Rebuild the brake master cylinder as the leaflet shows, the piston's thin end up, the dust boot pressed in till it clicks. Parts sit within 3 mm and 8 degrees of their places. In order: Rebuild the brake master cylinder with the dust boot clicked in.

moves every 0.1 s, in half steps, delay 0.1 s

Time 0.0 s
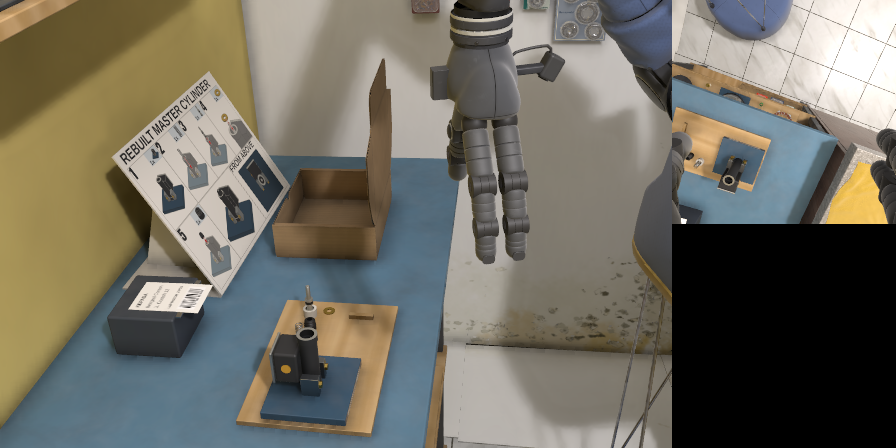C530 R533605435501600500509500400152t500408677i515590678m485590678e558509546

R504498498
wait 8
R500498500t500501500i500499500m500499500
R488498512500496500500t500509500i500491500m500491500
R472498526500492500500t500512500i500488500m500488500
R456498543500488500500t500511499i500489499m500489499
R445498552500486500500t500508499i500490499m500490499
R439500557501482502500t500506500i500489500m500489500e499496536
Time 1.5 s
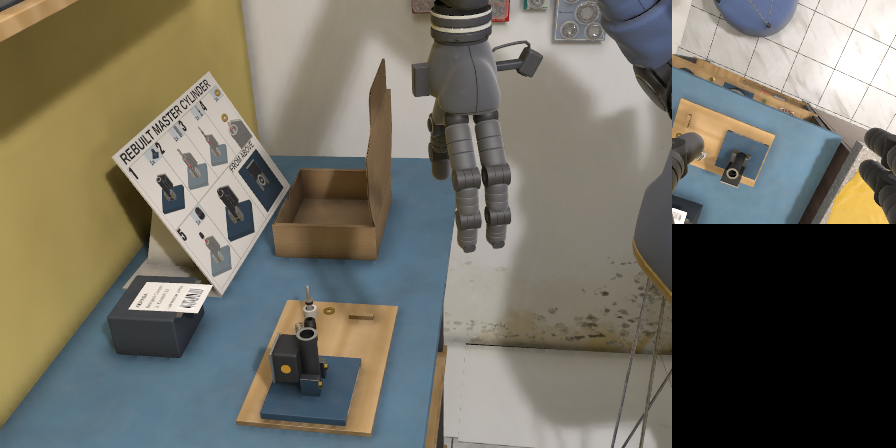C530 R527605441501600500515500401135t500420677i515578678m485578678e557509550

R434502562501478502500t500506500i500488500m500488500e501494535
R434504562501476502500t500506500i500488500m500488500e499498536
R433510560500476500500t500507500i500488500m500488500e494502534
R435522559501474502500t500508500i500488500m500488500
R437530558501472502500t500509500i500488500m500488500
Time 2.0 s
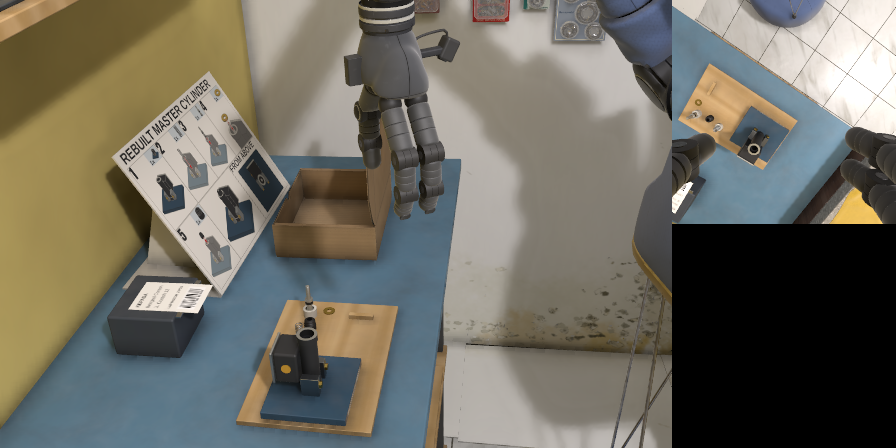C530 R510606457501600499534499406108t500430677i515561678m485561678e557508561

R440538557501472502500t500509500i500488498m500488498
R443546553501472502500t500509500i500488492m500488492
R448556549501472502500t500509500i500488487m500488487
R454562544501472502500t500510500i500488485m500488485e475520516
R458572537501472502500t500510498i500489490m500489490e473524513
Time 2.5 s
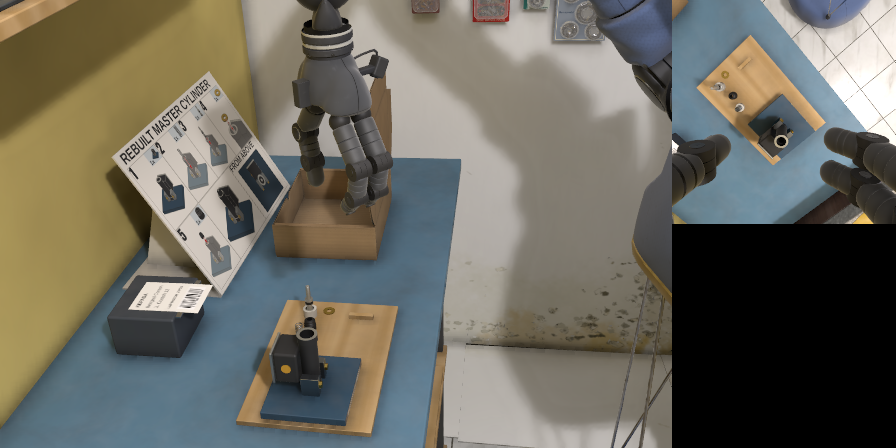C530 R493618472501600500557499418074t500444677i515540670m485540670e552512569

R465574534501474502500t500512491i500490495m500490495e468528513
R468580530501474502500t500512485i500491498m500491498e464534512
R472582526501474502500t500511484i500493499m500493499e463534511
R475586523499474503500t500510490i500495500m500495500e464538508
R477586522499478503500t500508496i500495500m500495500e463538506
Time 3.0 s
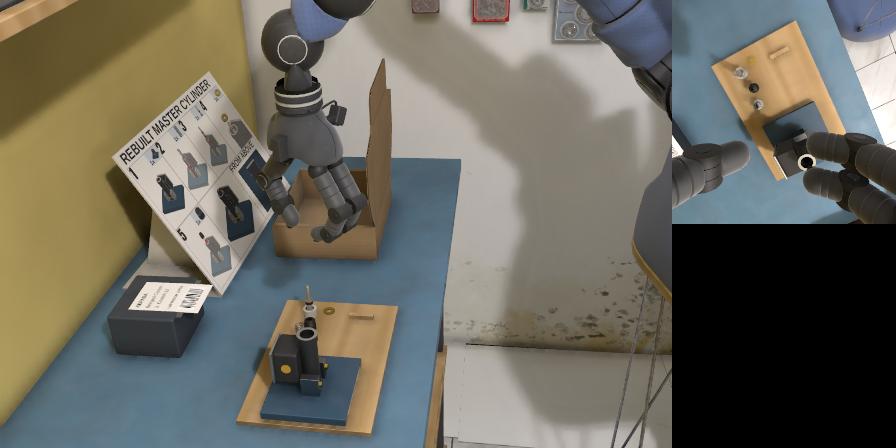C530 R484636481501600500574500433043t500461665i515526660m485526660e544519572

R479584521500480500500t500507499i500496500m500496500e451554514
R479584521500482500500t500505500i500497500m500497500e441566521
R481578520500486500500t500507500e451560518
R483566517499492503500e465546510
R490548511t500505500e467546513
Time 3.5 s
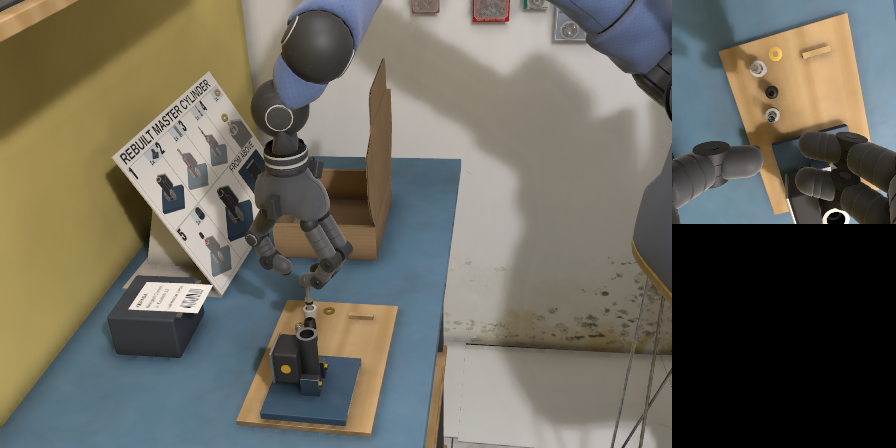C530 R476662488501600500586499450024t500473658i515520660m485520660e533532575

R494532507t500499500i500499500m500499500e466548518
R497518504t500501499i500497499m500497499e475536512
Rt500501500i500499500m500499500
Rt500503499i500498499m500498499
Rt500502501i500501501m500501501
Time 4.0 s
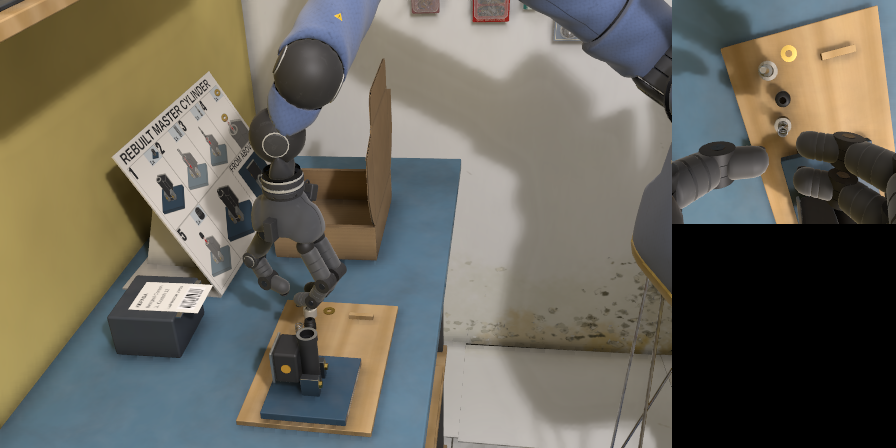C530 R474670490500600500587500451019t500477658i515518660m485518660e527540579

hold
hold
Ri500501500m500501500
R504496498
hold
hold
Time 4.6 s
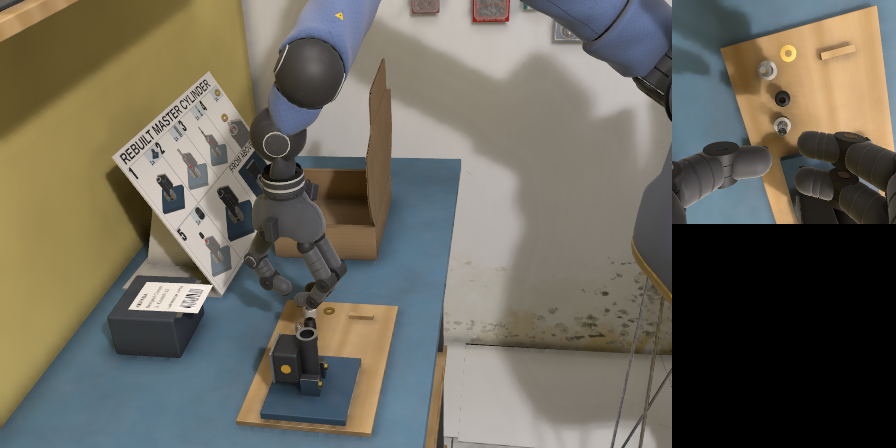C530 R475670490500600500587500451018t500479659i515519660m485519660e527540579

hold
R498518496
R495540494502498499500
R494558492
R497562493
R500554496
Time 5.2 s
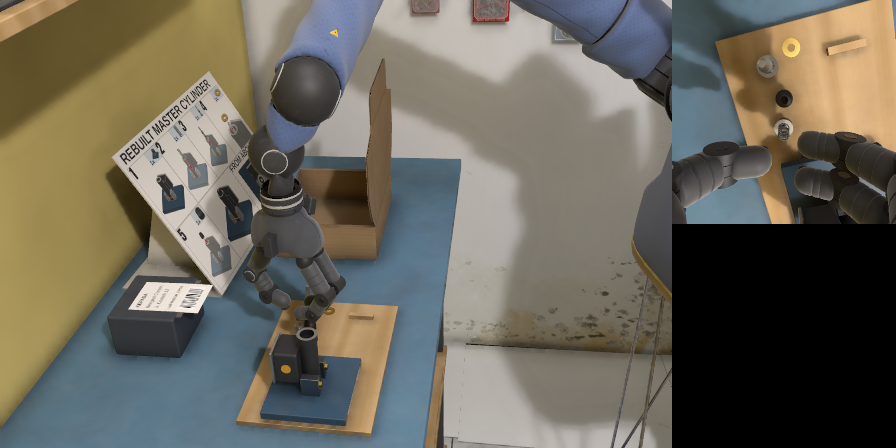C530 R473678489500600501587500452018t500479659i515519660m485519660e524544577

R502542499e483528492
R502522499
hold
hold
Rt500505500i500496500m500496500
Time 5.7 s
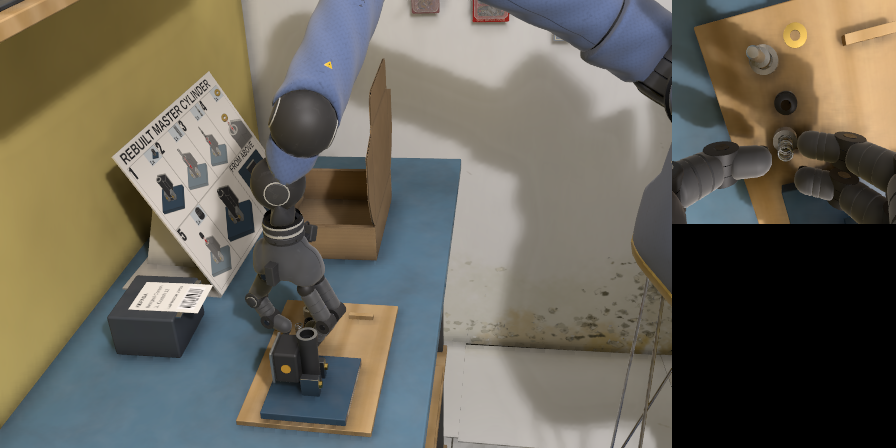C530 R473687489500600501587500451018t500479659i515519660m485519660e520550575

Ri500495500m500495500
Rt500505500i500495500m500495500
Rt500504500i500495500m500495500
Rt500503500i500495500m500495500
Rt500500499i500499500m500495500
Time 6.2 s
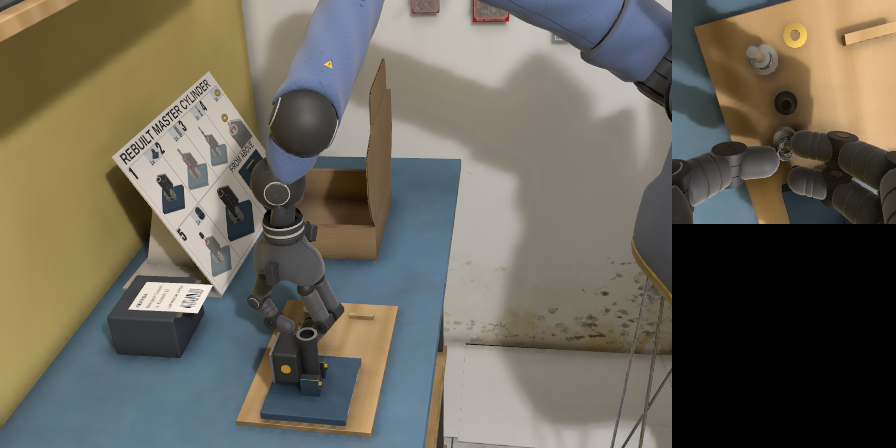C530 R473687489500600500587500451007t500485659i515514660m485514660e520550575

Rt500498499m500495499
Rt500501499i500498499m500500499
Rt500503499i500496498m500500499
Rt500505498i500495498m500499499
Rt500505498m500498499
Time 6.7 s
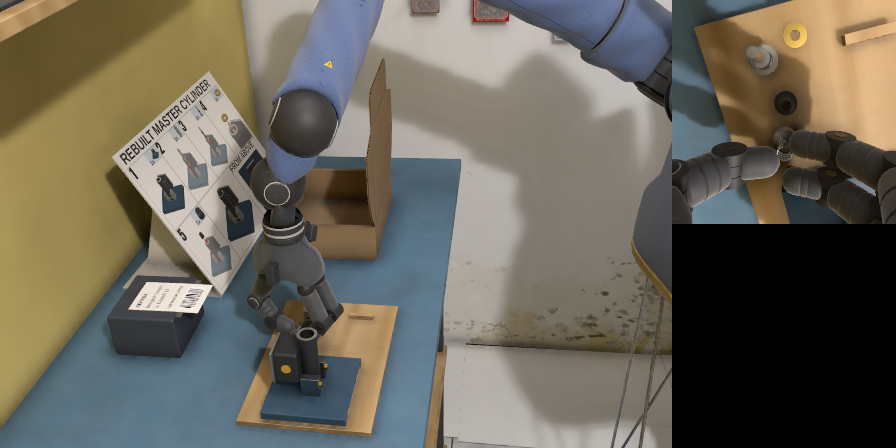C530 R473687489500600500587500451003t500485658i515513660m485510659e520550575

Ri500494498
Ri500494497m500498499
Rt500504498
Ri500493497
hold
R504488498
R503478496
R504460485500494500500
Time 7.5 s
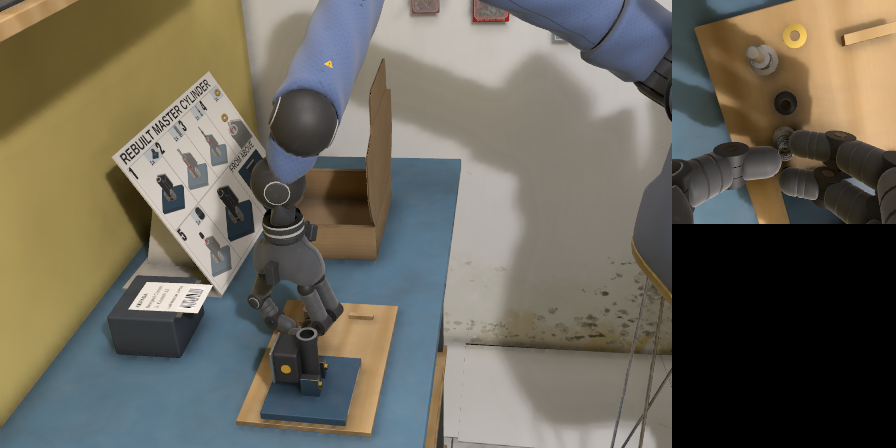C530 R473687489500600500587500451001t500486658i515513661m485507658e521549576

R508448470500486500500
R513438448500476500500
R518436434500468500500e524462442
R517438432502464499500
R515438433500462500500
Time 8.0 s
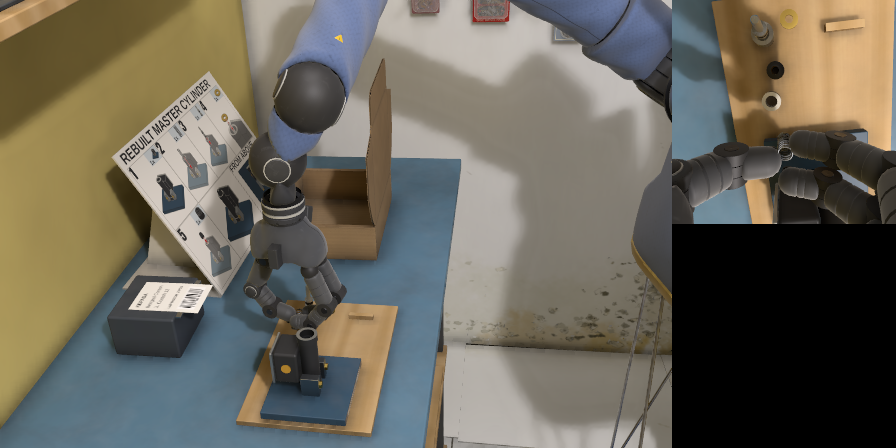C530 R475675481500600500593500463001t500486658i515513661m485507658e525541568

R516438431500462500500
R516440431500464500500
R516462440500472500500
R512488455500482500500e510496460
R507502477
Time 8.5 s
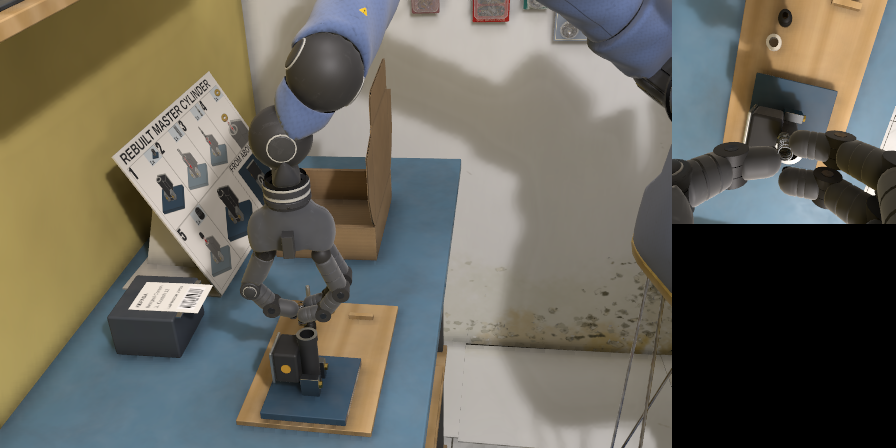C530 R479659462500600501600500498001t500486658i515513661m485507658e532533553

hold
R502496499498500501500
hold
R504498498
R504502498501500497500
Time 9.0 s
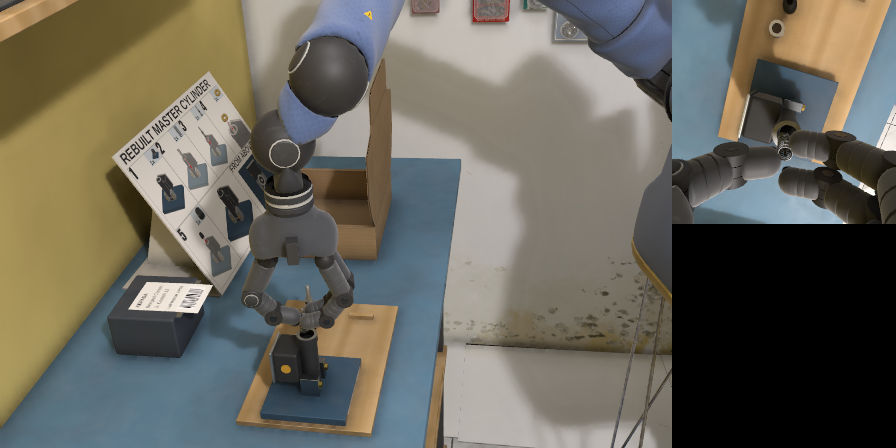C530 R479660459500600500600500502001t500486658i515513661m485507658e533533551

R505504497502500495500
R504506498
R502508499502500499500
R503510501502500499500
R504510498
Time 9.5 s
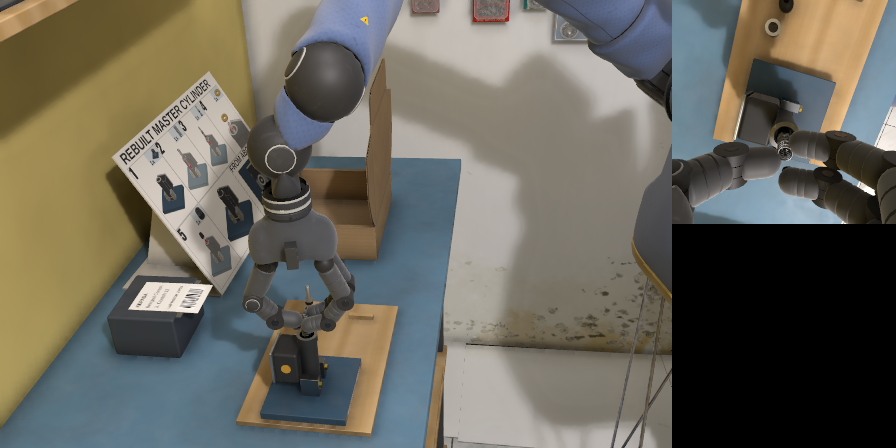C530 R480661459503600501600497502001t500486658i515513661m485507658e532534550

R504510498
R504510498
R502510499
R501508497t500503499i500495498
Rt500501500i500499500
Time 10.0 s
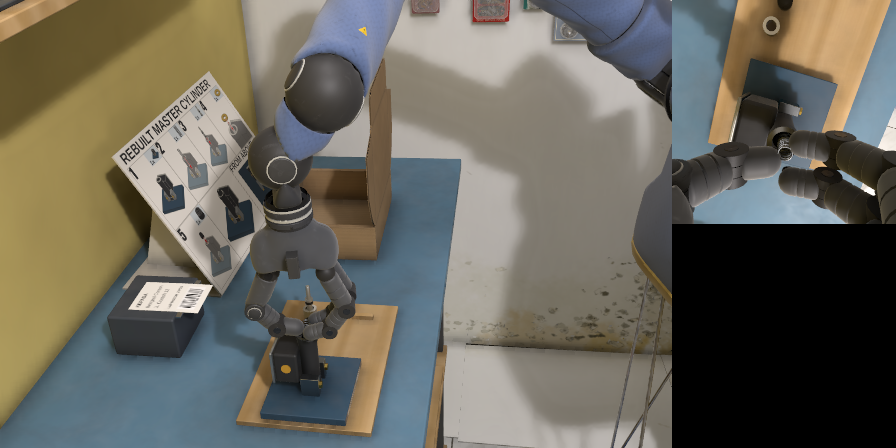C530 R480664459503600502600497502001t500486658i515513661m485507658e531536549

Rt500499500i500501500m500501500
Rt500497500i500503500m500503500
Rt500496499i500504499m500504500
Rt500494499i500505499m500508500
Rt500495500i500505499m500509501
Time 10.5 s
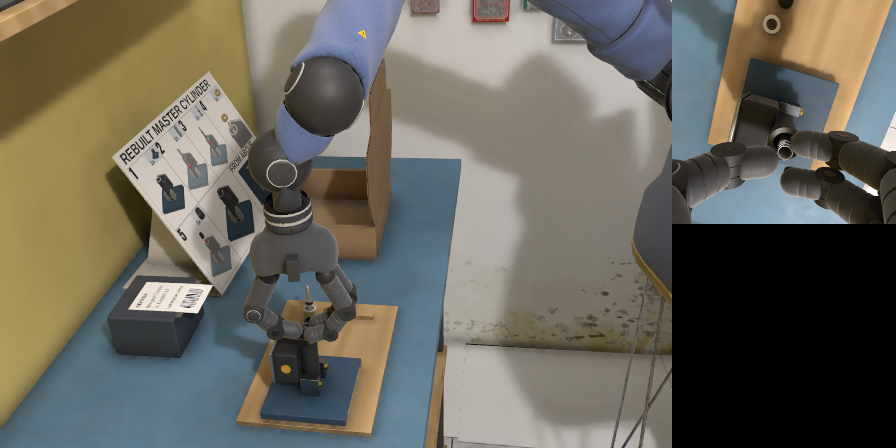C530 R480665459503600502600497502005t500484659i515515661m485509658e531536549

Ri500503500m500508502
Ri500501500
hold
hold
hold
R502482499
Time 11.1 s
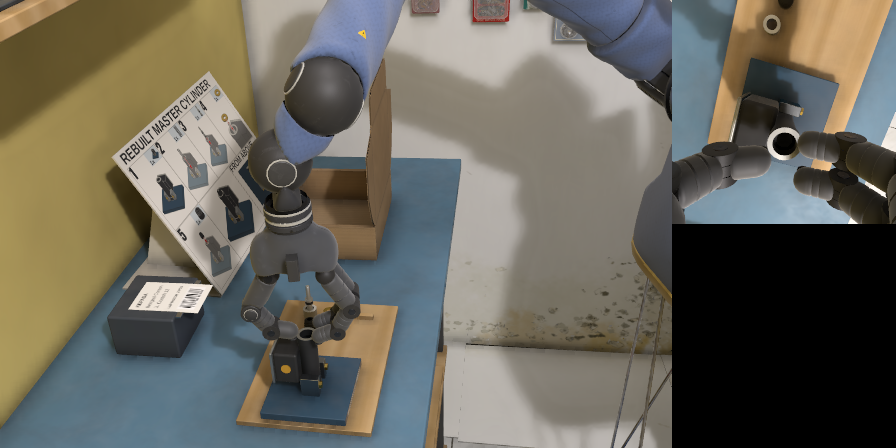C530 R480665459503600502600497502018t500479659i515520660m485519660e531536549

R502470504
R501476530500492500500
R500494562500484500500e506482546
R499510589498474501500
R500522599499466503500e491502584
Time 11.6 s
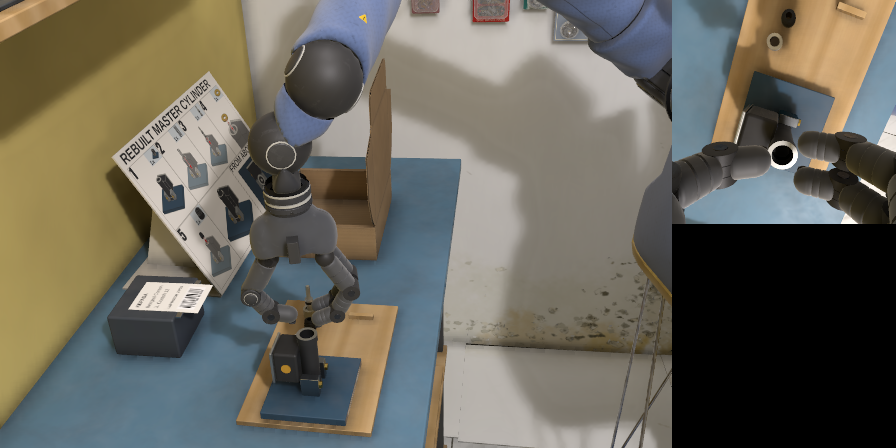C530 R480662466503600502600497507018t500478659i515520660m485519660e533532555

R499528602499464503500e480522595
R498528600498462501500e475536602
R498526600500464500500e480532600
R501528597501468502500e482540599
R501530579501476502500e485536577
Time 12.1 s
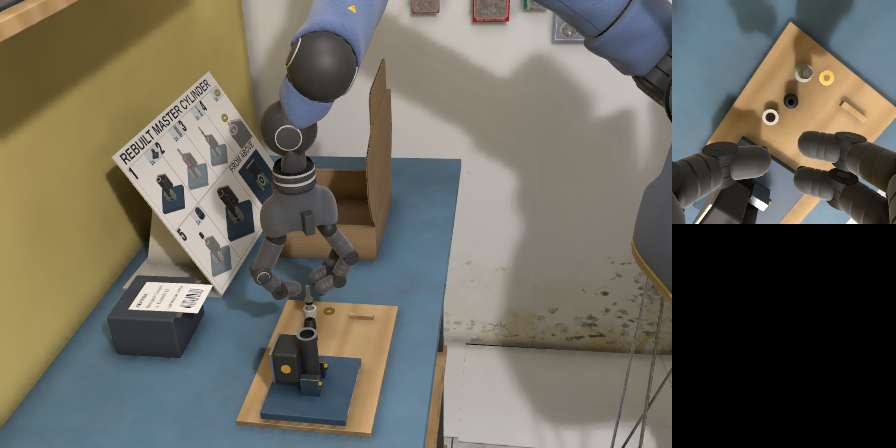C530 R479669493501600500592499539018t500478659i515520660m485519660e530536581

R500528557500484500500
R501514526502492499500
R503506507
hold
hold
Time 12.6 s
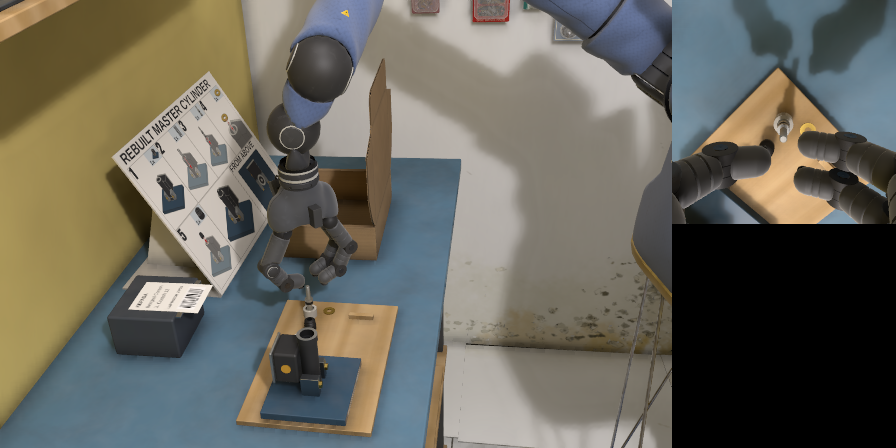C530 R479675506500600500586500551018t500478659i515520660m485519660e529541593

R499512498e483530510
R499528498e470552516
R499542498e470552512
R501544497e477538502
R503540496e482530500
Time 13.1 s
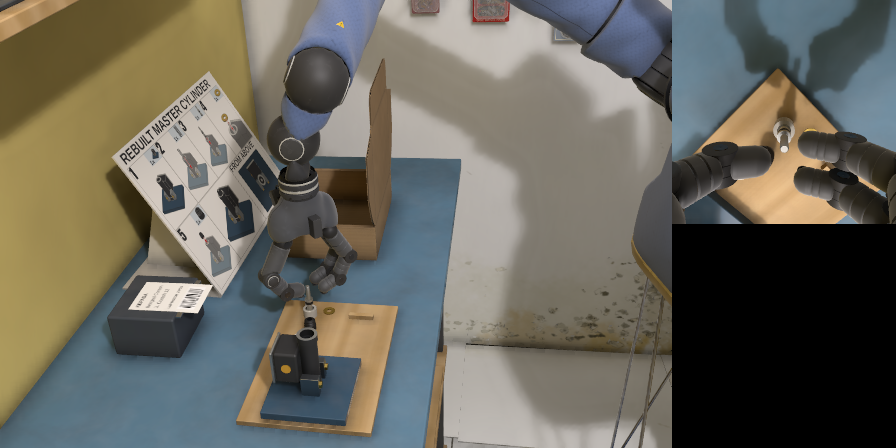C530 R478680506500600500586500551018t500478659i515520660m485519660e524548595

R504528498e487522500
R504514498e492514502
Re496506502
R502498499
Rt500506500i500495500m500496500
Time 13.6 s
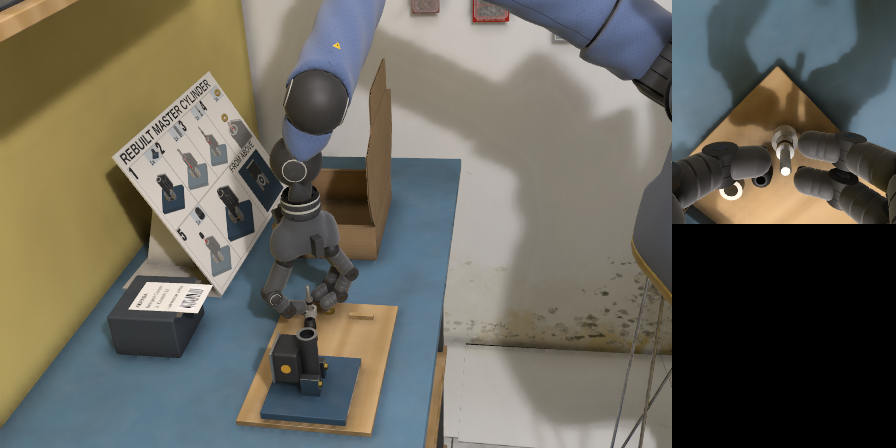C530 R478687506500600500586500551018t500478659i515520660m485519660e522552595

Rm500495500
Rt500506500i500495500m500495500
Rt500504500i500494500m500495500
Rt500503500i500494500m500495500
Rt500498500i500500499m500495500
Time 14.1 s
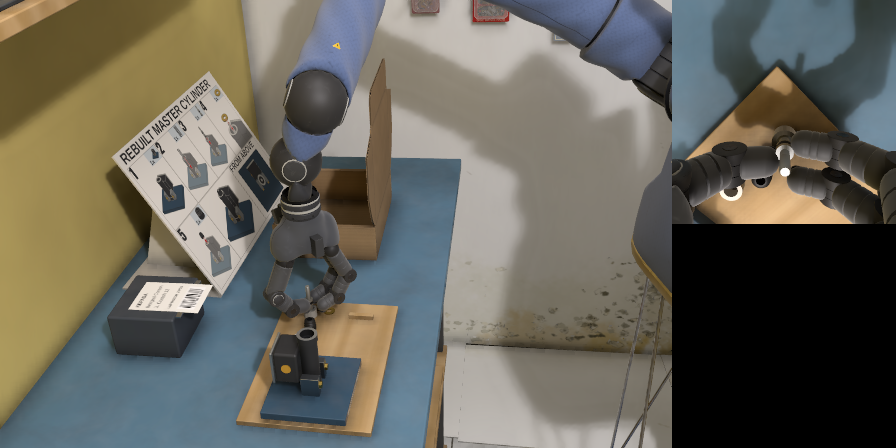C530 R478687506500600500586500551006t500485659i515514661m485513660e522552594

Rm500495500
Rt500501498i500497498m500500499
Rt500504498i500495498m500500499
Rt500506497i500494498m500499498
hold
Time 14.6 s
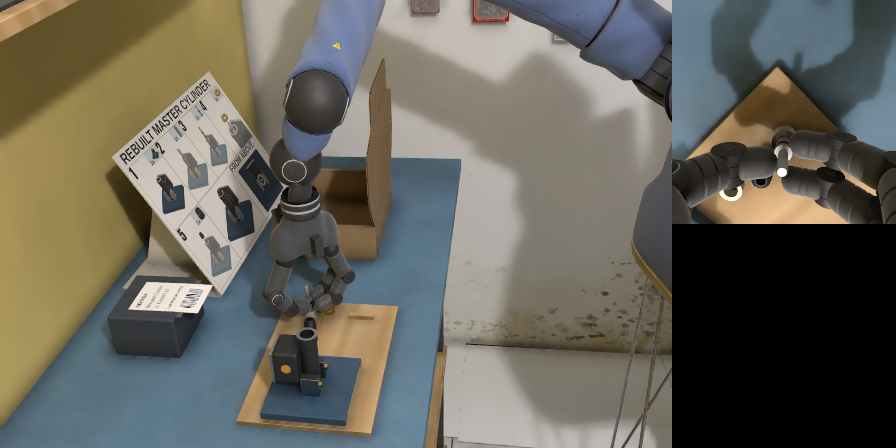C530 R478687506500600500586499551004t500485658i515513660m485509659e522552594

Rt500505498i500494498
hold
hold
R502488499i500493497
R501478497
R502464495
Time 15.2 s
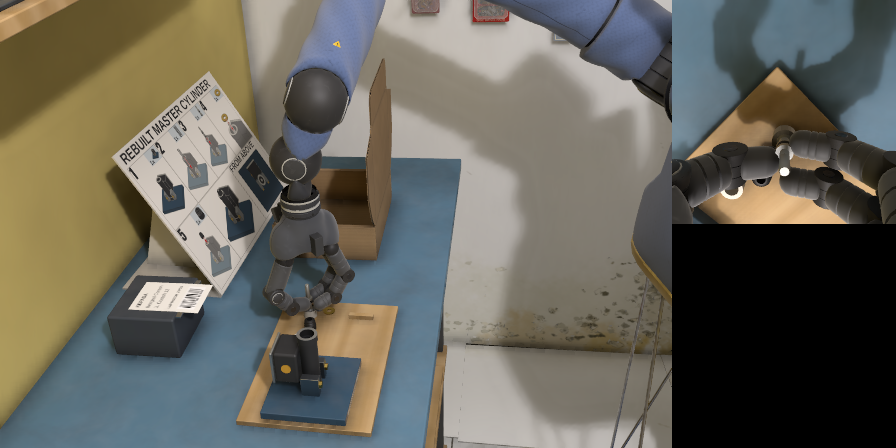C530 R478686506500600500586500551002t500485659i515513661m485508658e522552595

R503454488500498500500
R506446460500494500500
R507444430500488500500e507472444
R508448408500484500500e506472422
R507454402500484500500
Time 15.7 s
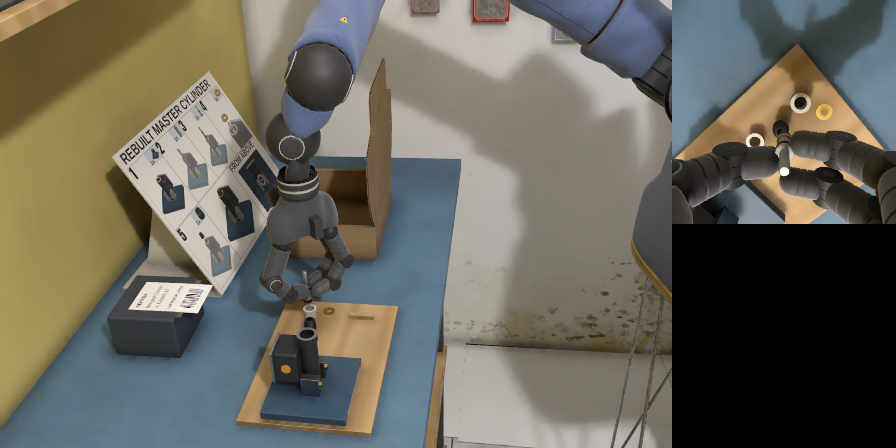C530 R479674496500600500583500556002t500485659i515513661m485508658e525545589

R510456403500484500500
R508456404501482502500
R510454403501484502500
R510458403498486501500e512486417
R507470420498488501500
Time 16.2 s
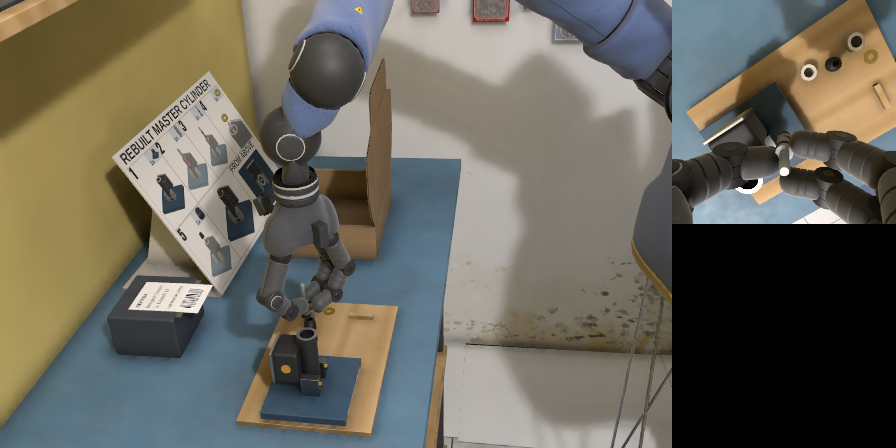C530 R481662470500600501574500568002t500485659i515513661m485508658e526540567

R506484442500492500500
R503494470
hold
hold
R502496499498500501500
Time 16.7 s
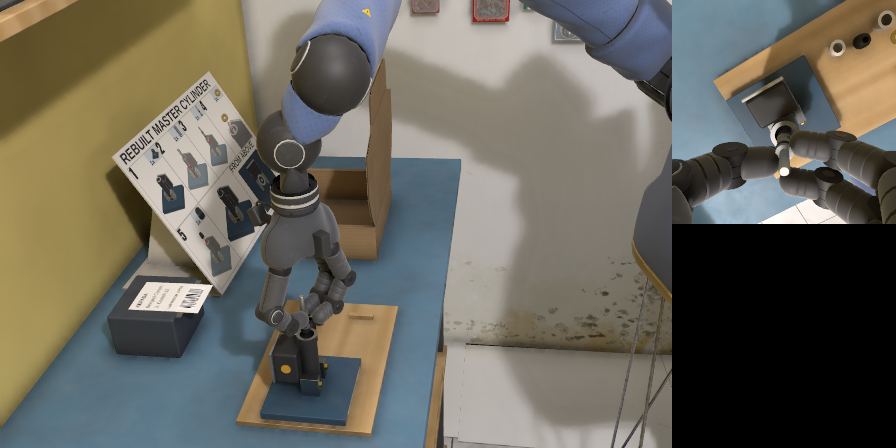C530 R481660460500600501570499571002t500485659i515513661m485508658e528538555

R504498498
R505502497
R505504497501500502500
R504506498
R502508499
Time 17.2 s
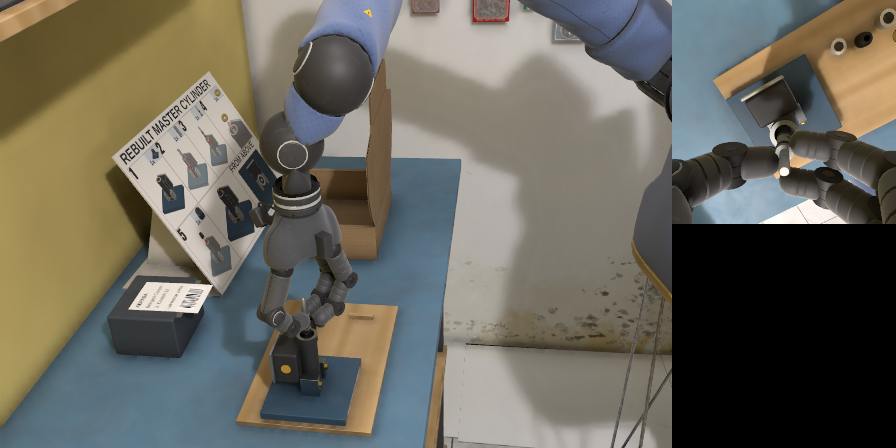C530 R482661460499600500570500571002t500485659i515513661m485508658e528539556

R502510499
R502510499
R504510498
R504510498
R504510498
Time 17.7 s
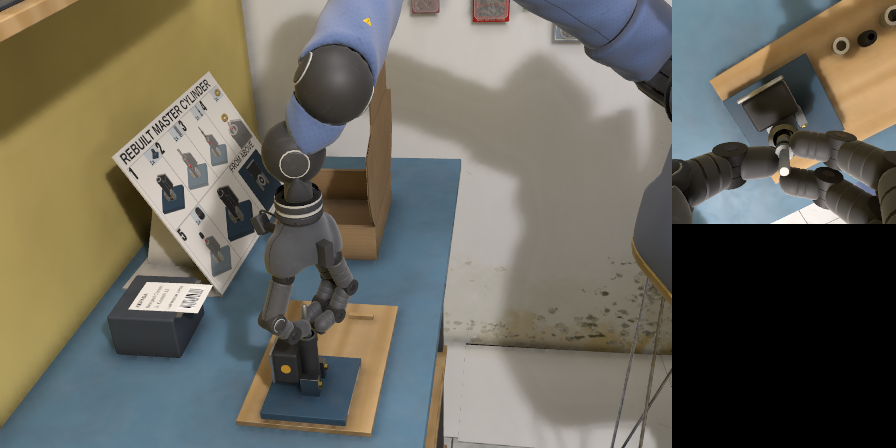C530 R482664460499600500570500571002t500485659i515513661m485508658e527540556

R502506499t500502499i500495498
R502502499t500501500i500499500
Rt500499500i500501500m500501500
Rt500497500i500503500m500503500
Rt500496499i500504499m500505500
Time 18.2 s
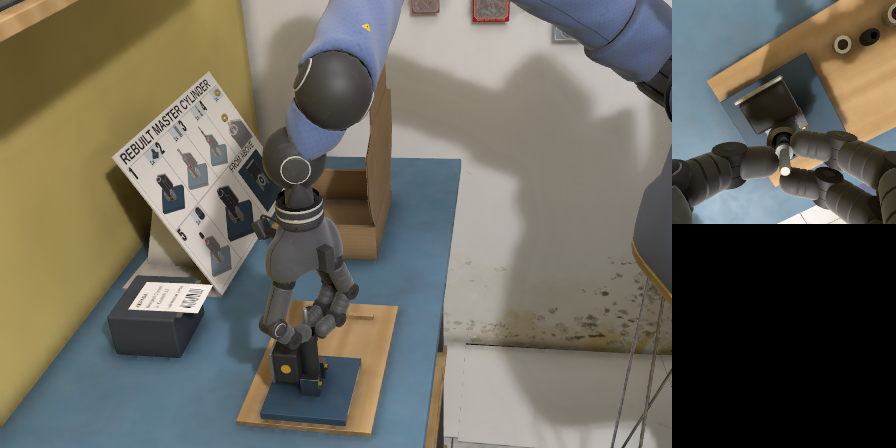C530 R482665460499600500570500571003t500485659i515514661m485508658e526541556

Rt500496499i500504499m500505500
Rt500498500i500502500m500506501
Ri500501500m500505501
Rm500504502
hold
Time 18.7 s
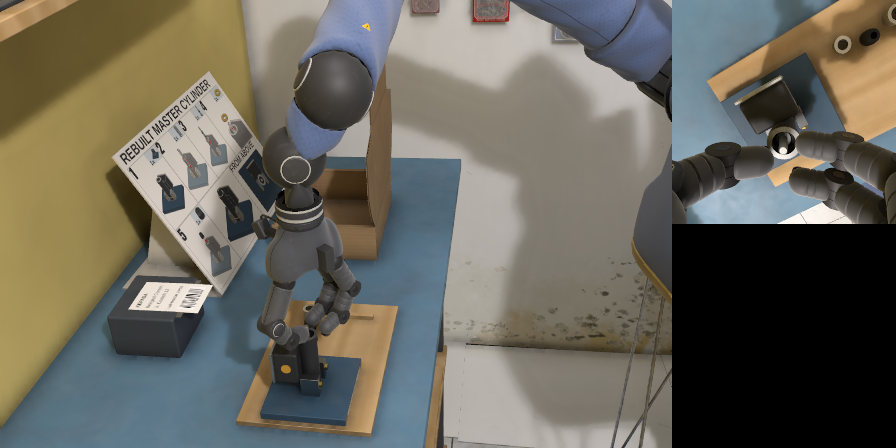C530 R482665460499600500570500571013t500481659i515518660m485515659e526541556

hold
R502486499
R502470499
R503448505500496500500
R506442517500490500500
R508468545500482500500
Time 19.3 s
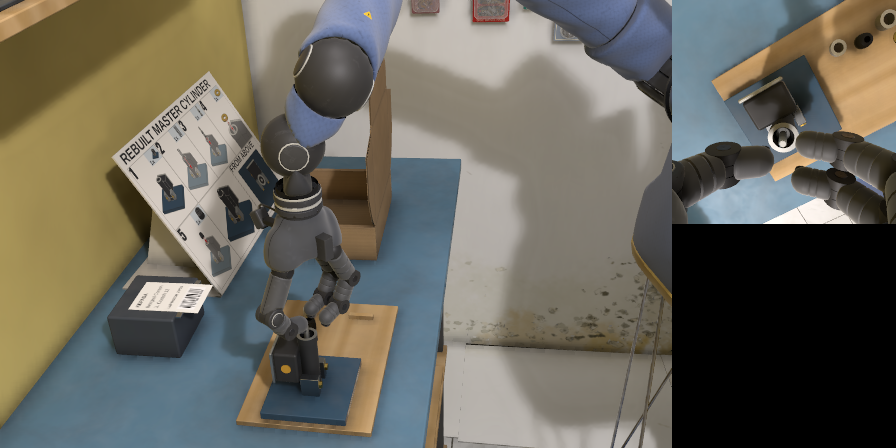C530 R481660460499600500570500572014t500481659i515518660m485517660e528538557

R510506573502476499500e507486557
R509536584502472499500e499498564
R509548582502470499500e492508563
R512556578499470498500e489514562
R513554580499468498500e493514561
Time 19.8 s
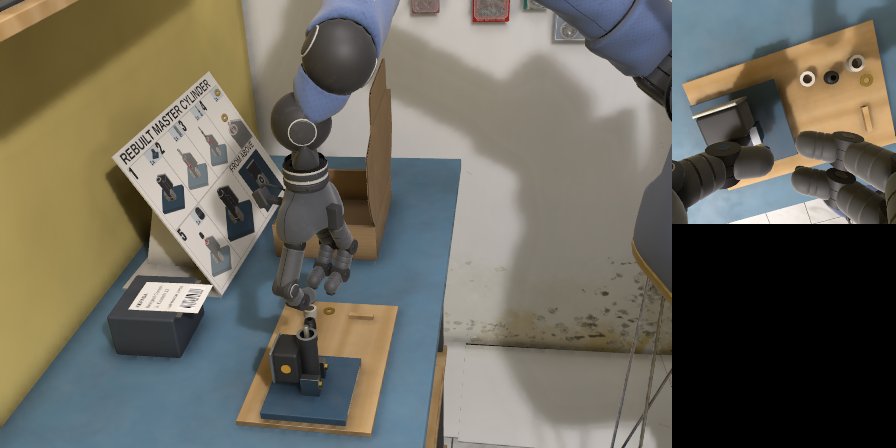C530 R483662478499600500552500585014t500481659i515518660m485517660e530535571

R513554580500468500500
R510552579500470500500
R510554579502474499500e478546572
R511552575502476499500e477552573
R508550560502482499500e483542554
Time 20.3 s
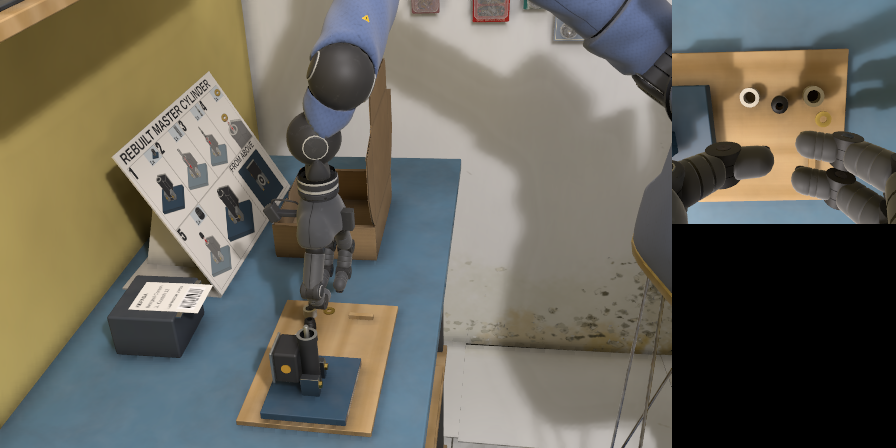C530 R486676498500600500529500596014t500481659i515518660m485517660e528540589

R507538539500488500500e485538538
R506522517e486530522
R503506505e493516508
Re497506499
hold
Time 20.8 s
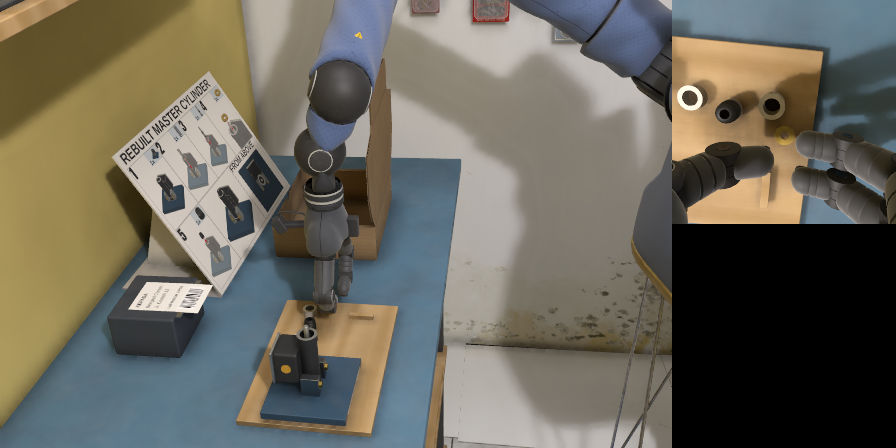C530 R487686509500600500517500599014t500481659i515518660m485517660e526547599

R501500497
R502512499
R500524500
R502530499
R501526497
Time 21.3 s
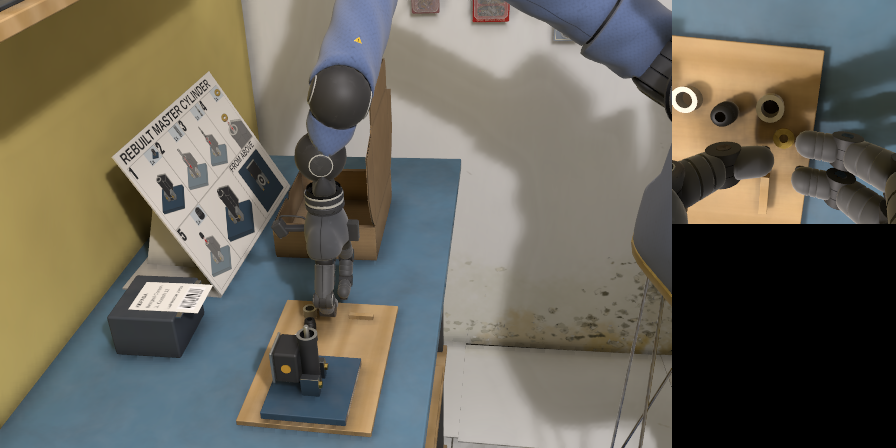C530 R487689509500600500517500599014t500481659i515518660m485517660e524549599

R501514497
hold
Rt500505500i500495500m500495500
hold
Rt500505500
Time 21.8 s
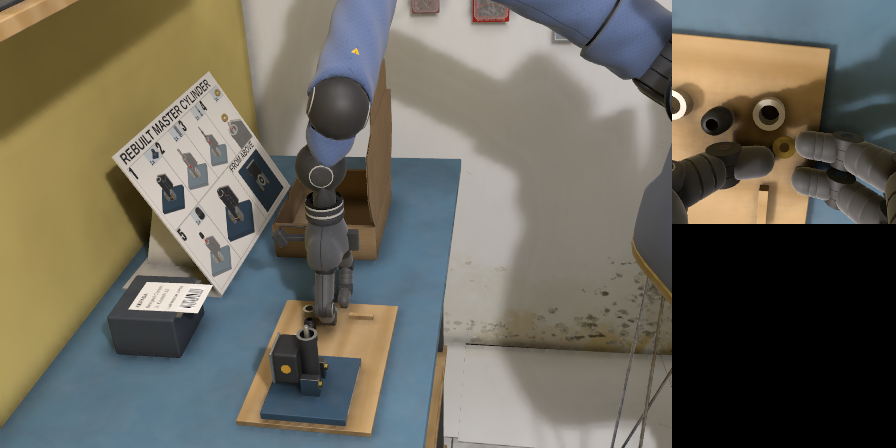C530 R487692509500600500517500599012t500482658i515517660m485516660e523552598

Rt500499500i500501500m500495500
Rm500495500
Rm500495500
Rt500501500i500499500m500501500
Rt500503499i500498500
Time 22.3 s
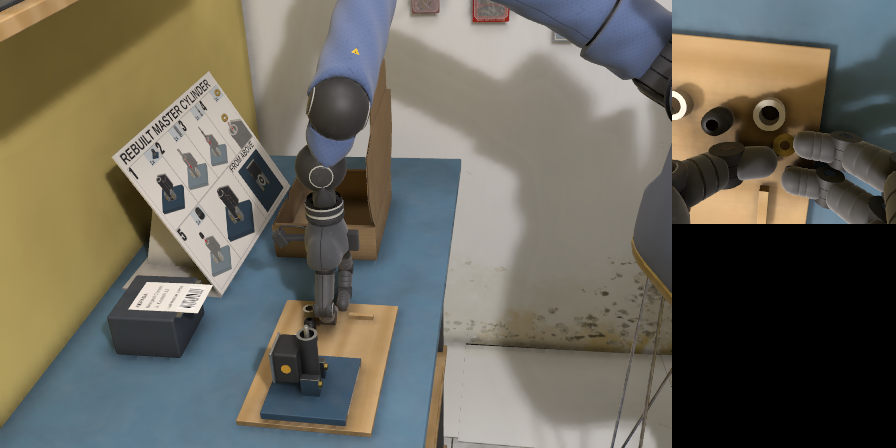C530 R487692509500600500517500599007t500483658i515516660m485509659e523552598

hold
Rm500501500
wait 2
R504484498
R502462495500504500500
R500436476500514500500i500497499m500499500
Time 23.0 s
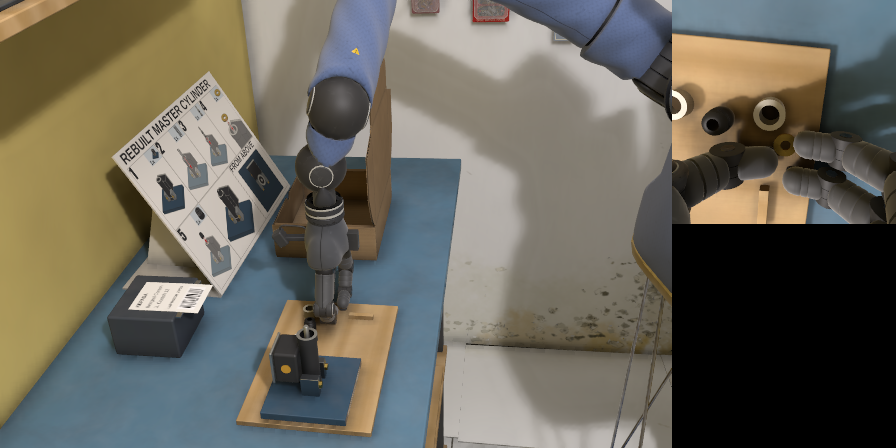C530 R487691509500600500517500599007t500484658i515517660m485510659e523551598

R498422453500522500500e511470471
R496430429500530500500i500496498e504474447
R492442413500536500500t500502500
R492452407502538499500
R491454409500536500500
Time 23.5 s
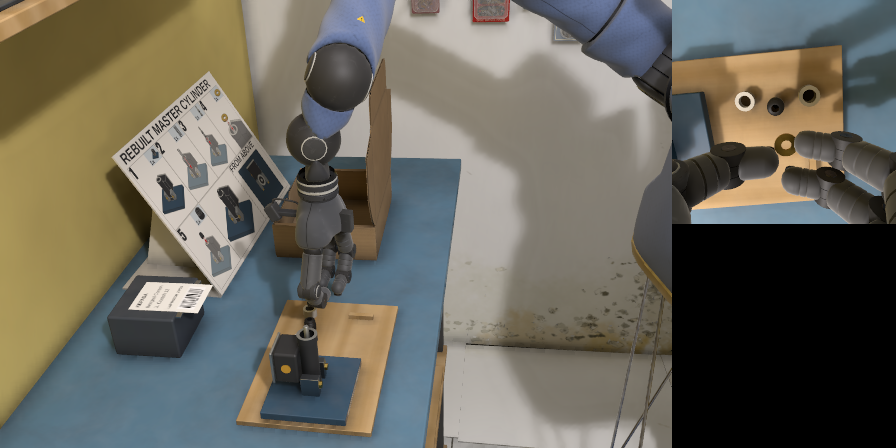C530 R485675496500600500538500592006t500484658i515517661m485509659e525544589

R492454411501536502500
R493452409501538502500
R493452404500536500500e499498419
R492456407500532500500e502498420
R494478426499524503500e497508433
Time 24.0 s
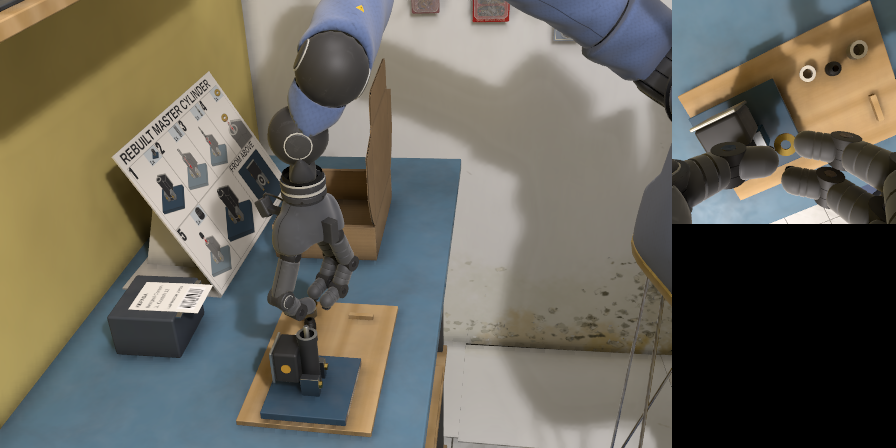C530 R482663472500600500567500574006t500484659i515517660m485509659e524543569

R498500448499516503500
R499506474
R500502491500502500500
hold
hold
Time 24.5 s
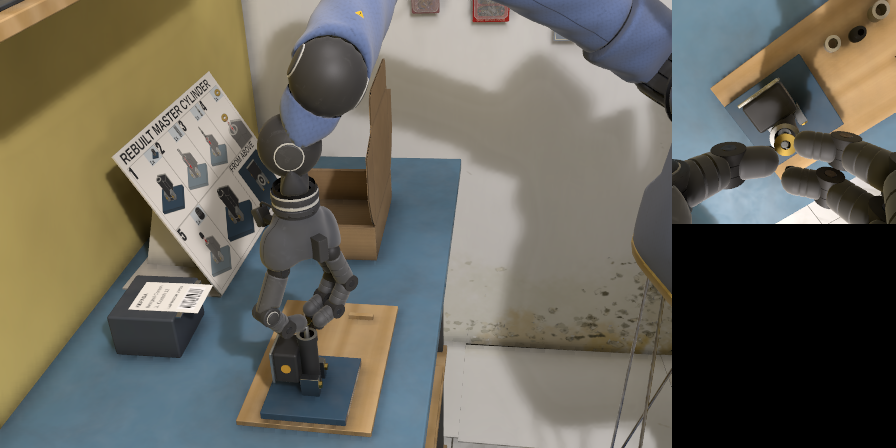C530 R481661460500600500576500564006t500484659i515517660m485509659e524545558

R503498496
R505500496
R506504493
R505506496
R503508496
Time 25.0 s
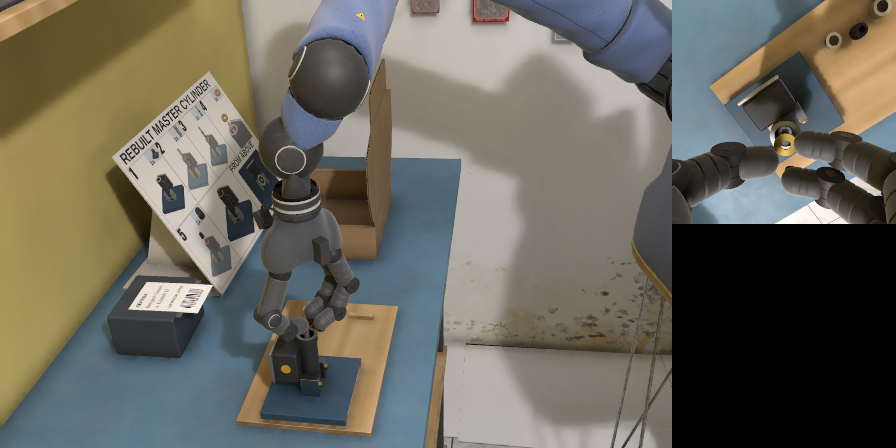C530 R481662459500600500576500565006t500484659i515517660m485509659e524545557

R502508499
R504508498
R504508498
R504510498
R502508499t500501499i500498499
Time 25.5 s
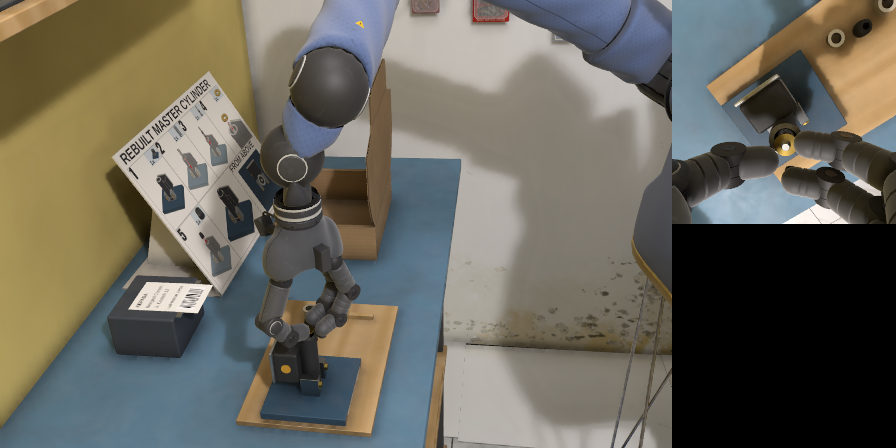C530 R481665459500600500576500565006t500484659i515517660m485509659e523546557

R502496499t500501500i500499500
Rt500499500i500501500m500501500
Rt500497500i500503500m500503500
Rt500496500i500504500m500504500
Ri500501500m500507501
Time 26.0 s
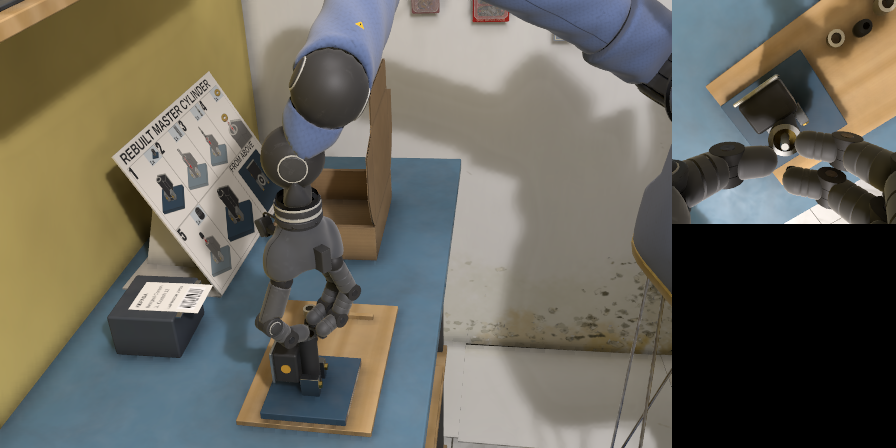C530 R482665459500600500576500565010t500482659i515518660m485511659e522547558

Rt500499500i500499500
Rt500498500i500500499m500506501
R502486499t500497500i500502500m500505500
R503474501m500504500
R500468515500506500500
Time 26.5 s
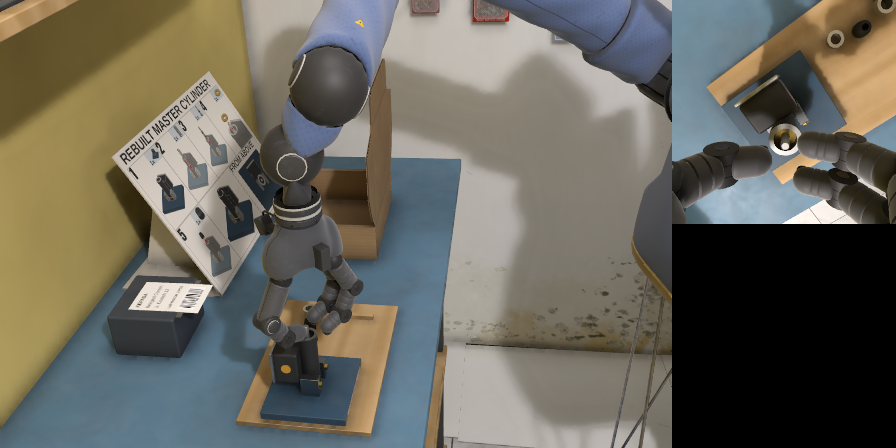C530 R481663459500600500576500565018t500479659i515520660m485519660e523546558

R498474534500514500500
R496498557500524500500
R495526571500530500500
R493538574500534500500
R494538571500534500500e486528564
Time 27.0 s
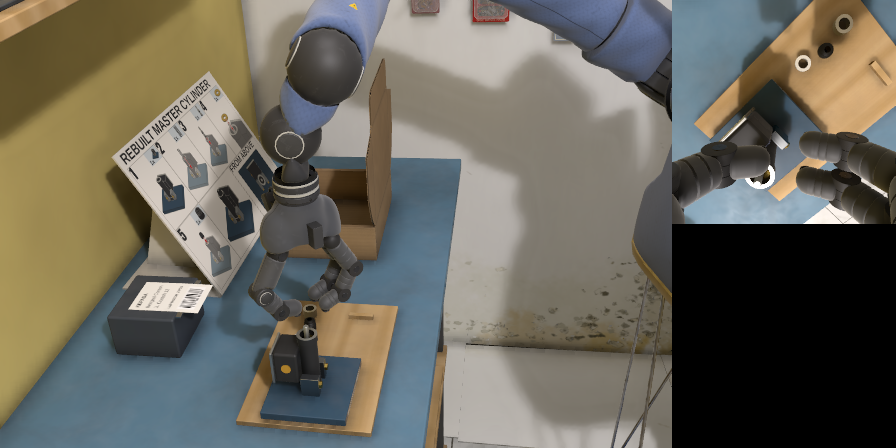C530 R480663473500600500587500549020t500478659i515521660m485521660e522547569

R495536569500534500500
R496536568500534500500
R496544568502534499500
R496554566502532499500
R496556544500524500500
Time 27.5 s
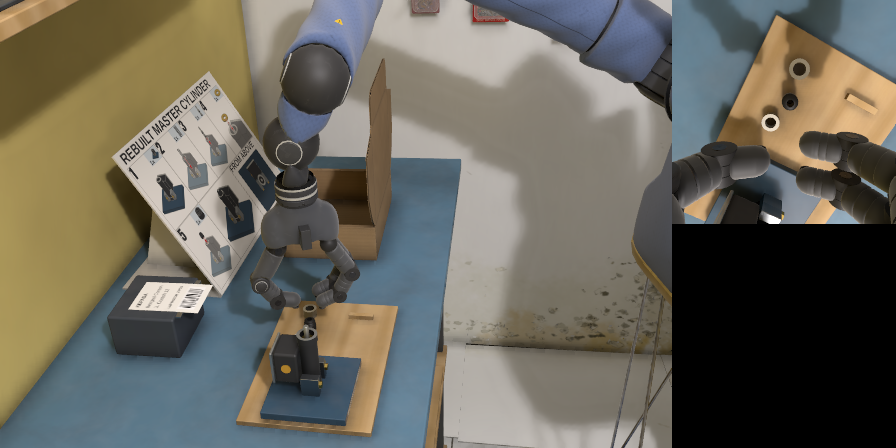C530 R479673490500600500597500522021t500478659i515521660m485521660e519554587

R499552522500516500500e486536518
R503532505
R504510498
hold
hold
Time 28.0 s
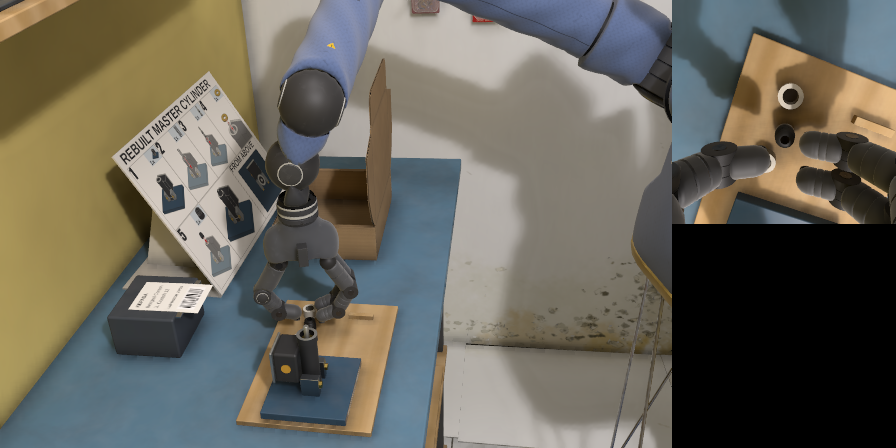C530 R478684496500600500600500510021t500478659i515521660m485521660e517561592

R500510500
R501522497
R501526497
R501520497
hold
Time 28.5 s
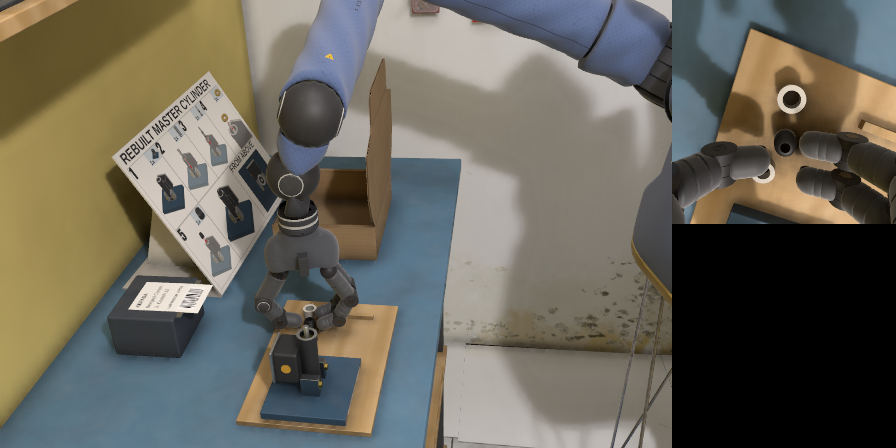C530 R478688496500600500600500510021t500478659i515521660m485521660e516564592

R504500498
hold
Rt500507500i500495500m500495500
hold
R502498499500502500500i500495500m500495500
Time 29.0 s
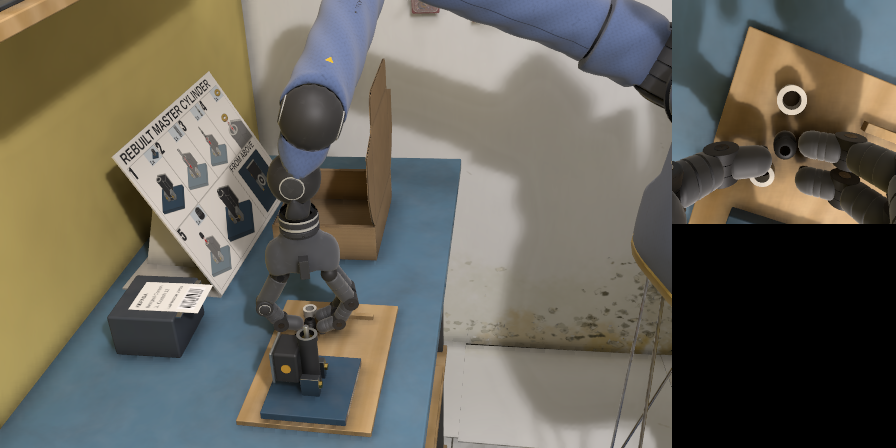C530 R478689496500600500600500510019t500479659i515520660m485520660e515565592

Rt500500499i500498500m500495500
Rt500498499i500500499m500495499
Rm500495499
Rm500495500
Rm500495500
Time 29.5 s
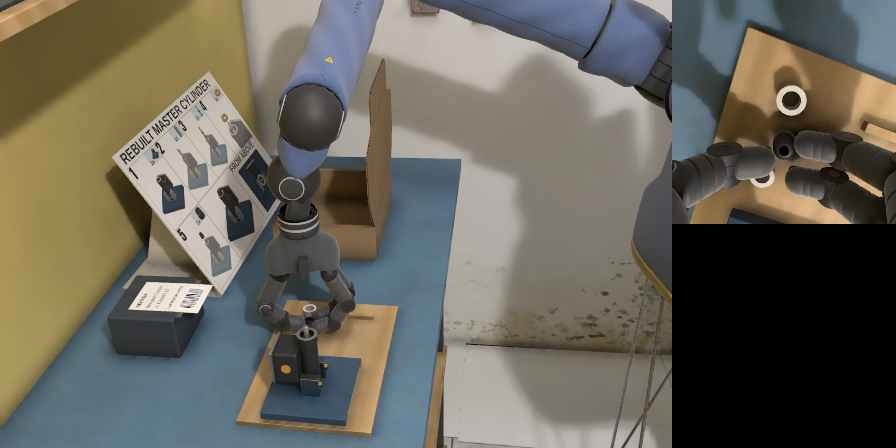C530 R478690496500600500600500509010t500481658i515517660m485511660e515565592

Rt500501500m500501500
Rt500503499i500498499m500500499
Rt500504500i500497500m500498500
Rt500505500i500495500
Rt500501500i500499500m500501500
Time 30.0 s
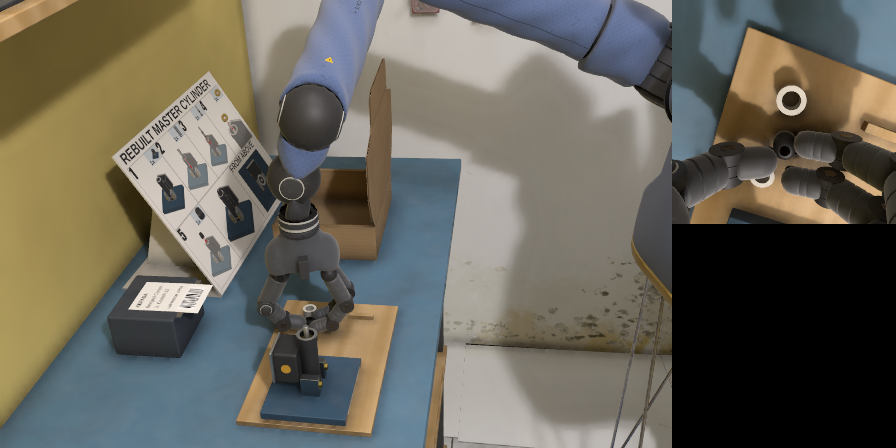C530 R478690496500600500600500509006t500484658i515517660m485508660e515565592

Ri500499499m500501500
Rt500502498i500497498m500499499
R503488496t500503499m500498500
R502468495
R503444483
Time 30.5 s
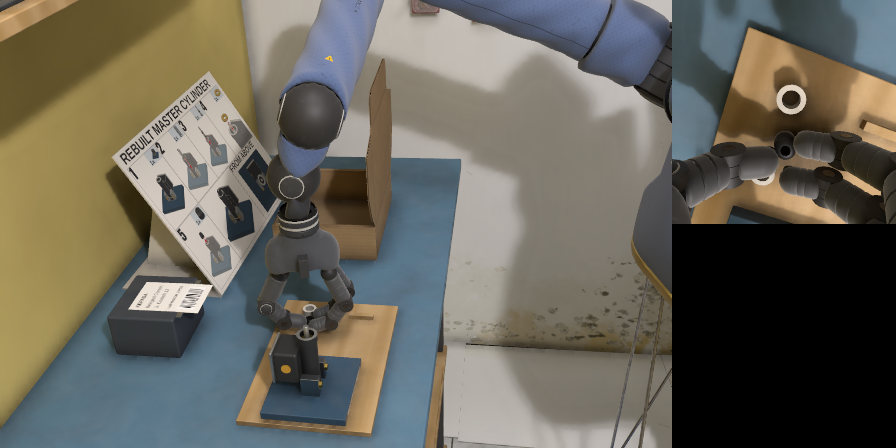C530 R478689496500600500600500509005t500484658i515517660m485508659e515564592

R504426465t500502499e513460472
R506422442
R506432424
R506440418
R507440415
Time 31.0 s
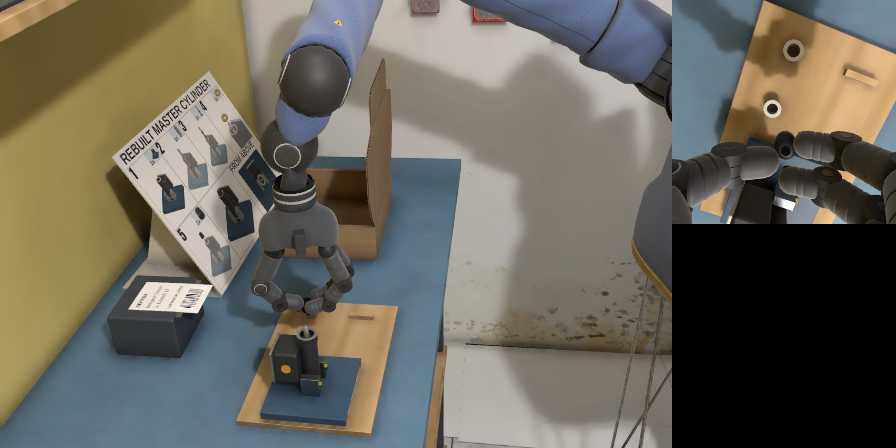C530 R479671483500600500600500509004t500485659i515517660m485507660e518555583

R507440415e510474422
R509440414e524456414
R509456425e529456420
R507482444e517480441
R503502468
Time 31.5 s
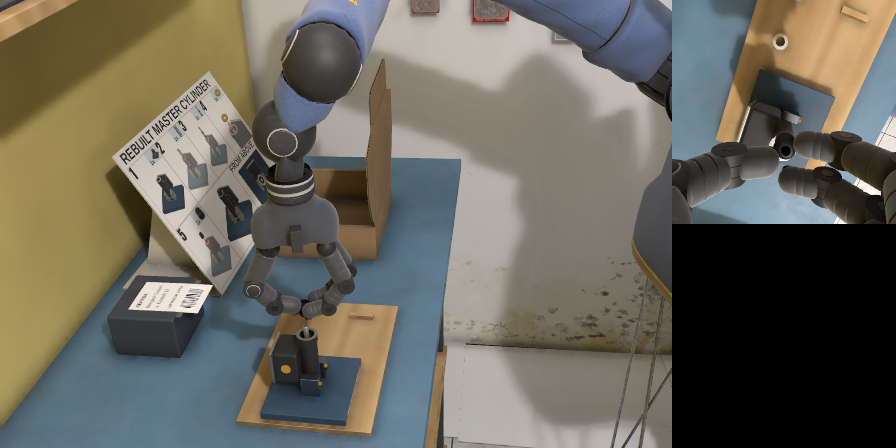C530 R480658463500600500600500509004t500485658i515517660m485507660e523545562

R500504487
hold
hold
hold
R503498496
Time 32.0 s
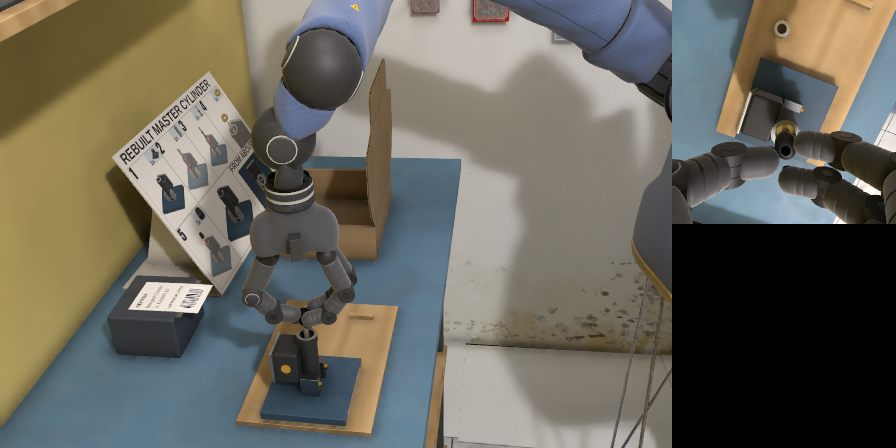C530 R480659459500600500600500509004t500485658i515517660m485507660e523545558

hold
R503498496
R503498496
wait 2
R502500499501500502500
R502502499502500504500
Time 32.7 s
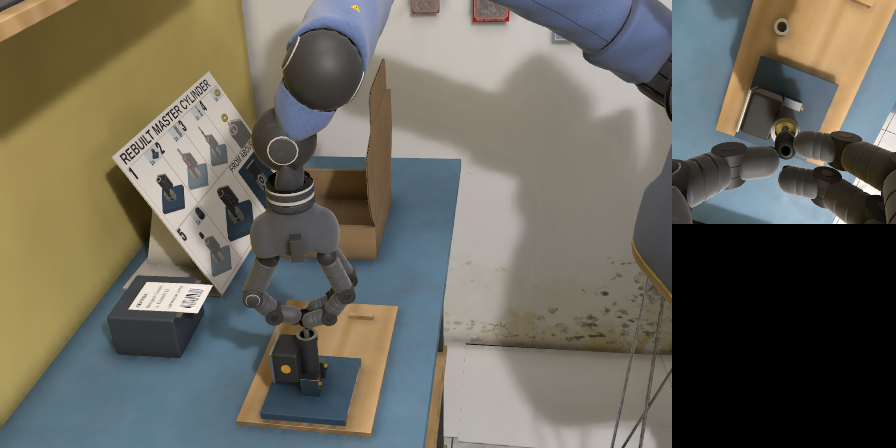C530 R480659459500600500600500509004t500485658i515517660m485507660e523545558

R503506496
R503508496
R504510498
R502510499
R504510498
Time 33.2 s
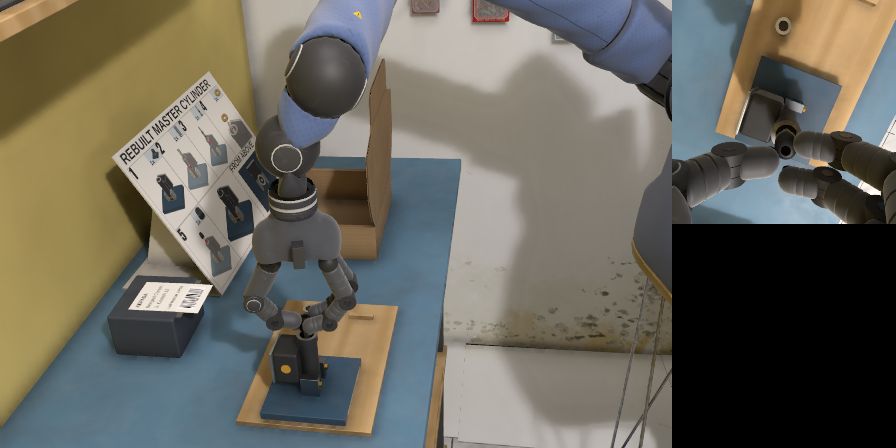C530 R480661459499600501600501509004t500485659i515516660m485507660e523546557

R504508498
R504508498
R502506499
R502504499
R502502499
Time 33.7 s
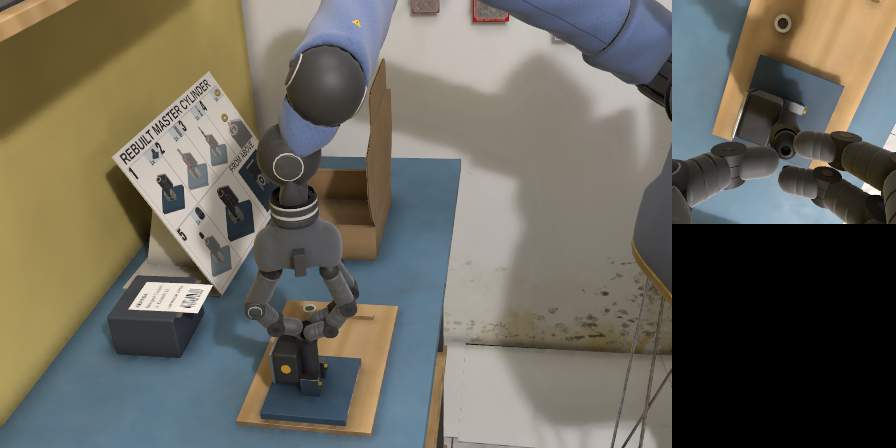C530 R480664459499600501600501509005t500485659i515517660m485507660e522547557

R502504499
R502498499
hold
hold
hold
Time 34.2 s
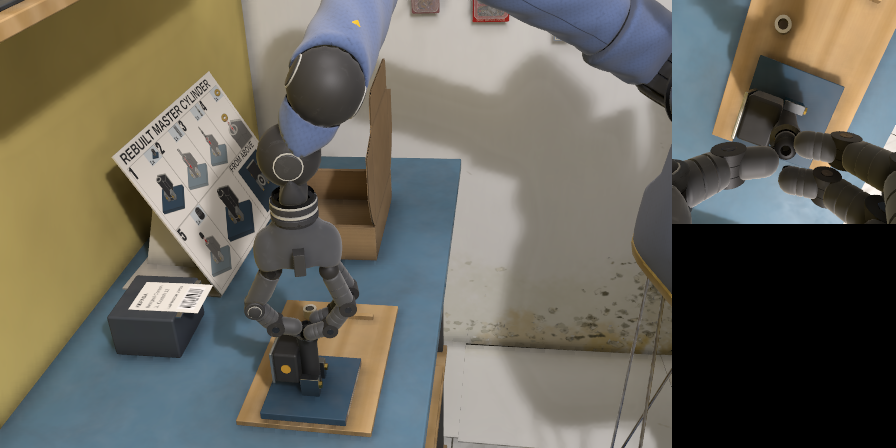C530 R480664459499600501600501509005t500484659i515517660m485507660e522548557

hold
hold
R503488496
R503478496
R504474498
R502476499
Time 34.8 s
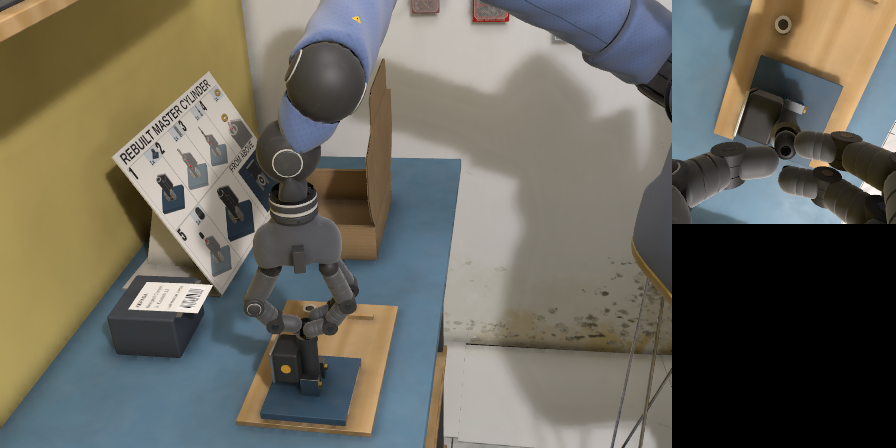C530 R480662459499600501600501509005t500484659i515517660m485507660e523547557

R501484497
hold
hold
hold
hold
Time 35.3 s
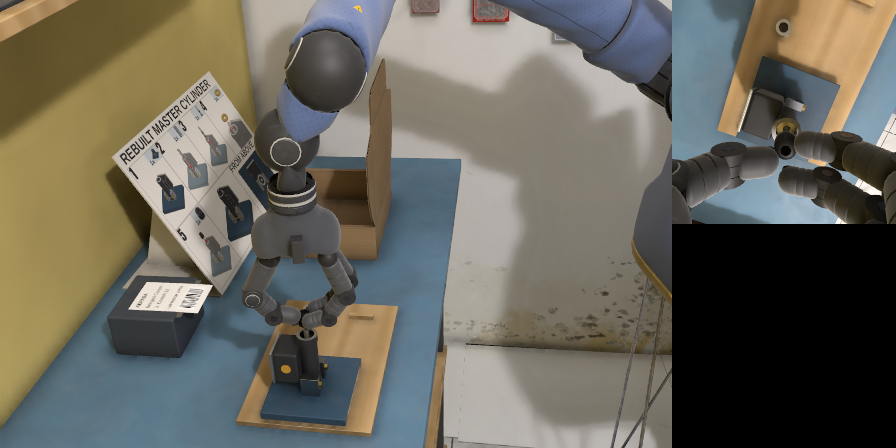C530 R480659459499600501600501509005t500484659i515517660m485507660e523545557

hold
R503496501
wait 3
R504500498
R504502498499500503500
R504504498
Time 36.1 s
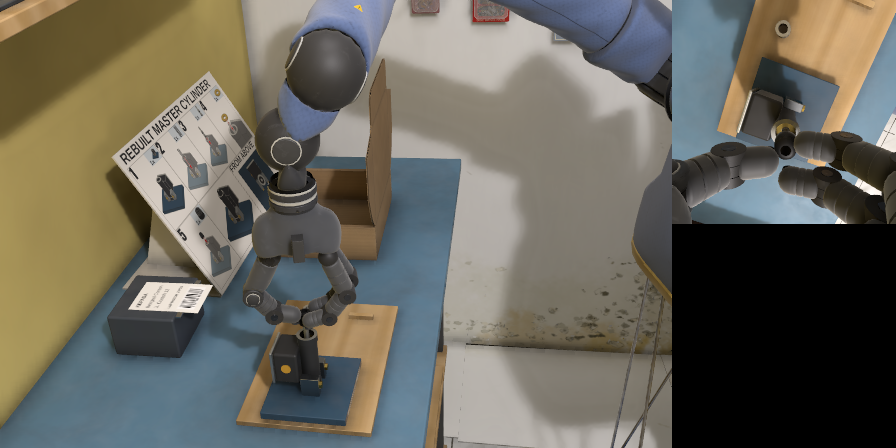C530 R480659459499600501600501509005t500484659i515517660m485507660e523545558

R502508499
R502510499
R502510499
R502508499
R502510499
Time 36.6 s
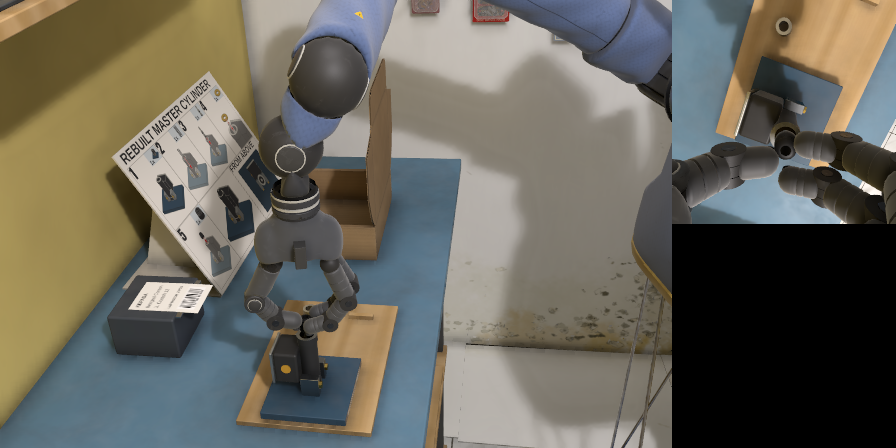C530 R480661459498600500600502509005t500484659i515517660m485507660e523546558

R504508498
R503506496
R501502497
R502502499
R502504499
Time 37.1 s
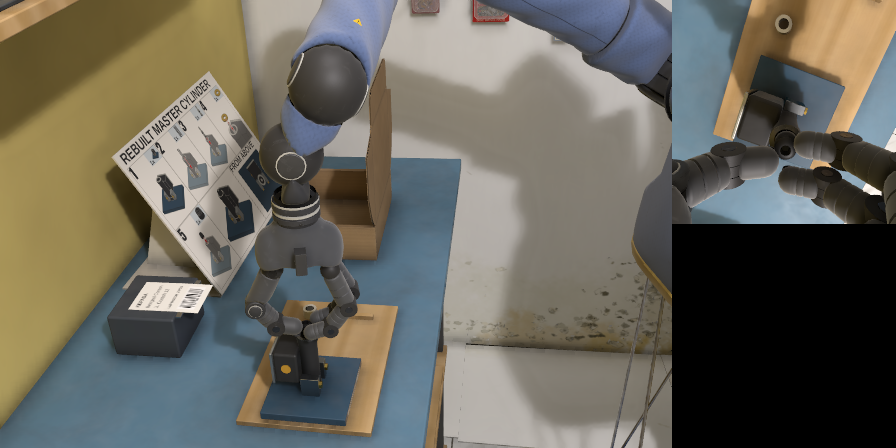C530 R480664459498600500600502509005t500484659i515517660m485507660e522548558

R504506498
R502496499
hold
hold
R504498498
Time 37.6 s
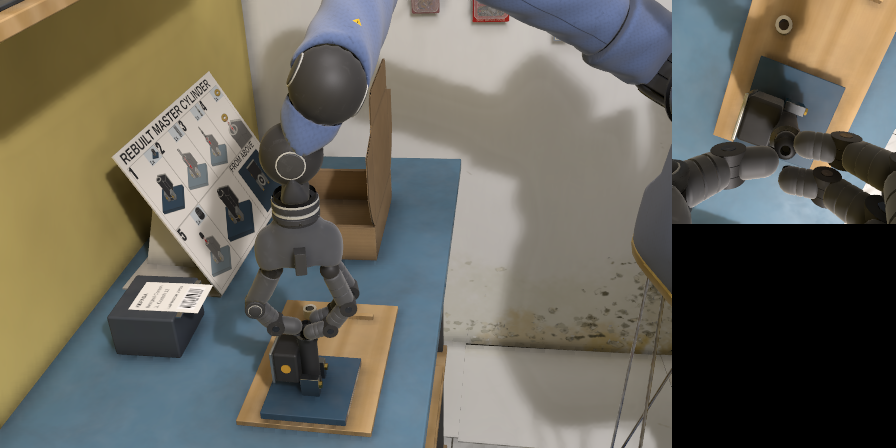C530 R480664459498600500600502509005t500484659i515517660m485507660e522548558

hold
hold
R503488496
R503478496
R502472499
R502476499
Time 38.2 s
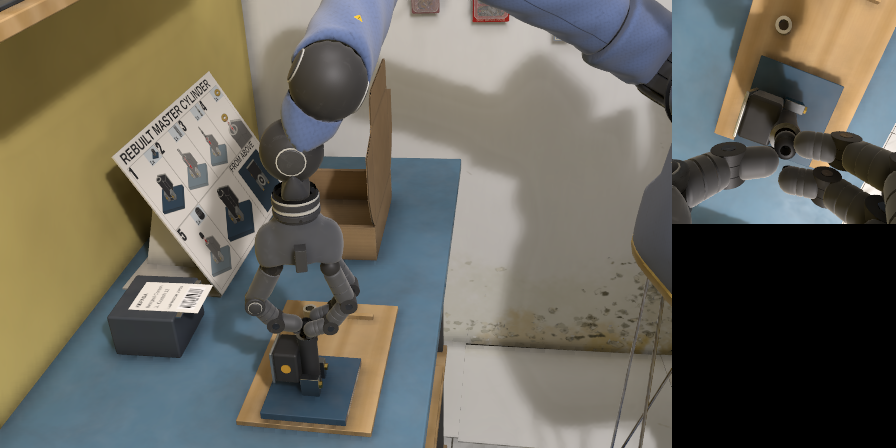C530 R480662459498600500600502509005t500484659i515517660m485507660e522547558

R502486499
hold
hold
hold
R504500498
R504502498503500501500
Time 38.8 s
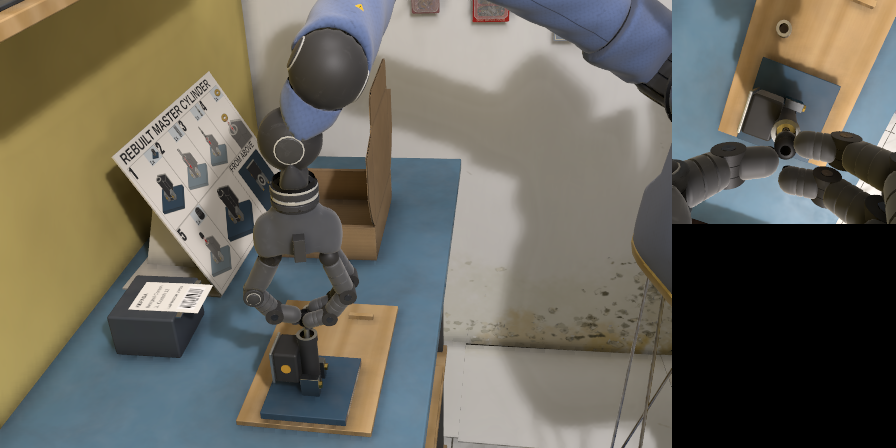C530 R480659459498600500600502509005t500484659i515517660m485507660e523546559

R501506497
R501508497
R504510498
R504510498
R504510498
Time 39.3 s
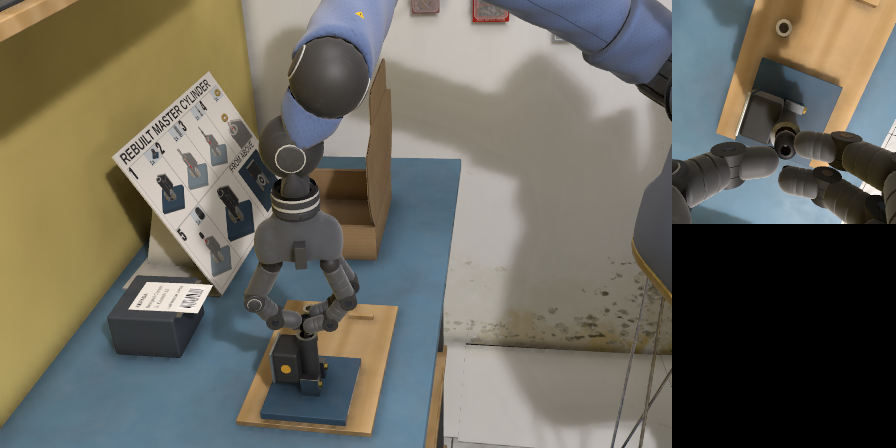C530 R480661459497600501600502509005t500484659i515517660m485507660e523546558

R504508498
R502506499
R502504499
R501502497
R503502496
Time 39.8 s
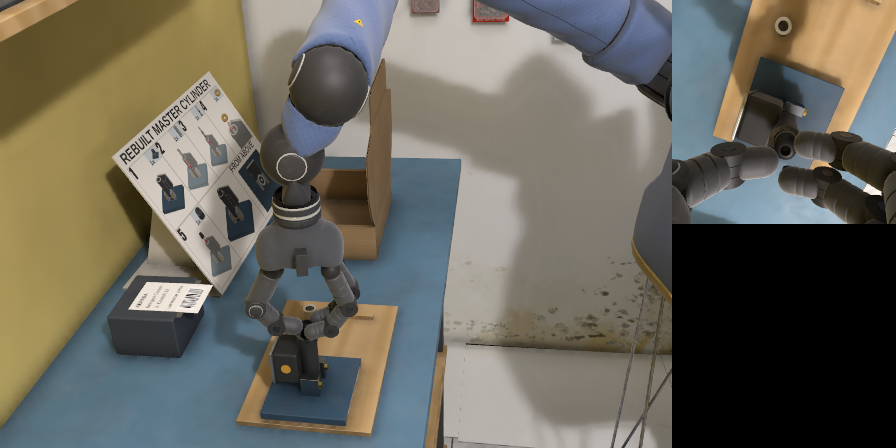C530 R480664459498600501600502509005t500484659i515517660m485507660e522548558

R504506498
R502504499
hold
hold
R504498498
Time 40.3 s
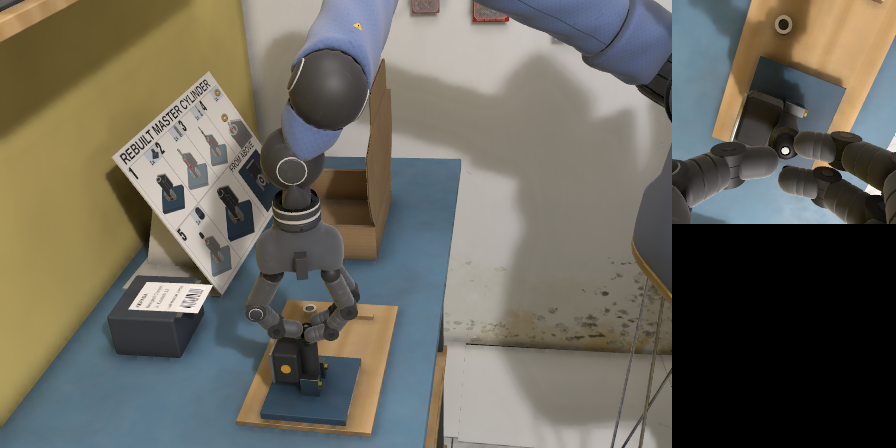C530 R480665459498600501600502509005t500484659i515517660m485507660e521549557

hold
R504500498t500504498i500496498m500499499
R502504499t500506497i500494498m500497498
R502506499
R504508498t500507496i500493497m500497498
R504512498t500508496i500492497m500497499
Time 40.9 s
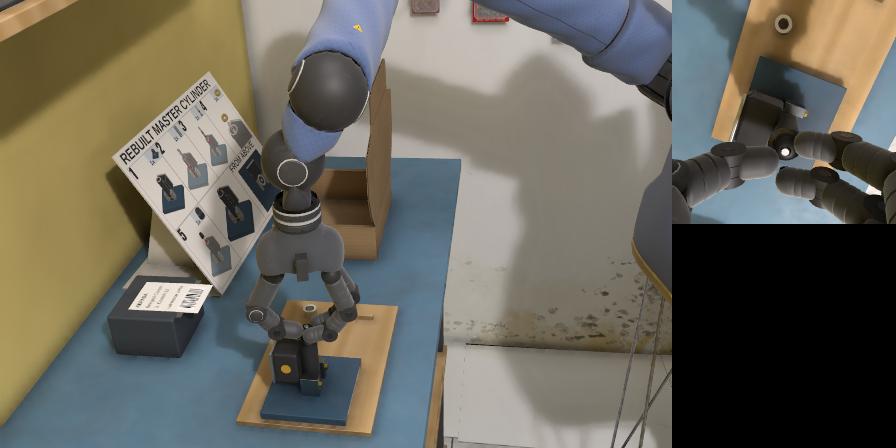C530 R480665459497600501600502509004t500484659i515517660m485505658e521549558

R504516498t500509495i500491496m500497498
R504516498t500510495i500489496m500497499
Rt500512494m500497498
R504510498i500488496
R504504498
R504498498
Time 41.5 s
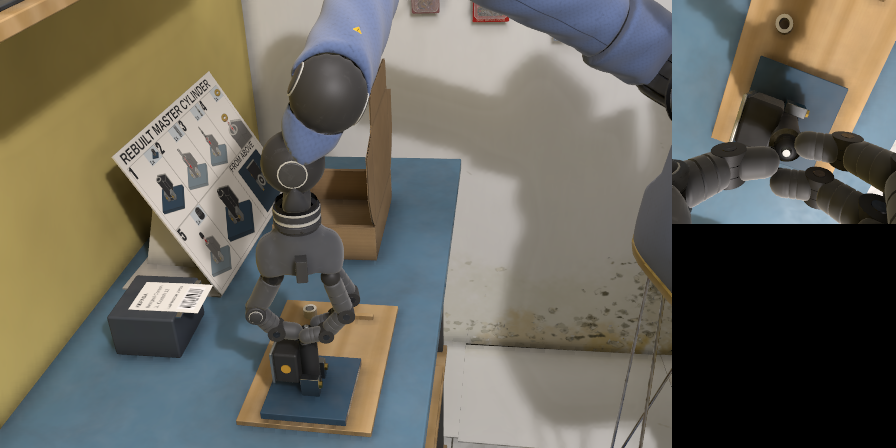C530 R480666459497600501600503509001t500485658i515517659m485500656e521550557

R505496497
R506494499
Rt500512493i500487495m500498500
hold
hold
R504496498
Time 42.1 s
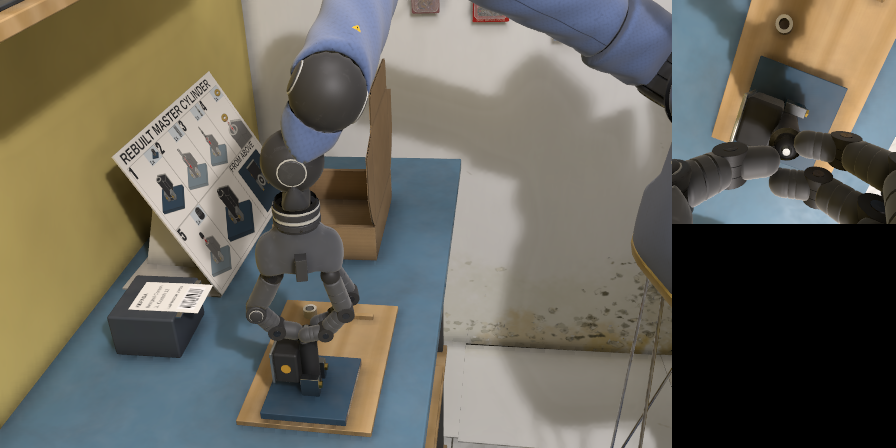C530 R480665459498600501600502509001t500485659i515517661m485500656e521549558

hold
R504494498
R504492498
hold
Rt500514491i500485493m500497499
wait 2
R504496498t500508495i500492496m500499499
R504498498t500501500i500499500m500500499
Rt500499500i500502500m500502500
R504496498i500501500m500501500
R504482498t500499499i500502500m500502500e505490497
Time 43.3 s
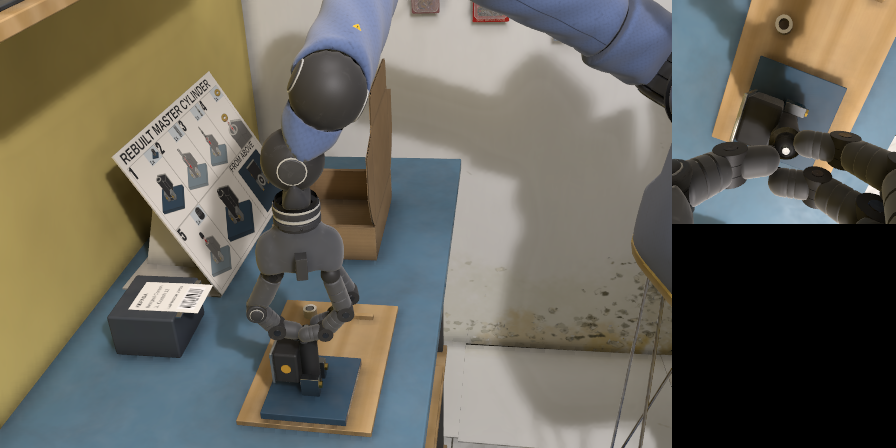C530 R480665459497600501600502509001t500485660i515517662m485499656e521549558

R502460499t500498499i500503500m500503500e513478499
R502434499t500490499i500510499m500515501e520468500
R504422498t500492500i500507499m500516502e523466498
R502422499t500495499i500502499m500517503e524466495
R501436497i500498499m500511502e520472495
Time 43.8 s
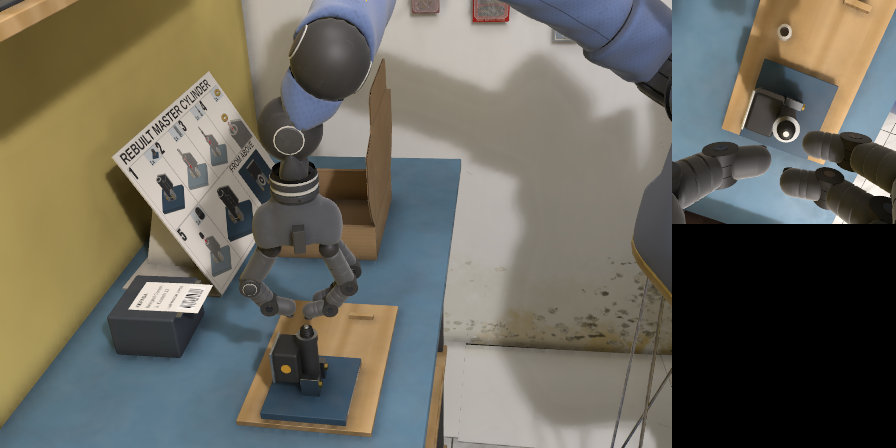C530 R480653459497600501600503509019t500477659i515525661m485511657e525542558

R501462497
Rm500503501
hold
hold
R504496498
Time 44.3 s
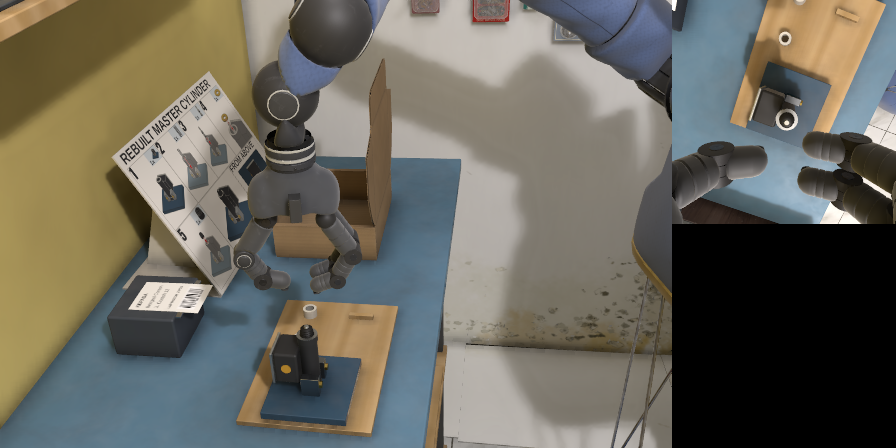C530 R480645459497600501600502509024t500476658i515523660m485522660e528538557

hold
hold
hold
hold
hold
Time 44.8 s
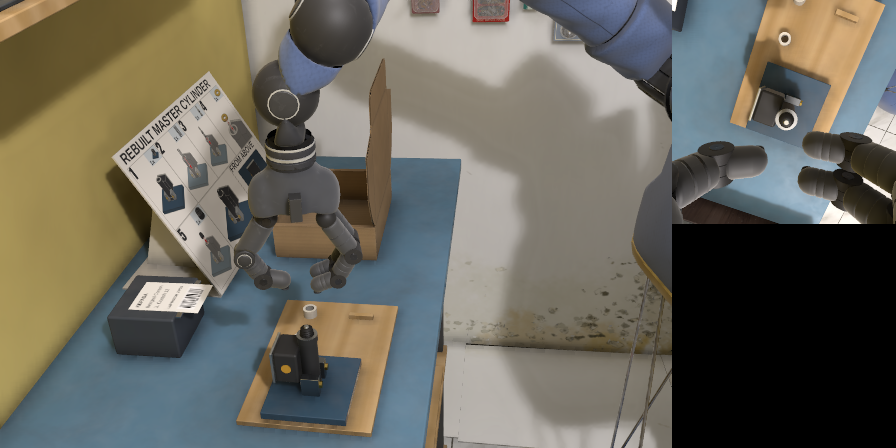C530 R480645459498600501600502509024t500476658i515523660m485522660e528538557

hold
hold
hold
hold
hold
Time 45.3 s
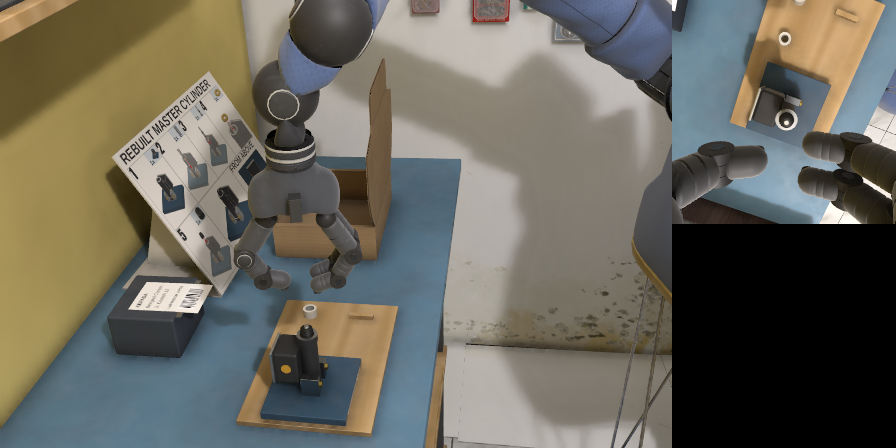C530 R480645459498600501600502509024t500476658i515523660m485522660e528538557

done
